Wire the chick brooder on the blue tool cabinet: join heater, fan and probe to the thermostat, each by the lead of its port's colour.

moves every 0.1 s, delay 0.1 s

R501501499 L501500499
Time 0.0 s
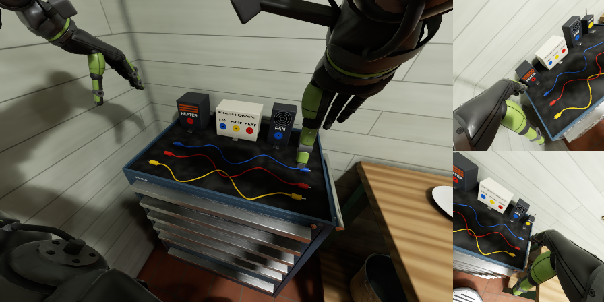C540 R534541306499600500545501589096t515488623i521606624m504606625r487607622l472604602e589497245 L433541358500600501455500411096t515512623i521394624m504394625r487393622l472396602e384535287

B501503506
B503510521
B505519539
B506524548
B506523546
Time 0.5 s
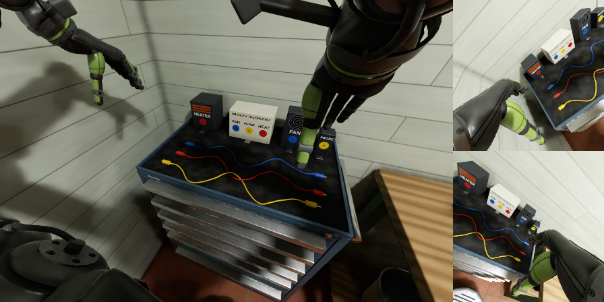C539 R534541306499600500545501589096t515488623i521606624m504606625r487607622l472604602e590497243 L433540358500600501455500411096t515512623i521394624m504394625r487393622l472396602e386535289

B505516533
B502507515
hold
hold
hold
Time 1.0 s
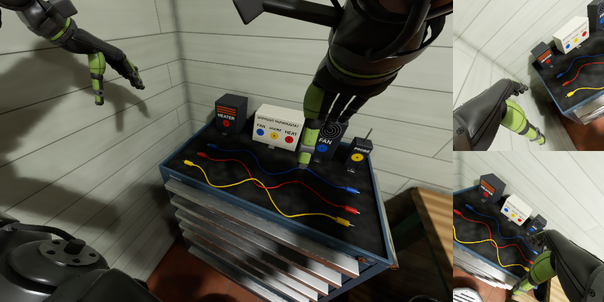C540 R535541306499600500545501589096t515488623i521606624m504606625r487607622l472604602e590497245 L434540358500600501455501411096t515512623i521394624m504394625r487393622l472396602e384534287

hold
hold
hold
hold
hold
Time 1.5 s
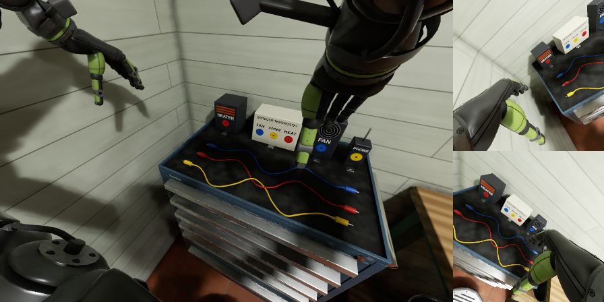C540 R534541306499600500545501589096t515488623i521606624m504606625r487607622l472604602e589497245 L433540358500600500455500411096t515512623i521394624m504394625r487393622l472396602e384535287

Li499500500m500507500r500502500
Li497500500m500533494r500520501l501508504
Li495500500m501556473r501552487l503537506
Li495500500m502551457r502563458l507561486
Lm502529460r502543447l506555457
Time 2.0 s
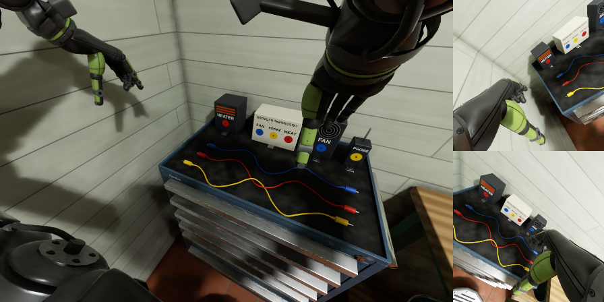C540 R534541306499600500545501589096t515488623i521606624m504606625r487607622l472604602e589497245 L433540358500600500455500411079t515512623i517395624m505440610r488431617l473419609e384535287

Lm501509477r502515460l504527453
Lm501503491r501502486l501504471
Lm500500494r500500498l500499491
Lr500500497l501500497
Rm500499500
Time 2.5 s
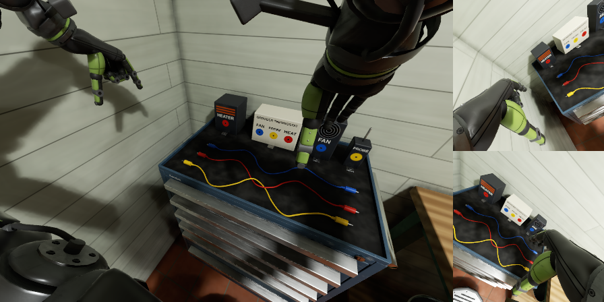C540 R535541306499600500545501589096t515488623i521606624m504606625r487607622l472604602e589497246 L433540358500600501455500411071t515512623i515395624m506457575r490460570l479461561e384535287

Ri498500500m500488501r500494501l500499500
Ri496500500m500457488r500467498l502482507
Ri495500500m501442464r502438474l505451500
Rm502455454r502444453l507437475
Ri498500500m502479465r503468451l505455455
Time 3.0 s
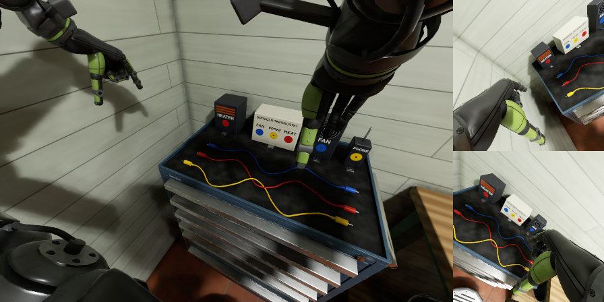C540 R535541306499600500545501589077t515488623i517605624m505554603r487556610l474569608e589497245 L433540358500600501455500411072t515512623i515395624m506456574r490460567l479461560e384535287

Rm501495485l503483458
Rm501498493r500499490l500499479
Rm500500495l501500496
Rr501500498l501500498
L500501499
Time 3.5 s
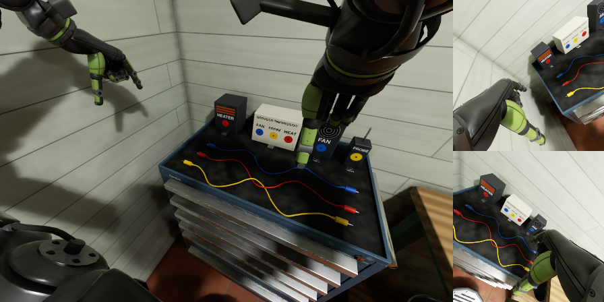C540 R535541306499600500545501589072t515488623i516605624m506544575r490539570l479538562e589497245 L433540358500600500455500411072t515512623i515395624m506456574r490460567l479461560e384535287

Rr500500498l500501498 L499504500499499500500
Rr500500498 L498508501499499499500
L496513501498498498500e497512501
Rr500501499 L496518502497498498500
L498521503496498498500
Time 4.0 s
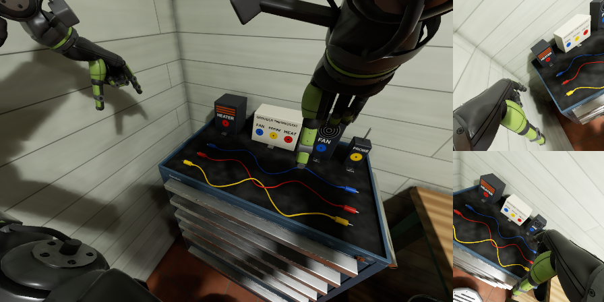C540 R534541306499600500545501589072t515488623i516605624m506544574r490539567l479539560e589497245 L432545359502600498457499410072t515512623i515395624m506456574r490460567l479461560e383538288

L501525504496498498500
L505526505496499499500e501521510
L510527505495500500500e504522515
L515527505495501500500e506522519
L521525506496502501500e510522521
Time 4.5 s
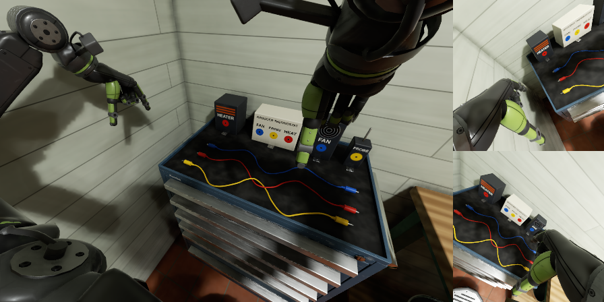C540 R535541306499600500545501589072t515488623i516605624m506544574r490540566l479539560e590497246 L434559362505599489459492409072t515512623i515395624m506456574r490460567l479461560e384549293

Re500499501 L526522506497503502500e513518523
Re500501501 L531518505498504503500e515512524
L533512504499505505500e517508526
Re500500500 L533508504500505506500e519504525
L532505503502505507500e518500523
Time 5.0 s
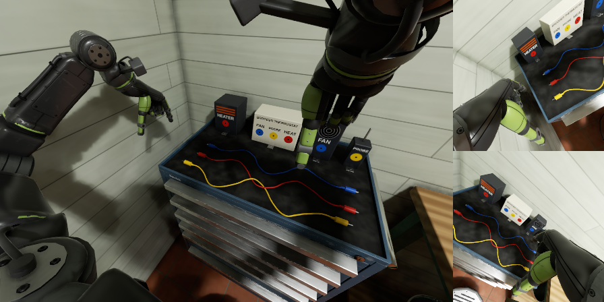C540 R534541306499600500545501589072t515488623i516605624m506544574r490540566l479539560e590498246 L449569365498599484453485413072t515512623i515395624m506456574r490460567l479461560e392558306

L530502501503505507500e517497520
Re500500500 L527499500503504507500e517493517
L523498500503503506500e516492513
L519497500503503506500e513492511
L514497500503503505500e509494508
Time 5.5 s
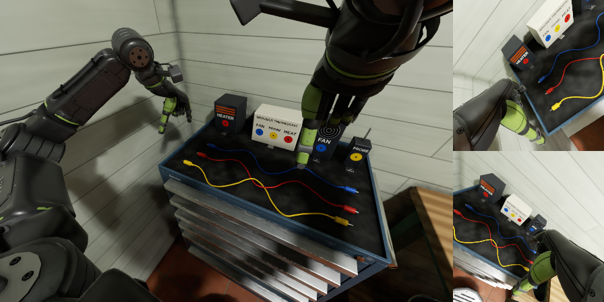C540 R535541306499600500545501589072t515488623i516605624m506544574r490540566l479539560e589497246 L463569366484598490448483416072t515512623i515395624m506456574r490460567l479461560e401556317

L509498499503502503500e505496504
L505499499
hold
hold
hold
hold
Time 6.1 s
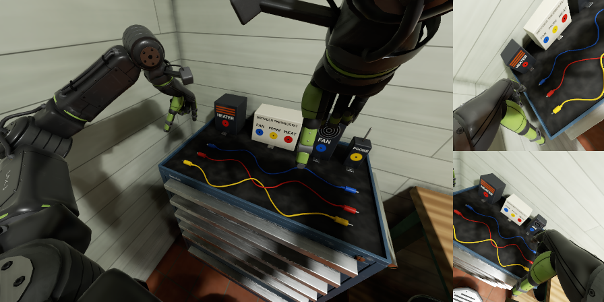C540 R534541306499600500545501589072t515488623i516605624m506544574r490540566l479539560e589497246 L466568367480598493447484417072t515512623i515395624m506456574r490460567l479461560e404554319

L501500498
L501500497
hold
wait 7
R495503499499500504500t500511501i500489501 L501501499t500489501i500516500
R487506500498501510500t500512501 L502502500500500501500i500517498
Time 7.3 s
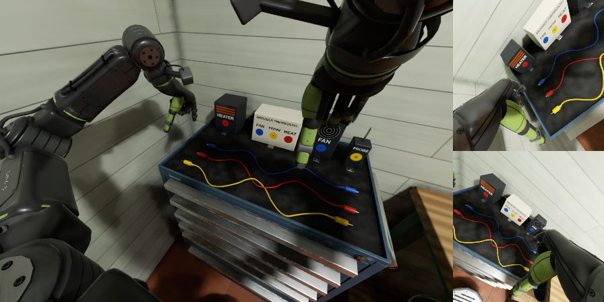C540 R534541306499600500545501589072t515488623i516605624m506544574r490540566l479539560e589497246 L466568366481598493447484417072t515512623i515395624m506456574r490460567l479461560e404554319

R477509501497503519500t500513501i500487500 L504504502501500502500t500487501i500515495
R467511501495505527500t500509497i499487489 L505505504t500490497i501514483
R460508500493507533500t500511491i500486484e508517515 L507506504502500501500t500489491i501512486
R456504500491509537500t501513483i501489484e508519515 L507507504502500502500t501487483i501510490
R457497501490511539500t501510485i502490491e509521515 L507507504502500502500t501491485i501509497
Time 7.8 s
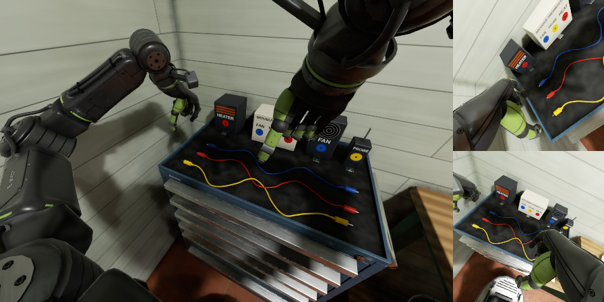C540 R518545307460591493546526585041t515506622i515582616m506544574r490540567l479539560e592504252 L468570368479598495448484416039t515493622i516422610m506456574r490460567l479461560e406554321

R461492503488513538500t501511490i502489497e508522515 L507506505502500502500t501489490i501506499
R465486505487514537500t500510497i501489500e507521513 L507507505502500502500t501489497i501505500
R470482508486515536500t501511499i500495500e506519511 L507507504502500502500t501488499i501505500
R475478511485516536500t500504500i499500500e506518510 L507507504503500502500t499499499i500504499r500500499
R481476513484516535500t500505498i501493497m500500499r500500498l500500498e505516508 L507507504503500502500t500491496i502513494m500500498r500500497l500499498
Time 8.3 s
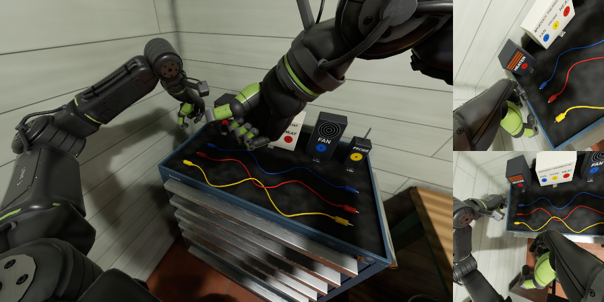C540 R495537310409541495530572563017t517524607i517567608m506544574r490540567l479539560e596514259 L472573371475597498448485416017t517476607i517432608m506456574r490460567l479461560e409555323

R487475517483516534500t500497500i500498500m500499500r500500499l500500499e505514506 L507507504502500503500t500501500i500501500m500500501r500500499l500499500
R493475520482517534500t500501500m500500501 L507507504502500503500t501499501m500500501l500500501
R499476523482517533500t501506498i501494498m500500499 L507507505502500502500t500501501i499498502m500500501l500500501
R504477525482517532500t502519493i503484492m500500497r500500498l500501498 L507508505502500502500t501488496i502511495m500500498r500499498l500500499
R510479528481518532500t500504499i500497499m500500499r499500500l501500500 L507507504503500502500t500499500i500499501m500501500r500500501l500501500
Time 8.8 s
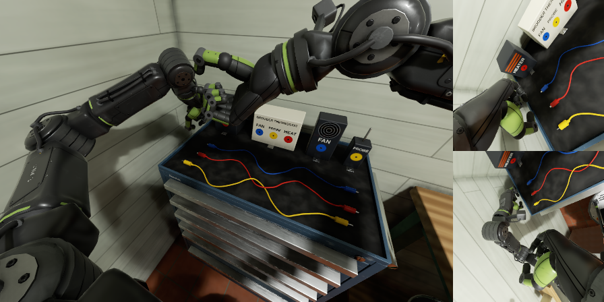C540 R488521322405480523488595530011t517527606i518564607m506543574r490540565l478539559e598522263 L475577375470595502449486415012t517473606i518435607m506456574r490460566l479461560e413556325

R515482529481518532500t500495502i499507503m500500502r500500501l500500501 L507507504503500502500t500501501m500500501r500500501l500500501
R520486530481518532500m500500502 L506507504502500503500l500500501
R524489531480518532500l500500501 L506508504502500503500
R529494532481518532500 L507508503503500502500
R533498532481518531500 L506508503503500502500
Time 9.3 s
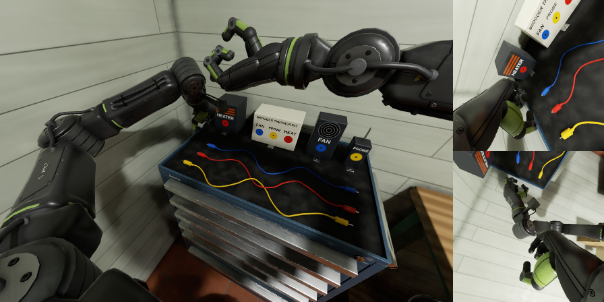C540 R499510341444449565439579509010t518529606i518565607m506543574r490540566l478539560e597515259 L479581378466594506450487415010t517471606i518435608m506456574r490460566l478461560e416557328

R538503531481519531500 L506508504503500503500
R541508529482520531500 L507508504503500503500
R543515526483521531500 L507508504503500503500
R545520524483521531500 L506508504503500503500
R546526521483522531500 L506508503503500503500
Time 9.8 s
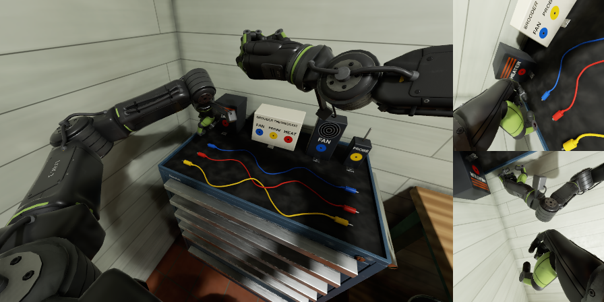C540 R522514360502460592408535517011t518528606i518565607m506543574r490540566l479539560e590506255 L482586381461591511450489414011t517471606i518435608m506456575r490460566l478461560e420559329

R548531517483523530500 L506508503503500503500
R548535511485524530500e503509507 L506509503503500503500
R547539506486525529500e507514509 L506509503503500504500
R547544500486526528500e507515509 L506509503504500504500
R547546495486528528500e511520509 L506509503504500504500
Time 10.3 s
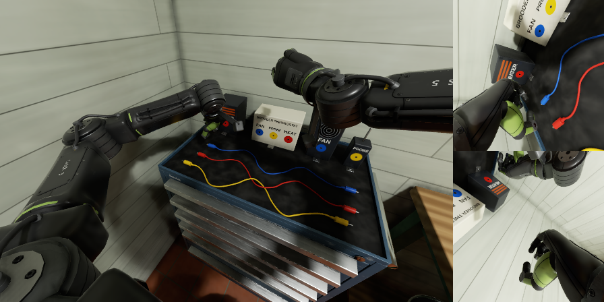C540 R551533368554505584416492554011t518528606i518565607m506543574r490540566l479539560e591509258 L485591384455588515451490413011t517471606i518435608m506456575r490460566l478461560e424561331

R544549488487529526500 L505509502504500504500
R542551482487530524500 L505509502504500504500
R539551476488532522500e504514507 L505510502504500504500
R536551471489533520500e503514507 L504510502504500504500
R532551465489534517500e503516508 L503510501504500504500
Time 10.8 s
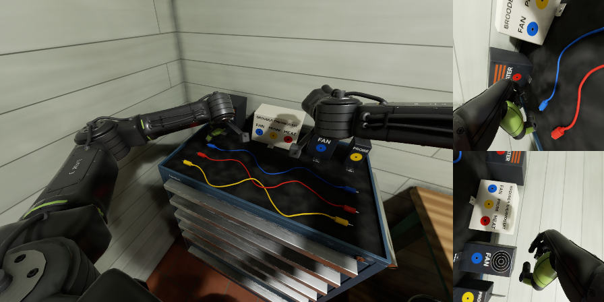C540 R576562359575554538467480592011t518528606i518565607m506543574r490540566l479539560e595519263 L487595386448583522452493413011t517471606i518435608m506456575r490460566l478461560e428563333

R529550462489534515500e503517508 L503509501505500504500
R525547462490532511500e501518509 L503509500504500505500
R520544466491529507500e501519509 L502508499504500504500
R514539475493522505500e499519510 L501507499503499503500
R510534485495514502500 L501505499502500502500
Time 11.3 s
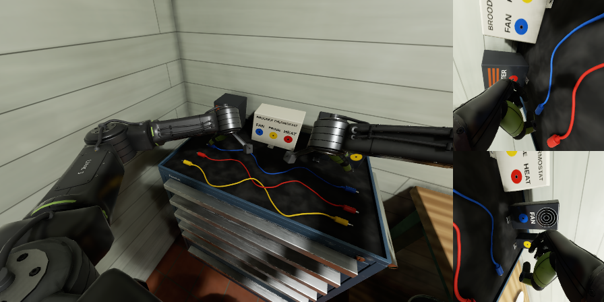C540 R591590338565574481530498595011t518528606i518565607m506543574r490540566l479539560e597528267 L489600387442576528453496412011t517471606i518435608m506456575r490460566l478461560e431565333

R506525493498508501500 L500503499502500502500
R503515499499503500500 L500502499
R501506500
R500502499
hold
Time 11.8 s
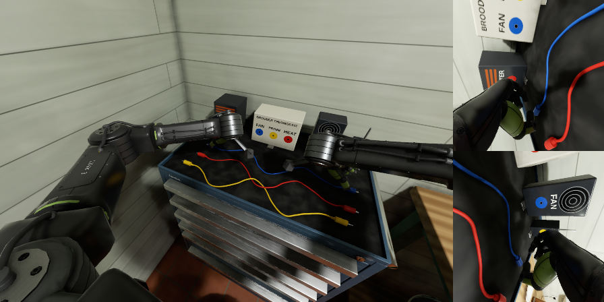C540 R594601334559574468543504590011t518528606i518565607m506543574r490540566l479539560e596535270 L489602388440574529453497412011t517471606i518435608m506456575r490460566l478461560e433566334

hold
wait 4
R499505498t500505500i500496500 L501503497t500495500i500505500
R498510498501501500500 L502507495500499500500
R498515498501502500500i500496500 L502512494i500505500
R499516499500503500500t500502500i501496500 L501514495500499500500i500503500e502503500
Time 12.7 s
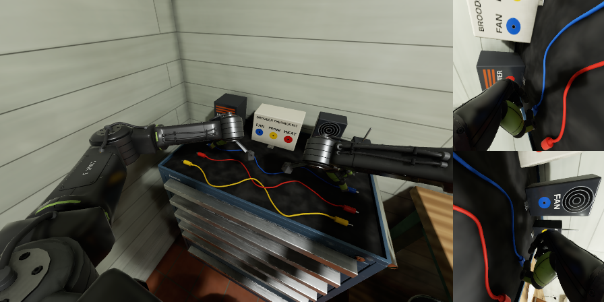C540 R593604333559574469544503590006t518532606i518562607m506543574r490540566l479539560e596536270 L489604387439574529454497411005t517468606i518439608m506456574r490460566l478461560e433566334

R499514499i500497500 L501512497500499500500t500499500e504500501
R500510498t500498500i500500501e502510501 L500508499t500502500i500501499e502502500
R503506496t500501499i500498499m500501499r500500499l500500499e507509497 L496505501t501500499i501504498m500500499r500500499l500500499
R507503495t500503500i501495500m500501500r499500500l501500500e509507495 L493502502t500497500i501505500m500500499r499500500l501500500
R506503496 L494502501t500496500m499500500r499500500
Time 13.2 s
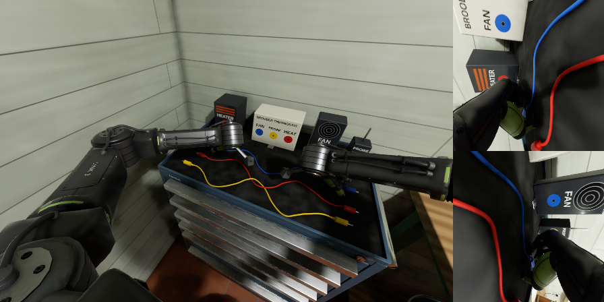C540 R594609333558574467546503589003t518533606i518559607m506543573r490540566l478539559e597541272 L488609386439574528455497411002t518467606i519442607m506456574r490460566l478461559e433568333

R503503497t500504501m500500501r500500501 L498502500t500496501i500504501m500500501r500500501
R501504498i500496501 Lt500497500i500504500
R500503498t500499500i500500501 Lt500500499i500501499
R500500498t500502498i500497499m500500499r500500498l500500499 L499499499t501497497i501504498m500500498r500499498l500500498
R501496498t501505497i501495497m500500497r500500497l500500497 L499495499t501494496i501507496m500500497r500500497
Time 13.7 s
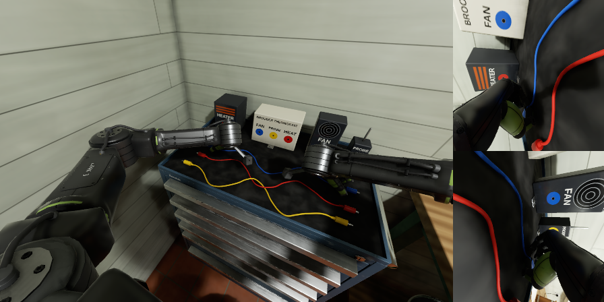C540 R595609332558574467546503589000t517536607i519555608m506544574r490540566l479539560e598542271 L488608387439574528455497411000t517464607i519446608m506457574r490460566l479461560e432568333

R501489498t501506497i501494497 L500487499i501506498m500500497l501500497
R500484499t501504498i501496498m500500497r500500497l501500497 L500483498t500497499i501503499m500500497r500500497
R499486499t500502499i500497499m500500497r500500497l501501498 L500486498m500500497r500500497l501500497
R500490499m500500497l500500498 L500491499m500500497r500500497
R500495499t500503499m500500497r500501498l500501498 L501495500m500500497r500499498
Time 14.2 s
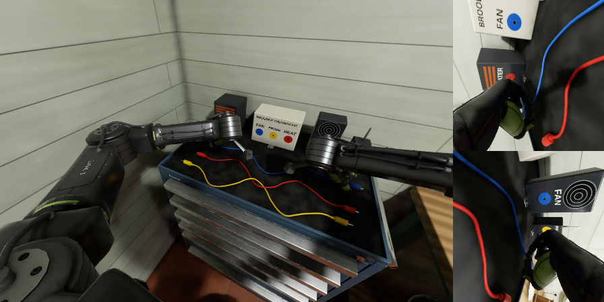C540 R595603332558574467546503589000t518536606i519554608m506544569r490540562l479540556e599539270 L487602387439574528455497411000t518464606i520447608m506457569r490460562l479461556e432566333

Lm500499498l500499499
hold
hold
R496497501499497500500 L505497496499502501500
R491493504498493499500 L513493492499506502500
R486489508496486498500 L524488488498512504500
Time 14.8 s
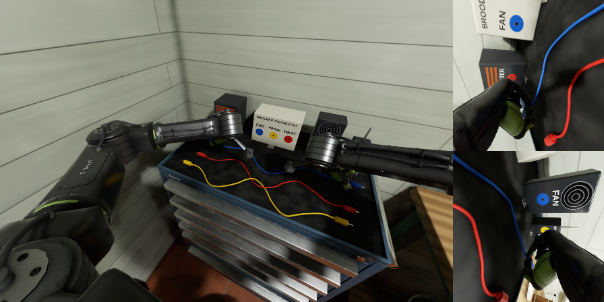C540 R594602332559574467544504590000t517536606i519554608m507544567r490541560l479540554e599538269 L488601386439574528454496411000t518464606i520447608m506456567r490459560l479460554e433565334

R482487511494480498500 L533485486497518506500e516488505
R482488513492476498500 L537485486496523507500
R484490514491474497500r500501499e497489498 L536487488495525508500
R486492514491474497500t501504498i501496498m500500499 L532490491495526508500r500499499
R488493513492474497500t501505498m500501498r499501498l500501499 L529492493496526507500
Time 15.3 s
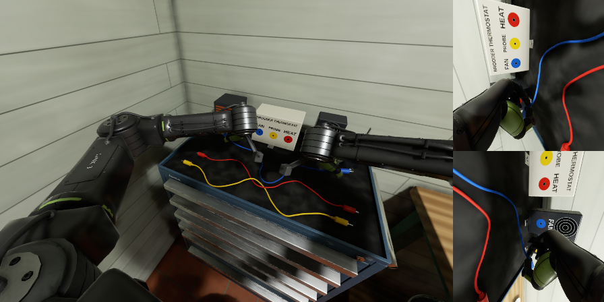C540 R586595340572568484508515599000t517536606i519554608m507544567r490541560l479540554e596533270 L506593381444570545427483434000t518464606i520447608m506456567r490459560l479460554e440560336

R491494512492473497500t501506497i501495497r499501498l500501498 L526494494496525507500t500496498i500504498m500500499l500500499
R493495511491473497500i501494497m500501498r500501498 L524494496495526508500t500495498m500500498r499499498l500499498
R494496510491473497500t501507497m500500498r500501498l500500498 L520496498495526508500i500505498m500500497
R496497510492473497500m500500498r500501498e507496493 L517497499495526508500t501494497i501505497r500499498l500499498
R497498509491473497500e507498494 L515498500496526508500t500493497i501506497r500499498
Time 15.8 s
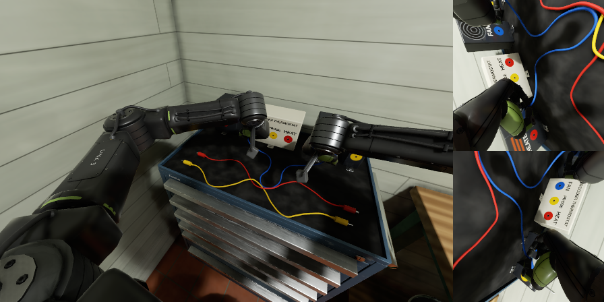C540 R581591348577563512461532586000t518536607i519554608m507545564r490542557l478541552e599531267 L520590379460567563408466478000t518464606i519447608m506456565r490458558l479459553e444557336

R499498508491474497500i501493496e508502494 L513498501496526507500m500499499
R501500508492474497500 L511500503495525507500
R502500508492475497500 L509500505495524507500t501493497
R504500507493478498500 L507500506497521506500
R504501507494483498500 L505500506498516505500
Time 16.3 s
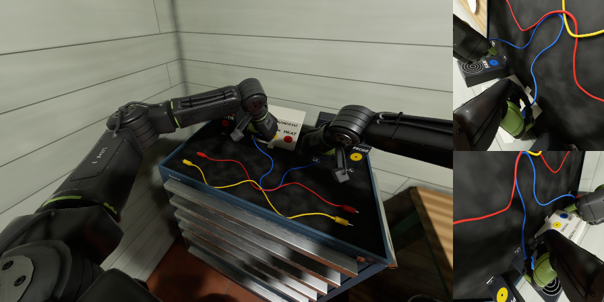C540 R580591355568563538428546552000t518536607i519554608m507545563r490543556l478541551e603533264 L528589381483569570415454525000t517463606i519447608m506455563r490457556l478458551e447555337

R504501507497490498500 L504501507498509503500t501494497m500500499r500500499
R503500507499496499500t500505497i501495497l500501500 L504501508499504501500t501496498i501504498
R502500504t500504498i501497498m500500501r500500501l500500501 Lt501497498m500501501r500501501l500500501
Rm500500502r500499502 Lm500501503r500501502
Rm500500503l501499502 Ll501501502
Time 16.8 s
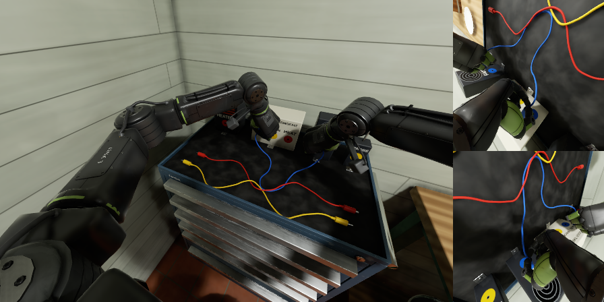C540 R582591359562564545421550536000t518536607i519554608m507545563r490543556l478542551e603536265 L531589385491570571423451540000t518464606i519447608m507455563r490457556l478458551e451555337

Rr500499502 Lm500500503r500500502
hold
hold
R501503500 L499504501
R501507500 L498509502
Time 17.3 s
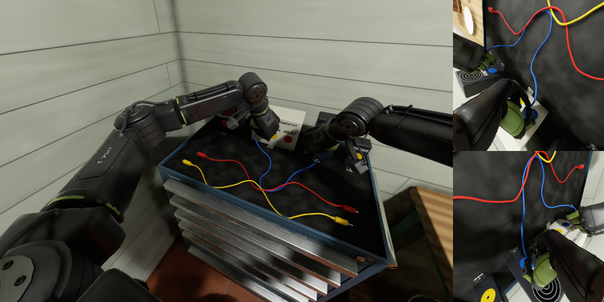C540 R582591359562564545421550536000t518536607i519554608m507545566r490542559l479541553e603536265 L531589385491570571423451539000t518464606i519447608m507456567r490458559l479459553e450555337

R501511500 L497513503
R501512501 L497514503
R501512501 L497514504e498502500
R501511502501500500500 L497514504e499503500
R501508502501501499500 L498510504
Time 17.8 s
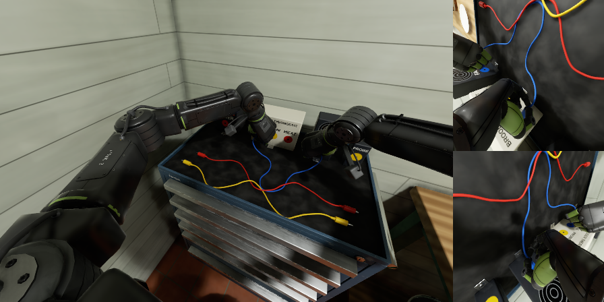C540 R583597360562564545421550536000t518536607i519554608m507545566r490542559l479541553e603539266 L530597388491570571423450539000t518464606i519447608m507456567r490458559l479459553e449558337

R502505501501501499500e497500503 L499507503
R502501503 L501502503
R502500504 L502501502500500501500
R502501504 L503500503
R503500504 L503500504
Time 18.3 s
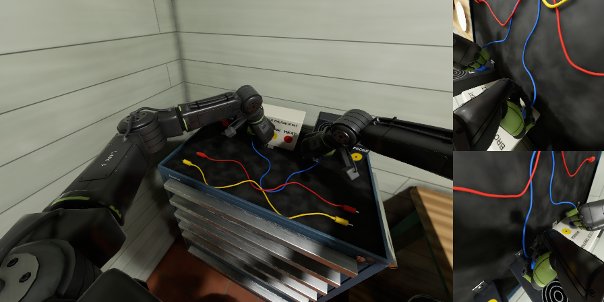C540 R584599362563563546422550537000t518536606i519554608m507545566r490542559l479541553e602540267 L530599390491570571423450539000t518464606i519447608m507456567r490458559l479459553e451559337

Ri500496498
Rt499505498i500495498r500500499 Lt499495499m500500499
Rt500505498m500500499r500501498l500500499 Lt499495498i500505497r500500499l500500499
Rt499506497i501494497m500500498l500501499 Lt500494498i501505497m500500498r500499498l500499499
Rt500507497i502493497m500500497r500501498l500501498 L501499502t499493497i501507496m500500497l500499498
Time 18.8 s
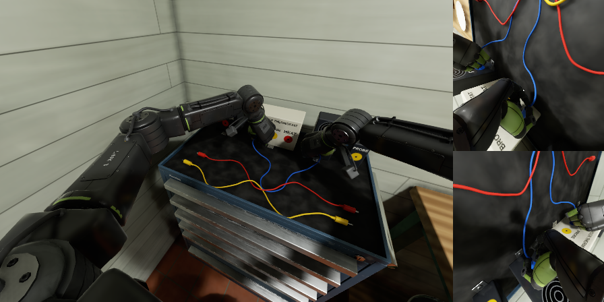C540 R584599363563563545422550537000t519536606i519554608m507545566r490542558l478541553e602540268 L530599391490570570423450540000t519464606i519447608m507456566r490458559l479459553e452559337

L503497504r499499498
L506495506
L506495510
L505497512
R501501502 L505498513
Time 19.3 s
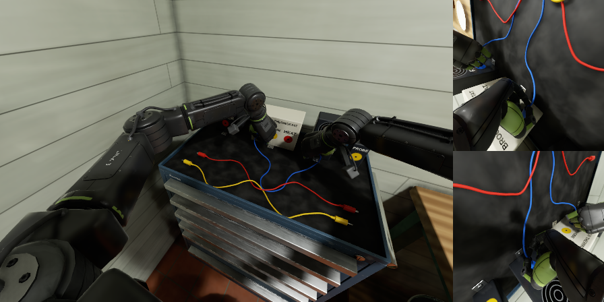C539 R584598363563563546422550538000t519536606i521553608m507545563r490543556l478542551e602540268 L532599393490571570423450540000t519463606i519447608m507456563r489457556l478458551e454559338

L505498514
Rt499505498i499495497 L505498515
Rt499503499i499497498m500500501l500500501
Rm500500502r500500501l501499502 L503498509
Rt500504498i500496497r500499502 L501498504
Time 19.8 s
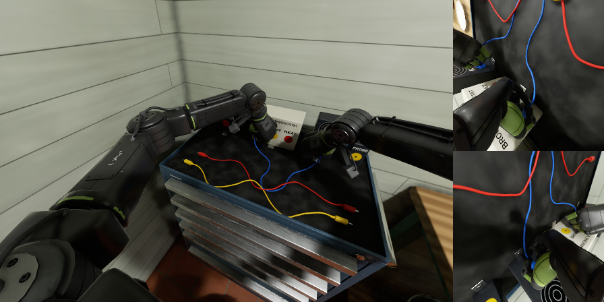C539 R585598364563563546422550538000t518536607i519554608m507545563r490543556l478542551e602541269 L532599394490571570424450540000t519464605i519447606m507456563r489457556l478458551e457559338

Rt500505498i501495497 L501498501
Ri501494497r499500500l500500499 L501499499501499499500
Rt499506497m500500499r499501498l500501499 L501499499
Rt499507497i501493496m500500498
Rl500501499
hold
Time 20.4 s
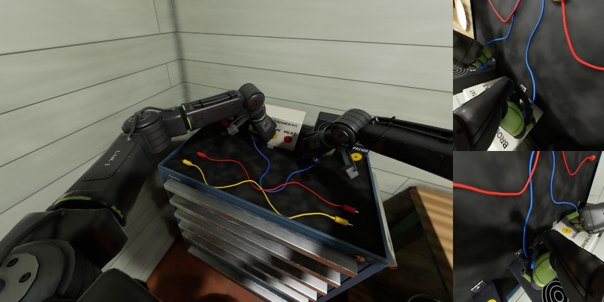C540 R584599363563563546422550537000t519536606i520554608m507545564r489543557l478542552e602540268 L531598392491570571423450539000t518464606i519447608m507456563r489457556l478458551e453559337

hold
R501499498
R499498495
R496493492499499500500i500494497
R494488489499499501500t500505497
R496485492498499501500t500504498i500495498
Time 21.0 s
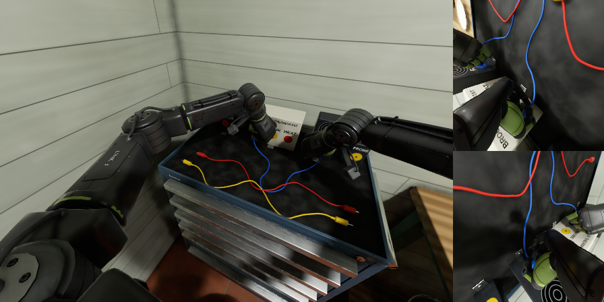C540 R583597361562563546422550537000t518537606i520554608m507545563r489543556l478542551e602539267 L531598392490570571423450539000t518464606i519447608m507456563r489457556l478458551e453559337

R498486495498499501500t500503499i500497499m500500501r500500501l501499501
R499490498498498501500i501497498m500500502l501499502
R500494500m500500503r500499502
R501498500
R500500499
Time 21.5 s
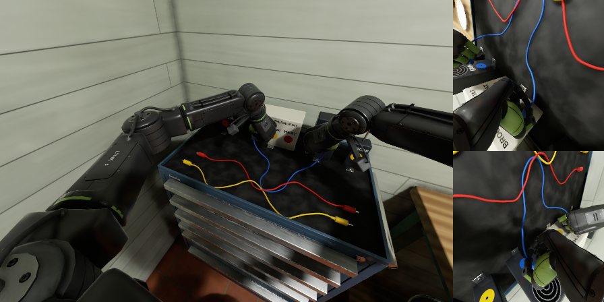C540 R582591360560566545420550533000t517536607i519554608m507545565r490542558l478541553e603537266 L531598392490570571423450539000t518464606i519447608m507456563r489457556l478458551e453559337

hold
hold
R500506499500501500500
R501511500
R502516501501502500500e498503503
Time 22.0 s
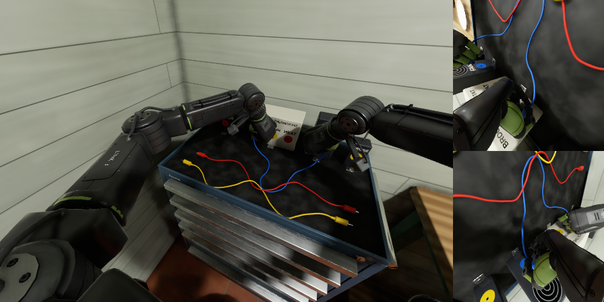C540 R582592360560566545420550534000t517537607i519554608m507545566r490542559l478541553e603537266 L531598392490570571423450539000t518464606i519447608m507456563r489457556l478458551e453559337

R502516502501504500500
R502513502501504499500
R502509502502503499500
R502504503
R502501503500501500500
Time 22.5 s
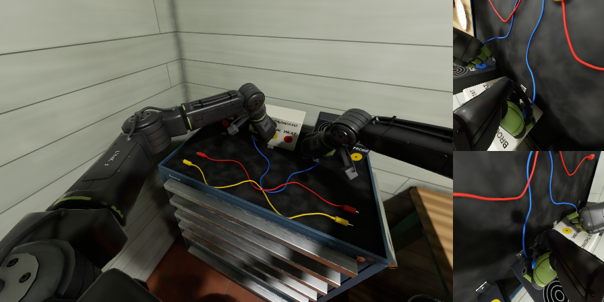C540 R584599361564564543423550539000t517537607i519554608m507545566r490542559l478541553e602539267 L531598392490570571423450539000t518464606i519447608m507456563r489457556l478458551e453559337

R502500503
R502500503
Rt500504498i500496498l500500501
Rt500505498i500495498l501500500
Rm500500499r500501499l500500499
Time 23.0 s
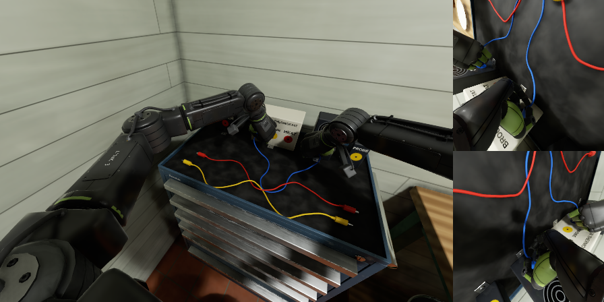C540 R584599363564565542423550540000t518537606i519554608m507545566r490542559l478541553e601540269 L531598392491570571423450539000t518464606i519447608m507456563r489457556l478458551e453559337

Rt500506497i501494497m500500498r500501498
Rt500507497i501493496l500501498
R501499498m500500498
R499498496r500500499
R496493493t500506497i501494497
R494488492t501504498i501496498
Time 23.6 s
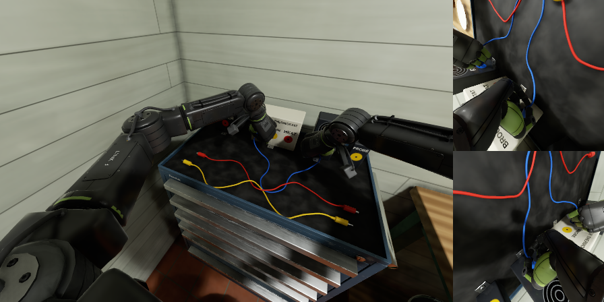C540 R584598362564565542423550540000t517537606i519554608m507545563r490543557l478542551e601539268 L531598392490570571423450539000t518464606i519447608m507456563r489457556l478458551e453559337

R494486494t501503499m500500501r500500501l501499501
R495487498501501500500m500500502r500499502l501499502
R498490500m500500503
R499495501
hold
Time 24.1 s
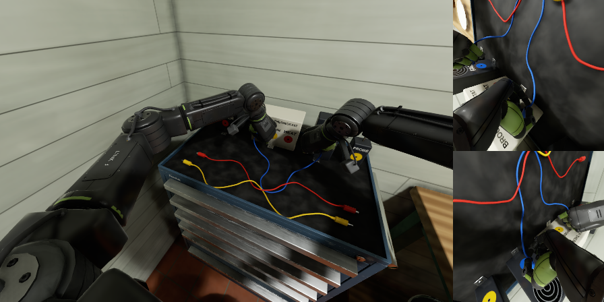C540 R582592360564564542424550541000t517537606i519554608m507545565r490542558l479541553e601536267 L531598392491570571423450539000t518464606i519447608m507456563r489457556l478458551e453559337

hold
R500500499
hold
R501501499
R502505499
R503510499
R504514500
R505515500
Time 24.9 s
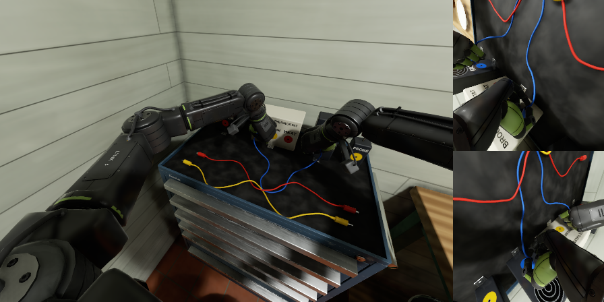C540 R582593361564564542424550541000t517537606i519554608m507545566r490542558l479541553e601537267 L531598392491570571423450539000t518464606i519447608m507456563r489457556l478458551e453559337

R504512501500501500500e499504502
R503508502e497501503
R502503502
R502501502
R502500503
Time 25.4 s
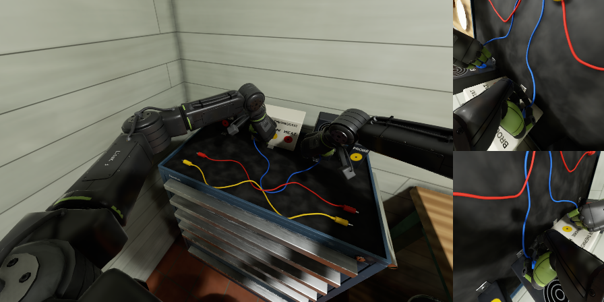C540 R584599362565564541424550542000t517537606i519554608m507545566r490542558l479541553e601539268 L531598392491570571423450539000t518464606i519447608m507456563r489457556l478458551e453559337

R503500503r500500501l500500501
Rt500504498
R502499502t500505498i501495497m500500499r500501499l500500499
Rt500506498i501494497m500500498r500501498l500501498
Rt500506498
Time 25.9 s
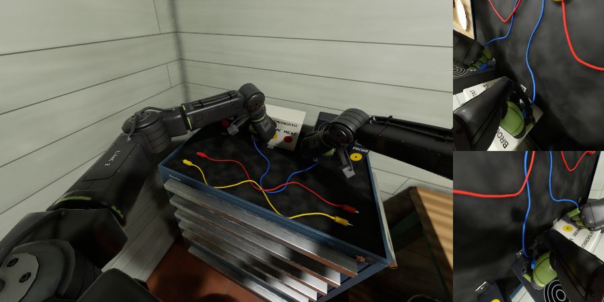C540 R584599363564564541424550541000t519537606i519554608m507545566r490542559l478541554e601540269 L532598392491570571423450539000t518464606i519447608m507456563r489457556l478458551e453559337

R503499502t500507497i501493496m500500498r500501498
R504499504l500500499
R505498507
R506498508
R508498510
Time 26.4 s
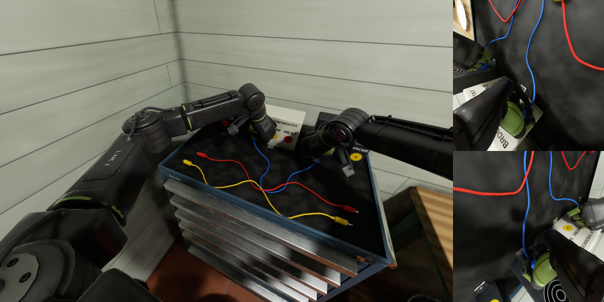C540 R585599364564565541424550541000t519537605i520553608m507545563r490543556l478542551e600540270 L532598392491570571423450539000t518464606i519447608m507456563r489457556l478458551e454559337

R509499510
R509499510
R510498511
R510498510
R507498506
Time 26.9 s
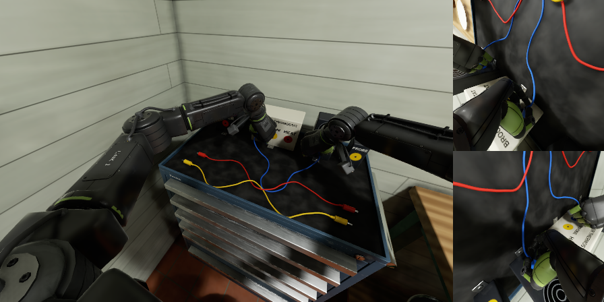C539 R586599366564565541423550540000t520537604i520553606m507545563r490543556l478541551e599542271 L532598393491570571423450539000t517464607i519446609m507456563r489457556l478458551e454559338

R503498501502501499500
R501498499 Lt501494497r500500499
R500499498 Lt501493497
R500499498
hold
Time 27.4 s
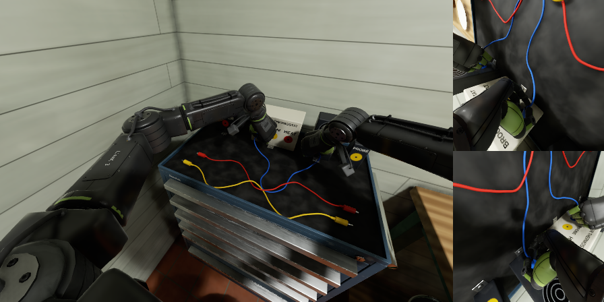C540 R585599364565564542424550542000t519537605i520554608m507545563r490543556l478541551e600541269 L532598392491570571423450539000t518464606i519447608m507456563r490457556l478458551e453559337

Rt499504499i500495498m500500499
Rt499503499i500496498m500500501r500499501l501500501
hold
Rt500503499m500500502r500499502 Li501506496
R500499500t500499500i500501499m500500502r500498503l500500502 L501498500t500498499i501500498m500500502r500502502l500500501
R499497500t500494501i499508499m500499507r500498506l500499504 L502497499t499505501i499492499m500501508r500502506l500501503
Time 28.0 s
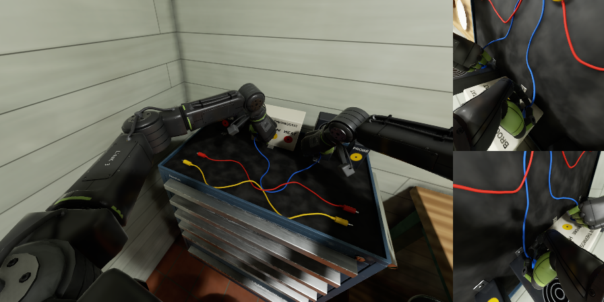C540 R585599364565564542424550542000t518537606i519554608m507545565r490542558l478541552e600540269 L532598392491570571423450539000t518464606i519447608m507456563r490457556l478459551e453559337

R496494499t500491501i499511499m500499505r500499504l501498506 L503494497t499508500i498488499m500501510l501502507
R496491496500501500500t500491502i499510500r500500503l500499503 L500491494500499500500t498509500i498489500m500500509r500501505l501501504
R498486490502505501500t499495500m499500502r500500502l500500502 L493486493501495499500t499507500m500500502
R500484485504511501500t500499499m499500504r500500502l500500502e503482492 L487484492502489497500t500502500m500500502r500500502l500500502
R500486483505518502500r500500502l501499503e499479493 L484486491503482494500r500500502
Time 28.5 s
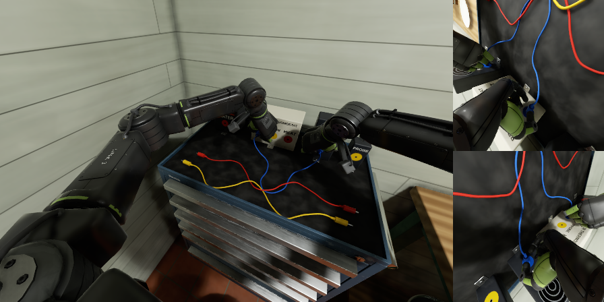C540 R584593361567563539426548547012t517528607i518566608m506543571r490540563l478540557e600537268 L530593389488569571420451534012t517473606i517434607m507456573r490460563l479460557e452557337

R499489482506523502500m500500503r500500502e496483496 L483490490504478493500t500499500i500501500r500500502
R499493481507526502500i500499500e495487498 L482493490505476493500r500500502l500500501
R499496480508526503500e495489499 L481495490505475492500
R499497479508526503500 L479497490504475492500
R499497477507526502500 L476499490504475492500l501501501
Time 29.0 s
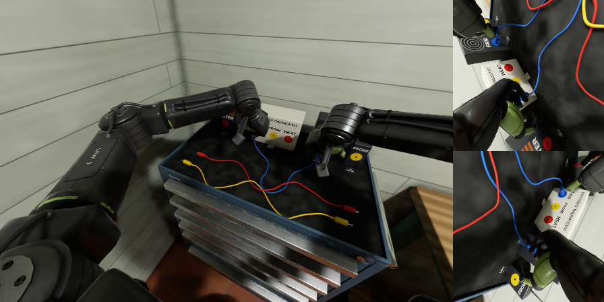C540 R584589350576563515453538580011t518528606i518566608m506543574r490540566l479539560e599528265 L520588385468567567408462493011t517472606i517435607m507457575r490460566l478460559e443555336

R499499475507525502500 L473500489504475492500e484500497
R499500474508525503500 L470500489504476493500e485500497
R500501471508526503500 L468501489505476493500e485502497
R501503469507526502500 L466503489505475492500e484503496
R501505469507525502500 L464505490504475492500
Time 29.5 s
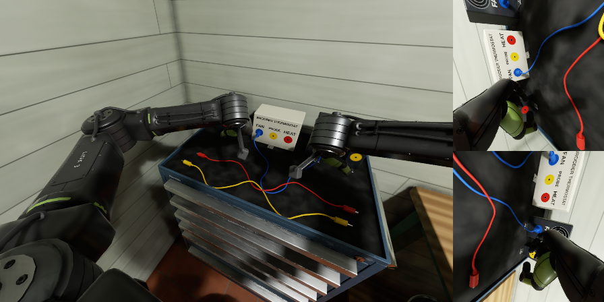C540 R584589335574566486496524597011t518528606i518566608m506543574r490540566l479539560e597525265 L503588379449568553417479448011t517472606i517435607m507457575r490460566l479461560e434557334

R501508469507525503500 L464507490504476493500
R501511469507525503500e499502502 L465511490504476493500
R501516472506523502500e499504503 L469515491504478493500
R501519479505519502500e499509505 L476519493503481494500
R501520486504514502500 L484520495502486496500
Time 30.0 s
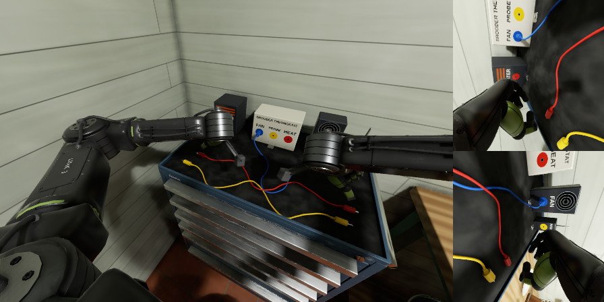C540 R584594319560572465539512591011t518528606i518566608m506543574r490540566l479539560e597525265 L484594373441573534445494417011t517472606i517435607m507457575r490460566l479461560e424560331

R500516493502508501500 L492516497501493499500
R500511497 L497510498
R500505498 L500505499500500500500
hold
hold
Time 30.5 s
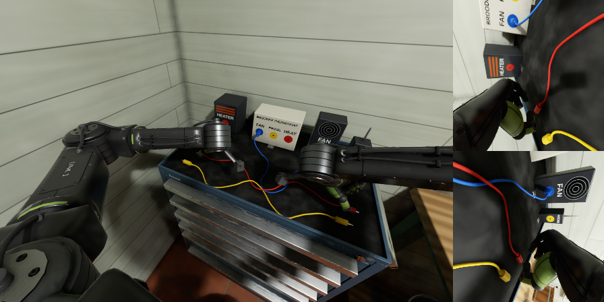C540 R584600316555574461548511587011t518528606i518566608m506543574r490540566l479539560e597529267 L480600372439574529453497412011t517472606i517435607m507457575r490460566l479461560e422563330

hold
R499506500t500505500i501495500 L501505498t500495500i500505500
R498511501 L501510497
R497515501i500495500 L502514497
R497516501i500497500 L502515498500501500500i500503500
R498515499t500501500 L501514498t500499500
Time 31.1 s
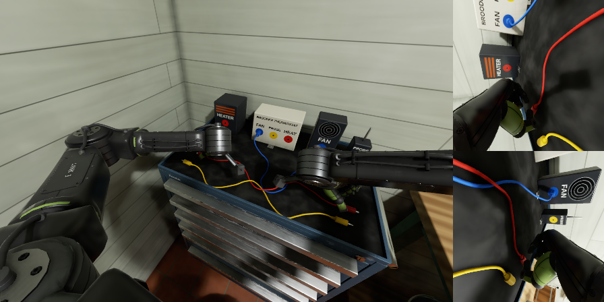C540 R583604317555574461548511587004t518533606i518561608m506543574r490540566l479539560e596532269 L481604372439574529453496412005t517468607i518439608m507457575r490460566l479461560e423565330

R500511498t500502500 L499510499t500498500
R504506497t500499499i500498499l500500499 L496506501t500501499i500502499m500500499
R507503495t500502498i500495498m500500497r500500498l500500498 L493503502t501498498i501504498m500500497r500500498l500499498
R506503495t501504498i501494498r500500497l501500497 L495502502t500497500i500505500m499500500r501500500l500499500
R504504497m500500497 L499502500r500500501
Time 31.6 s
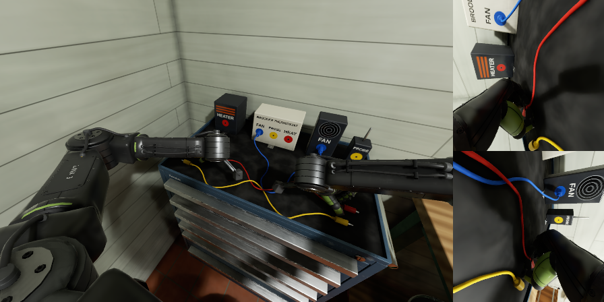C540 R584609316555574461548510587001t518534605i519557606m506543574r490540565l479539559e597535270 L480609373440574529453496412002t517466606i519442607m507457573r490460566l479461559e422567329

R501504498500500500500t500504499i500496499m500500497r500500497l501500497 Lt500497501i500503502r500500501l500500501
R501503498m500500497r500500497 Lt500500499i500500501
R501499498m500500497l500500497e500496499 L499499499t501497498i501503499m500499499r500500498l500500499
R501495497t500505498i501496500m500500497r500500497e499492498 L499495499t501495497i501505497m500500497r500500497l501500497
R500488498t500504498m500500497l500500498e500491497 L499488499t501494497i501506497r500500497
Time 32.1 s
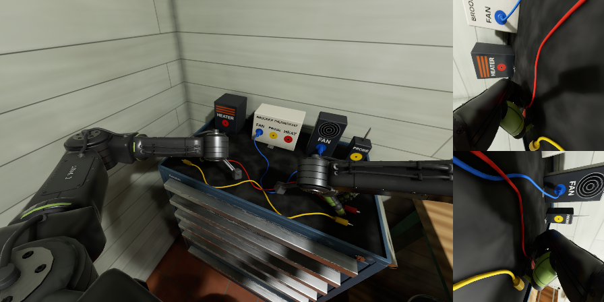C540 R585609316555574461548510587000t518536606i519555606m506543568r491540561l479539555e598534269 L479608373440574529453496412000t517464606i519445608m506457574r490460566l479460560e421567329

R499484499t500502499i500498500m500500497r500501497l500501498 L500484498t500496498i500504498m500500497r500500497
R500486499m500501498r499501499l500501499 L500485498t500498499i500503499m500500497r500500497l500500498
R500491499m500501500r499502500l500501500 L500490499m500500497r500500497l500500498
R500495499 L500495499m500500497l500500498
Rm500500502r500501501 L500498499t500497499r500499498l500499498
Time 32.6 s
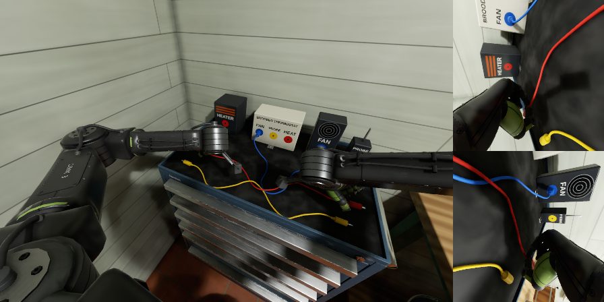C540 R585603316555574461548510587000t517536606i519554607m506544565r490541558l479540553e598531268 L479602373440574529453496412000t517464606i519445608m506457569r490460561l479460556e421564329

hold
hold
R494498502499498500500 L500498499500503501500
R486495507499495500500 L501495501500507502500
R475490516497490499500 L502492505499513504500
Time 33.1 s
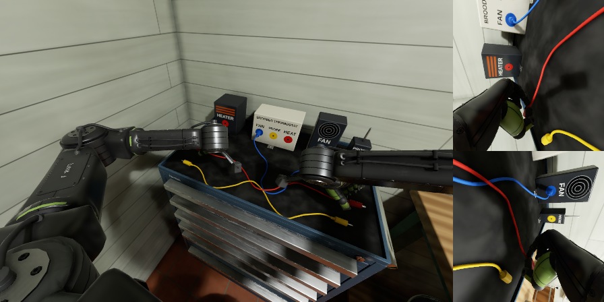C540 R584602316555574461547511588000t517536606i519554607m506544566r490542559l479540553e597530268 L479601373440574530451496413000t517464606i519445608m506457567r490459559l479459554e420564329

R467487526495484499500 L505490509498520507500
R463487534494479499500e471495514 L506490513498524508500m500499500e490489494
R464488539493475498500t500503499i500497499l500500501e471496513 L508491515498525508500t501496498i501504498m500499499r500499500
R468489539493473498500t501504499e477500511 L508492516498526508500t501495498m500499498r500499499l500500499
R473491538492472499500t501504498i501496498m500501499r500500499l500501499e486508510 L508493517498526508500i501505497m500499497r500499498l500499498
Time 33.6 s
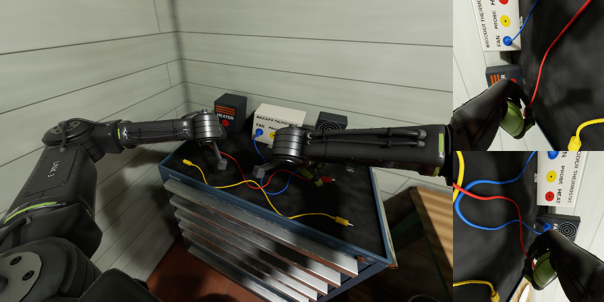C540 R567595333568569474516520597000t517536606i519554607m506544566r490542559l479540553e584528275 L482596380446568549424485437000t517464606i519445608m506456567r490459559l479459554e416559327

R478494536492472499500t501505498i501495498m500501498r500501498e495521510 L508494517498526509500t501494497i501506497
R482496534492472499500t501506497i501494497m500500497l500501498e500529510 L508495517498527509500t501493497r499499498
R486497530492473498500t501507497m500500498r500501498e503531507 L508495516498527509500m500500499l500500499
R489497527493472498500m500500498e504532506 L507495515498526508500
R492499524493472499500l500500499e503525504 L506497514498526508500i501507496r500499499
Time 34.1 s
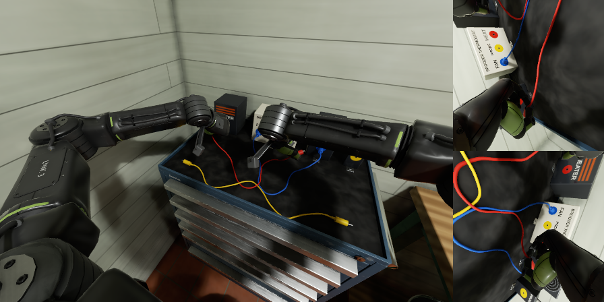C540 R556591354576565502468535588000t518536606i519554608m506544564r490543557l478541552e580539280 L487592391465563569407468481000t518464606i519446608m506455564r490457557l478458552e414557326

R496499521492473498500i501494497 L506498513498526509500
R498500518492473498500 L506498513498526509500
R501500517493474499500 L505497513498525508500
R505501515494478499500 L506499512499522507500
R506501512495483499500 L506500511499517506500i501506497
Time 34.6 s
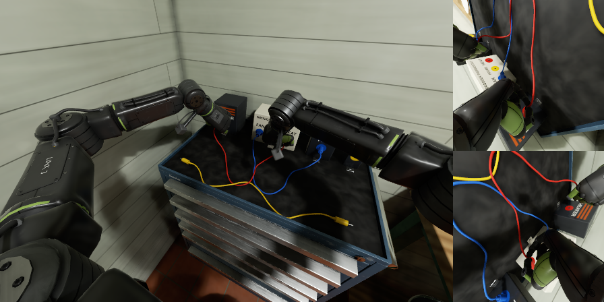C540 R553590367569566530431547555000t518536607i519554608m506545563r490543556l478541551e580547282 L492591399491563577415455527000t518464607i519446608m506455563r490457556l478458551e417555328

R506501510498490499500 L506500511500509503500t500496498i501504498
R505501509 L505500509m500500501r500501501l501500501
Rt500504498i501496498 L503500504m500501502r500501502l501501502
R501500500500500500500i501497498m500500502r500499501l501500501 L501500500500500501500m500501503
Rm500500503r500499502l501499502 Lr500501502
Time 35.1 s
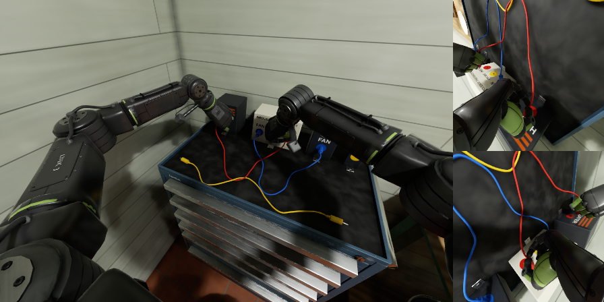C540 R555591374564567538424550541000t518536607i519554608m506545563r490543556l478541551e578549282 L494591405500563578423451540000t517464606i519445608m506455564r490458557l478459552e423555330

hold
Rm500500502
R502505499 L500504499
R503510499499500500500 L501509500
R504513499 L501513501
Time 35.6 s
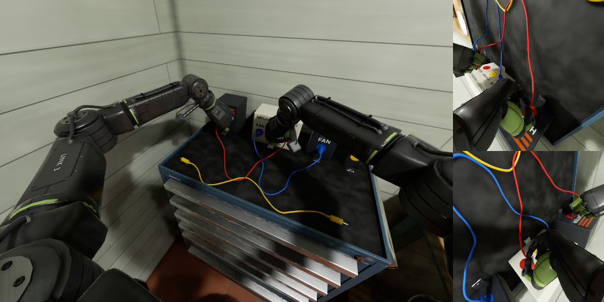C540 R555592374564567538424550541000t518536607i519554608m506545566r490542558l479540553e578549283 L494592405500563578423450540000t517464606i519445608m506456566r490459559l479460553e423555331

R505514500 L502514502
R505512501499501501500 L502511502
R504508501 L502506502
R503503501 L502503502
R503500502 L503500503
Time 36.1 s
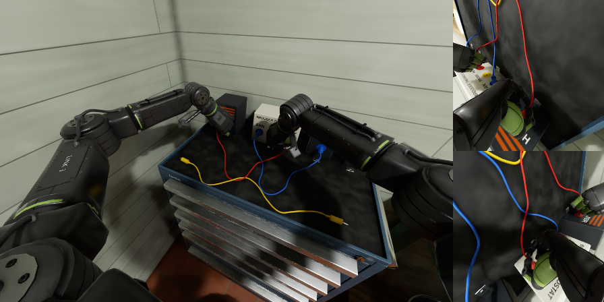C540 R558598375564568536424550541000t518536607i519554608m506545566r490542558l479540553e577553283 L495598407500563578423450540000t517464606i519445608m506456566r490459559l479460553e424558331

R502500503 L503499503
R503500503r500500501l500500501 L503499504
R504500504t500505498i500496498 L504500505500500500500l500500501
R505500506i501495498m500500499r500500499l500501500 L505500507t500495498l500499500
R507500509t500506497i501494497m500500498l500501498 L505499509i501505497m500499498r500499498l500499499
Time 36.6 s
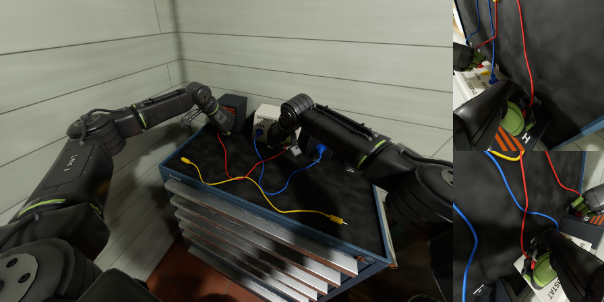C540 R559598377564568536423550540000t519536606i519555608m506545566r490542559l478540554e576554284 L496598409500563577423450541000t518464606i519445608m506456566r490459559l479460553e427558333

R509500510r500501497 L505499511t500494498i501506497l500499498
R511501510t499507497i501493497m500500498 L505500511t500493497i501507496m500499498
R511501510t498507497 L506500513m500500498r500499498
R511501509i500493497 L506500513l500500499
hold
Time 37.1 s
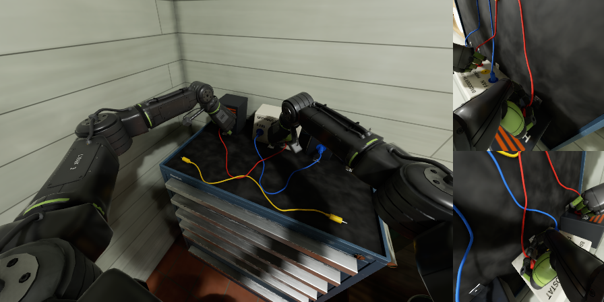C539 R560598380563568536423550540000t521536606i521554607m506545564r490543556l478541552e572554287 L498598412500564577424450541000t520463605i520445607m506455564r490457557l478458552e431558335

R507501504 L504499508
R504500500 L502499502
R503500498 L502499499
R502500497 L501499498
R502500497 L502499498e499496500
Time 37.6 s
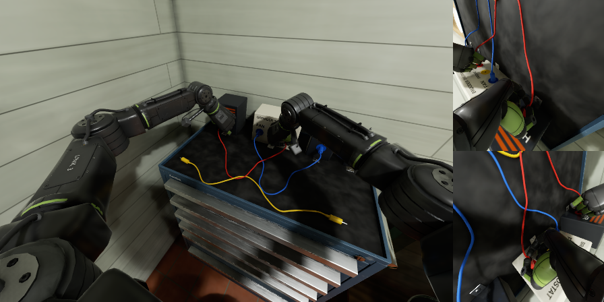C540 R559598378563568537423550540000t519536606i519554608m506545563r490543556l478541551e574554284 L497598410500563577424450541000t519463605i519445607m506455563r490457556l478458551e428558333

L502499499
Rt499506497i501494497m500501499r499500499l500501499
Rt500504498i501496498r499500500
Rm500500501r500500501l501500501
Rm500499503r500499502l501499502
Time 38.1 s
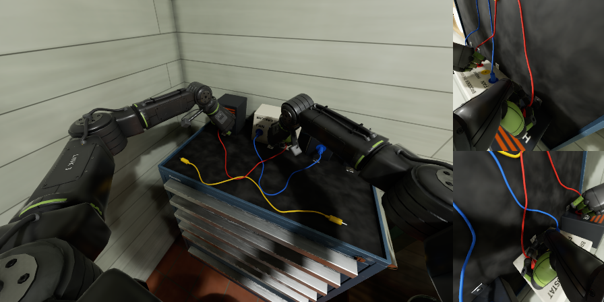C540 R559598377564568536423550541000t518536606i519554608m506545563r490543556l478542551e575554284 L497598410500563577423450541000t519463606i519446608m506455563r490457556l478458551e428558332

Rt500503499r500499502
R500499498m500499502r500499502l500499502
hold
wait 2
R500499498i500497498m500500502r500500501l501500501 L502498498t499494497i500505497m500500501r500500501l500500501
R499498498t500498500i500503499m500500504r500500502l501499502 L502497497t499500500i500499499m500501505r500501502l501501503
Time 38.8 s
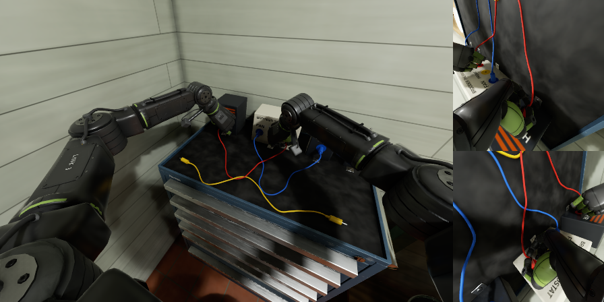C540 R559598377564568536424550541000t518536607i519555608m506544566r490542559l478541554e575554284 L497598410500563577423450541000t519463606i519446608m506455563r490457556l478458551e428558332

R497495498t500494500i499509499m500500506l501499504 L503494496t499506502i499492500m500501509r500502505l501502506
R495492497t500492501i499510500r500497504l500500503 L503491494500499500500t499508501i499489500m500501506r500502508l501502507
R498487491502505500500t500493501m500501503r500498504l500500503e506489497 L496487492500495499500t499509501
R501483484504511501500t500497500i499504500m500500503e515485494 L489483490501490496500t499505499m500500502r500501505l500500503
R503484478506518501500t500499499 L486484487502483494500t500501499m500500504r500500502
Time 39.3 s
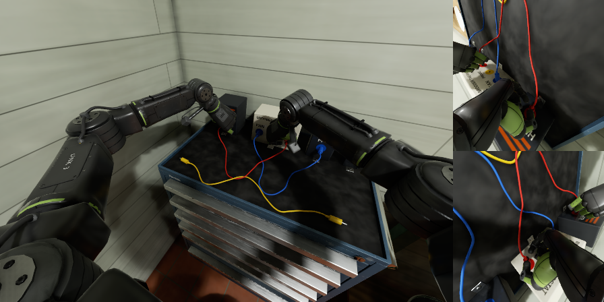C540 R558594376565568535425550543010t518529607i518564608m506544572r490539564l478540558e576551283 L497594408498563577422451538009t518470607i518435608m506457570r490459564l479461558e426556332

R503488475508525501500r500501501l500499501 L486488484502477492500
R505492472509528502500r500501501 L486492482502474490500r500500501
R506495469509528502500 L485496480502473490500
R508497464509529502500 L484498476501473490500
R509498460509529502500e511490493 L483499473502473490500
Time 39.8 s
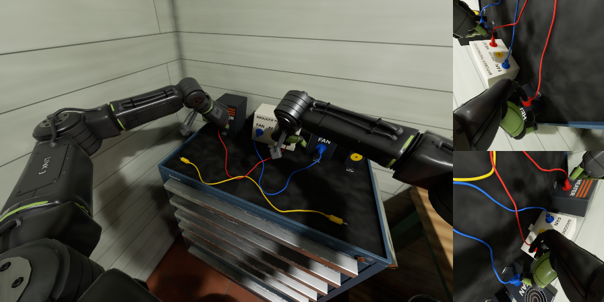C540 R560588361574566513451539578011t518529606i517566608m507544574r490540566l478539559e584544279 L487588399475562574407464500011t518471606i518434608m506457574r490460566l478460559e415555326

R511500455509529502500 L482501470502473491500
R513501450509529502500 L481503468502473491500
R516504445509529502500 L479505466502473490500e486500490
R517506443509528502500e515489488 L478507465502473490500
R517511444508528502500e509475487 L478511465501473490500
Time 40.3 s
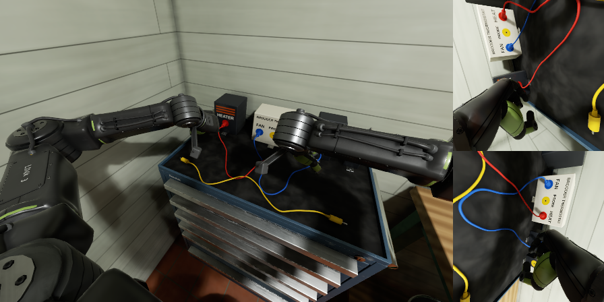C540 R566588335571569485499522598011t518529606i517566608m506544574r490540566l478539559e593542274 L476589383453567558414482452011t518471606i518434608m506457574r490460566l478460559e406556321

R516515447508527502500e505471487 L480516467501475491500
R513519457506523501500e500478492 L484520474501479493500
R510521469505519501500e497486497 L489523481501483494500
R506519482503512501500e496496501 L494519489500489497500
R502514492 L498514495500495499500
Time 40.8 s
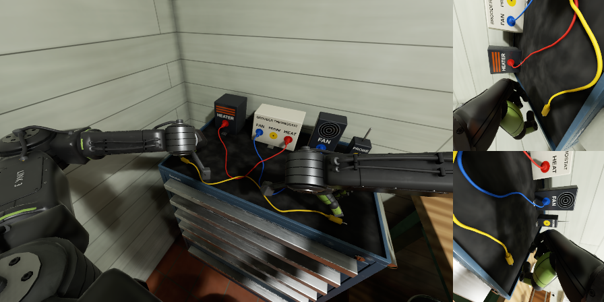C540 R573597309559574466542508590011t518529606i517566608m506544574r490540566l478539559e596530269 L466598367444574538440496420011t518471606i518434608m506457574r490460566l478460559e403559318

R500508497 L500508498
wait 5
R500501499
hold
R501501499
hold
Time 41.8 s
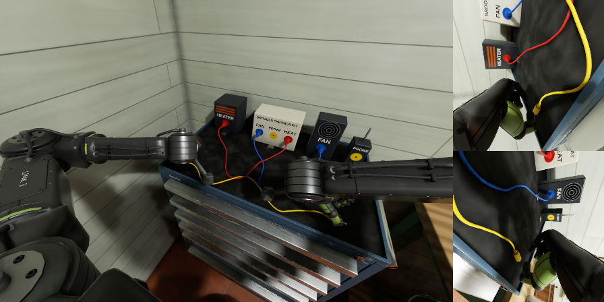C540 R574601307557574464545508589011t518529606i517566608m506544574r490540566l478539559e596531269 L465602366443574536443497418011t518471606i518434608m506457574r490460566l478460559e403560318

hold
R496504501500502500500t500505500i501495500 L502503496t500495500i500505500
R492509504 L504507494499500501500
R491514505500503500500i501495500 L504511495498500501500i501505500
R492517504500504500500i500496500 L503513496498500501500i501504500
R495516501t500501500i500498500 L501512497
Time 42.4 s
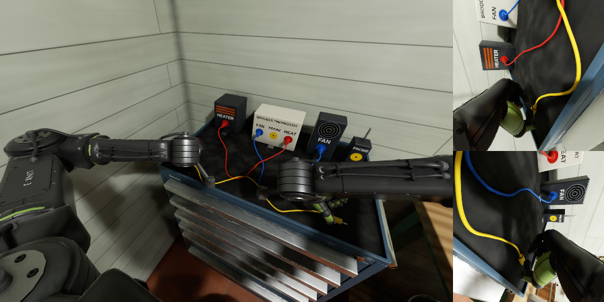C540 R571604309556574462548508587004t518533606i518561608m506544574r490540566l478539559e593534272 L466605364443574535443495418004t518467606i518438608m506457574r490460566l478460559e405561319

R500512499t500501500 L500509498t500499500
R504507496t500499499i500498499 L497505500t500501500i500502499r500500499
R507503495500500501500t500502498i500495498m500500498r500500498l501501498 L494502503t500498499i500505498m500500498r500500497l501500498
R506503496t500504498i501494498m500500497r500500497l501501497 L495502502t501496497i501506497m500500497
R503504497m500500497r500500497 L498502500t501495498i501506498m500500497r500500497l501500497
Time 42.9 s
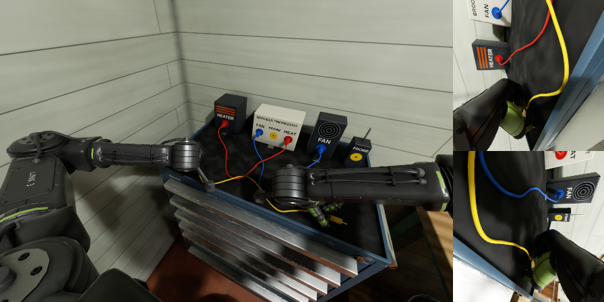C540 R571609309555574461550508586001t518534605i519557606m507543574r490540565l478539559e593538274 L465609365442574534443494418001t518466606i519443607m506457574r490460565l479460559e404562319

Rt501504499i501496499m500500497r500500497l501500498 L500502499t500496499m500500497r500500497
R501503497m500500497r500500497l500500498 Lt500496499m500500497l500500498
R501500498499500500500m500500497l500500498 L500498499t500495498i501505498m500500497r500500497l500500498
R501496498t500504498i500495499m500500497r500500497l500500498 L500494499m500500497r500500497l500500498
R501489498t500505498m500500497l500501498 L500487499i501505498m500500497l500499498
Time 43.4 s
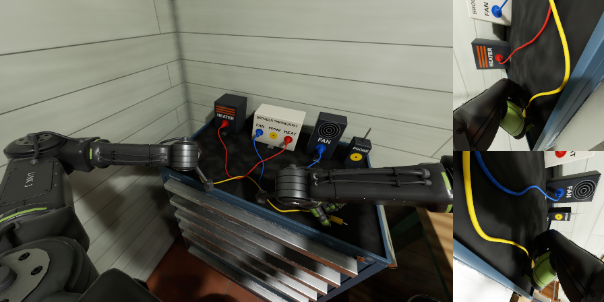C540 R572609309554574461550508586000t518536605i519555606m507544569r490540561l479540555e593538273 L465609365442574534443494418000t518464606i519445607m506457569r490460561l479460555e404562319

R500484498t500503499i500497499m500500497r500501497l500501498 L500483499t500497499i500503499m500500497r500499497l500499498
R500486498t500502500i500498500e498488497 L500486499t500498500i500502500m500499498r499499499
R500490499t500502499m500501499r500502499 L500491499m500499500r499498500
Rm500501500r500501501 L501495499t500498499l500500501
Rt500503499i500497499m500500501l500500501 Lt500497499i500503499r500499501
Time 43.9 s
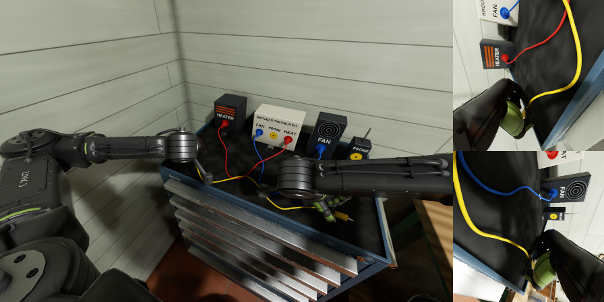C540 R572602308555574461550509586000t518536606i519554607m507544565r490541557l478541553e593533272 L464602365442574534443494418000t518464606i519446608m506456565r490459558l479459553e403560318

Lm500500501
hold
Rm500500501
R501499498500499500500 L502499497500501500500
R504496498499496500500r500500501 L508497495500502501500
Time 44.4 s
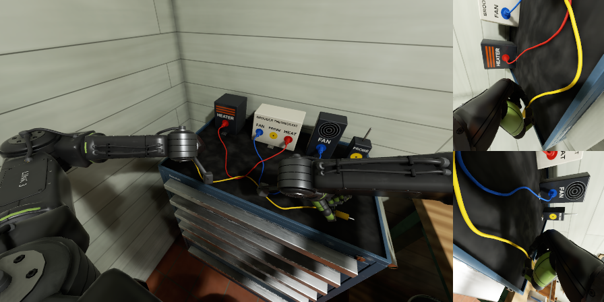C540 R572602308555574461550509586000t517536606i519554608m507544566r490542559l478541553e593533272 L465601365442574534443494418000t517464607i519446608m506456566r490458559l478459554e403560318

R508492501497491499500 L519494492499504502500
R515489507495484499500 L534490489498508503500e524496519
R520488513494478499500 L547487488498513504500e536492524
R524488518493475498500t501504498 L555487491498516505500
R525489521492474498500t501505498i501496498m500500499r499500499 L558488495497519506500
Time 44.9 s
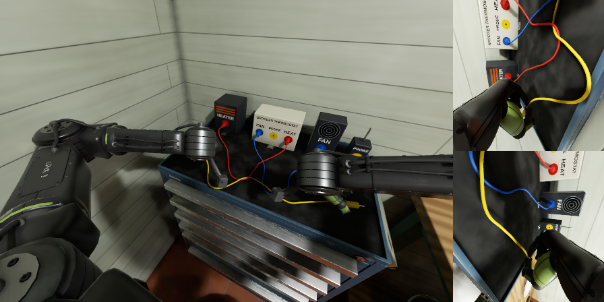C540 R579597313565570472524516596000t517536606i519554608m507544566r490542560l478541554e599529266 L482596361444572541431488428000t517464607i519446608m506456566r490458559l478459554e414558326

R524490523492473498500i501495498m500501498r499500498l501500499 L558488499497521507500
R523492523492473498500t500506497i501495497l500501498 L559490503497522507500t501496498i501504498
R522494523492473498500t501507497i501494497m500501498r500501498 L558491506496524507500t501495498r500500499
R521495522492473499500m500500498r500501498e509502490 L555493508496526508500i501505497m500500499l500500499e535490507
R518495519492473499500e513501484 L550494510496527508500t501494497i501506497m500500498r500499498l500499498
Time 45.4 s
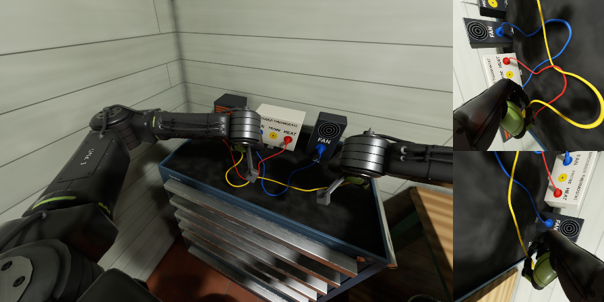C540 R592592327576565497476531592000t517536607i519554608m507545564r490542557l478542552e609527255 L514591363455568558411473464000t517464606i519446608m506456566r490458559l478459554e438555336

R516496517492472498500e512504485 L544495512496528508500t501493497m500500497r500499498
R515498516492472498500 L537497512496528508500i501507496m500499498r500499498
R514497515492473498500 L530498512496527508500
R513498514492474498500 L524499513496527508500l500500499
R511500514492476499500 L519500513497525507500
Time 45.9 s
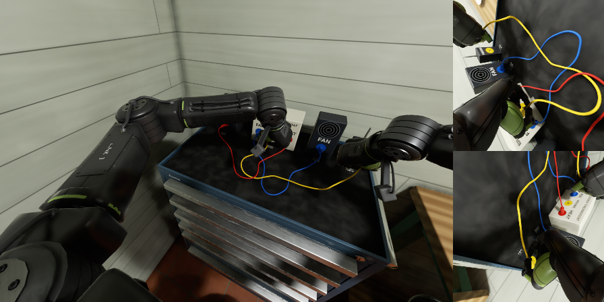C540 R601590338571565526436545563000t518536607i519554608m507545563r490543556l478542551e615529248 L537588370477568570411456514000t517463606i519446608m506455563r490457556l478458552e453551337

R509500513494479499500 L514501513497521506500
R507500511496485499500 L509501512498515504500
R506500510498492499500l500500499 L506500511499507502500
R504500508t501504498i501496498 L504500509t501494497i501506497m500500499
Rt500504498m500500501r500500501l501500501 Lt501496498i501504498
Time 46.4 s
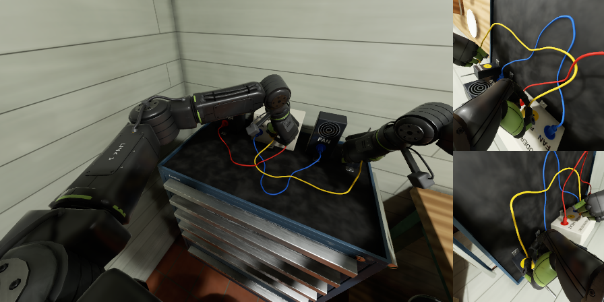C540 R605590346563567539423550539000t518536607i519554608m507545563r490543556l478542551e615534250 L544588377491570571423450539000t517463606i519446608m506455563r490457556l478458551e460552337

Rm500500502r500499502l501499502 L500501500501500500500t501497498i501503498m500501501r500500501l501500501
Rm500500503 Lm500501503r500501502l501501502
Rr500499502l501499502
Lm500500502r500501502l501501502
hold
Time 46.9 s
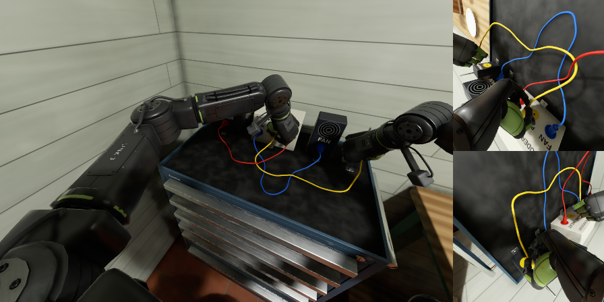C540 R605590346563567539423550539000t517536607i519554608m507545566r490542559l479540554e615534250 L544589378491569572423450539000t518463606i519446608m506456565r490458558l479459553e461552337

hold
R500504500 L498504500
R500508500e498500504 L496509502
R500512500 L495514503
R501512500500501500500 L494516504
R501514500 L494517505
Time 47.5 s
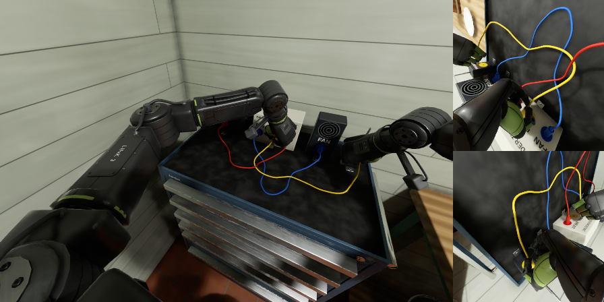C540 R606594347563567539423550539000t517536607i519554608m507545566r490542559l479540554e615535251 L543593379491569572423450539000t518463606i519446608m506456566r490458559l479460554e460554337

R501512501500501500500 L495515505499500500500e497504500
R501509501 L497512504
R502506502 L498507503
R502503503 L500504503
R501501503500500500500 L501501504
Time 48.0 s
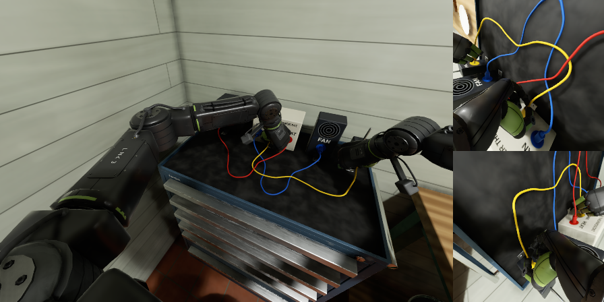C540 R607599348564567538423550540000t517536607i519554608m507545566r490542559l479540554e615538252 L541600382491570571423450539000t518463606i519446608m506456566r490458559l479460554e458556337

R501500504 L502500503
R502500504 L502500503
Rm500499501 L502500502
Rt500505498
Ri501495497m500500499r500501499l500501499 L500500501i500504498m500500501
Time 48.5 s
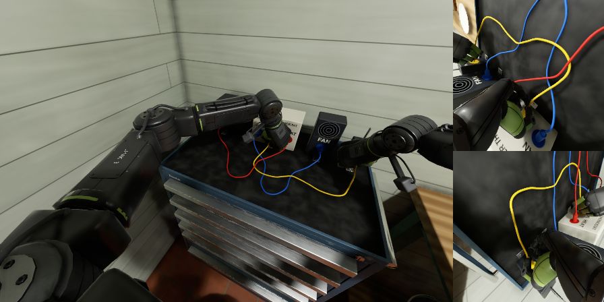C540 R608599350564567538423550540000t518536607i519554608m507544566r490542559l479540554e614539254 L543600384491570571423450540000t518463606i519446608m506456566r490458559l479460554e460557337

Rt500506497i501494497m500501498r500501498l500501498 Lt500495498m500500499r500500499
Rt500507497i501494496m500500497 Li501505498r500499498l500499499
Ri501493496m500501498r500501498 Lt500494497i501506497m500499498l500499498
R501499502l500500499 L501498502t500493497m500499498r499499498
R503499505m500501499 L504495504i501507497
R505499509r500500499 L506494507
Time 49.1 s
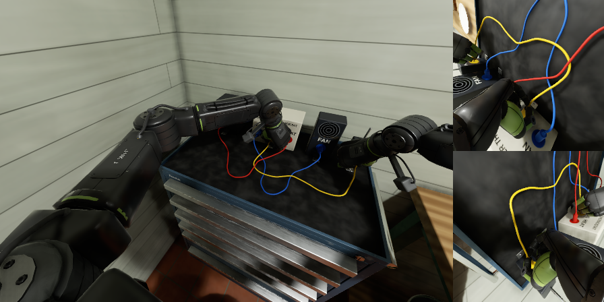C540 R608599350564567538423550540000t519536606i520554608m507545564r490543557l478541552e614539254 L543600384491570571423450540000t518463606i519446608m507455564r490457557l479459552e461557337

R507500511 L506497510m500500499r500500499
R508499511 L505498513
R510499512 L504500514
R510500513 L505499514
R509500512 L505499514
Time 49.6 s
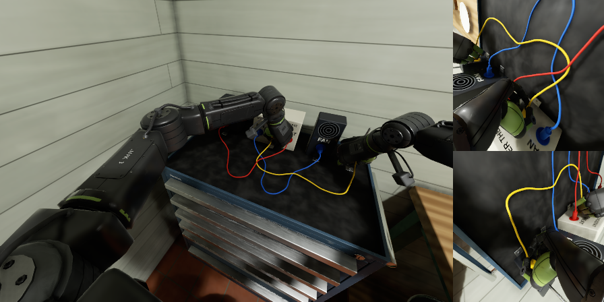C539 R610598354563568538423550540000t521536606i520554607m507545563r490543556l478541551e613541258 L545598387491571570423450540000t519463606i519447608m507455563r490457556l478459551e465557338

R507500509 L504499512
R504500504 L502499506
R501500501 L500499502
R500500499 L499499499
R499500498500501500500e500495498 L499499499
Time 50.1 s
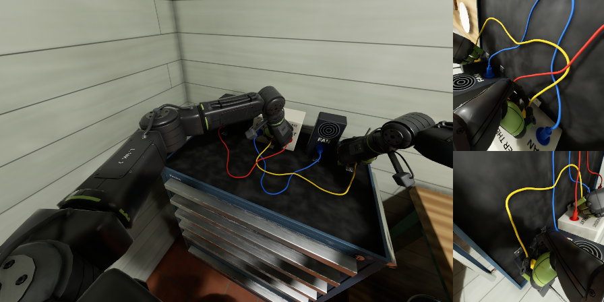C539 R609598353563567538423550540000t520536606i520554607m507545563r490543556l478541551e613540257 L545598386491570571423450540000t519463606i519447608m507455563r490457556l478459551e464557337

L500499499500499500500
hold
Ri500494497
hold
Rt499506497i500495497 Lt500494497i501505496m500500501
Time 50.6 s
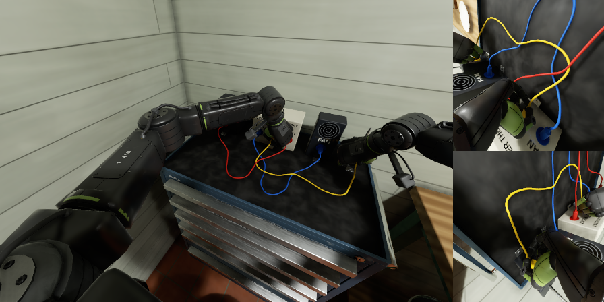C540 R609598352564567537423550541000t519536607i519554608m507545563r490543556l478541551e613539256 L544598385491570571423450539000t518464606i519447609m507455563r490457556l478459551e463556337

R499499499t499501498i500501498m500499504r500499502l501499503 L500498499t500499499i500499498m500501504r500501502l500500501
R498496499t499495499i499509499m500498507r500498507 L501496498t499505500i499491499m500501508r500502507l501502506
R495494499t499492501i499511500m500497508r500498508l500498505 L502493495t499508501i498489499m500500508r500502506l500502505
R495490495t499492502i498510501m499499507l500499503 L498490493t499509502i498490500m500502505l500501503
R498484487t499496500m499500505r500499504 L491484491t500505500i499493500m500501504r500500502l500500502
R500478478t499491499i499509500r500500502l501500502 L484477486t499509499i498488500r500500502
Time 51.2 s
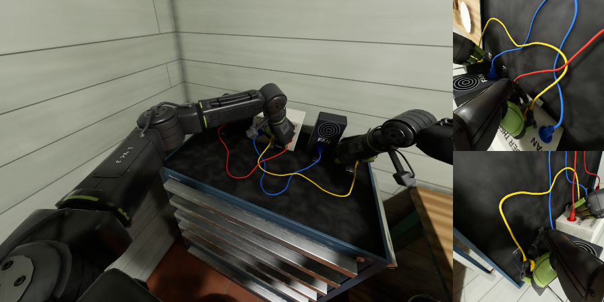C540 R607596351564567538423550540009t518529607i518564608m507542571r490541564l478539556e613537255 L544595384491570571423450539009t517470607i518437607m507456571r490460562l478461556e462555336

R497473470t498488500i499512500m500501501 L478473479t498511500i499487500m500499502r500500502
R494470466e509480472 L475472475i499491500r500500502l500500502e473484499
R492470466t499495500l500500502 L476470473t499505500r500500502e476483498
R490471468 L479472473e479485497
R490473472 L484474475l501500501
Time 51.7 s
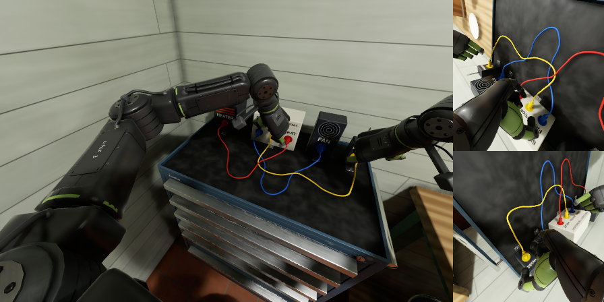C540 R605581336564567538423550541028t516517607i516577608m506544574r490541566l479539558e618528241 L533580373491570571423450539028t516482607i516423608m507456574r490460565l478461559e450548337

R491479479 L488479480
R494486487 L492486487
R497492493 L496492493
R498497496 L498497497
hold
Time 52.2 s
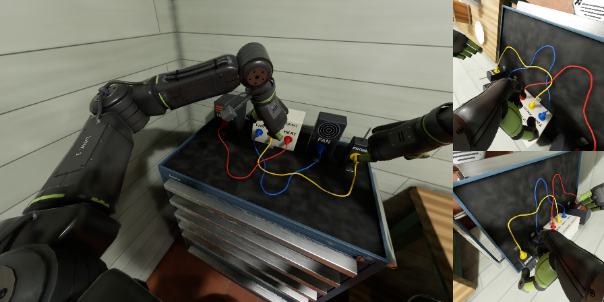C540 R601571326564567538423550540028t516517607i516577608m506544574r490541566l479539559e620524233 L528570364491570571423450539028t516483606i516423608m507456574r490460566l479461560e444543335

hold
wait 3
R499500500
hold
hold
L499500499
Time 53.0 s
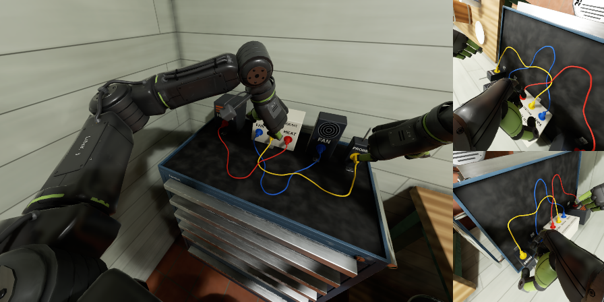C540 R601570326564567538423550540028t516517607i516577608m506544574r490541566l479539559e619523233 L527570364491570571423450539028t516483606i516423608m507456574r490460566l479461560e444543335

hold
hold
hold
hold
hold
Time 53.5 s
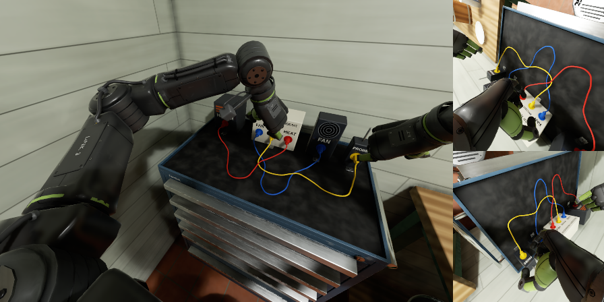C540 R601570326564567538423550540028t516517607i516577608m506544574r490541566l479539559e619523233 L527570364491570571423450539028t516483606i516423608m507456574r490460566l479461560e444543335

done
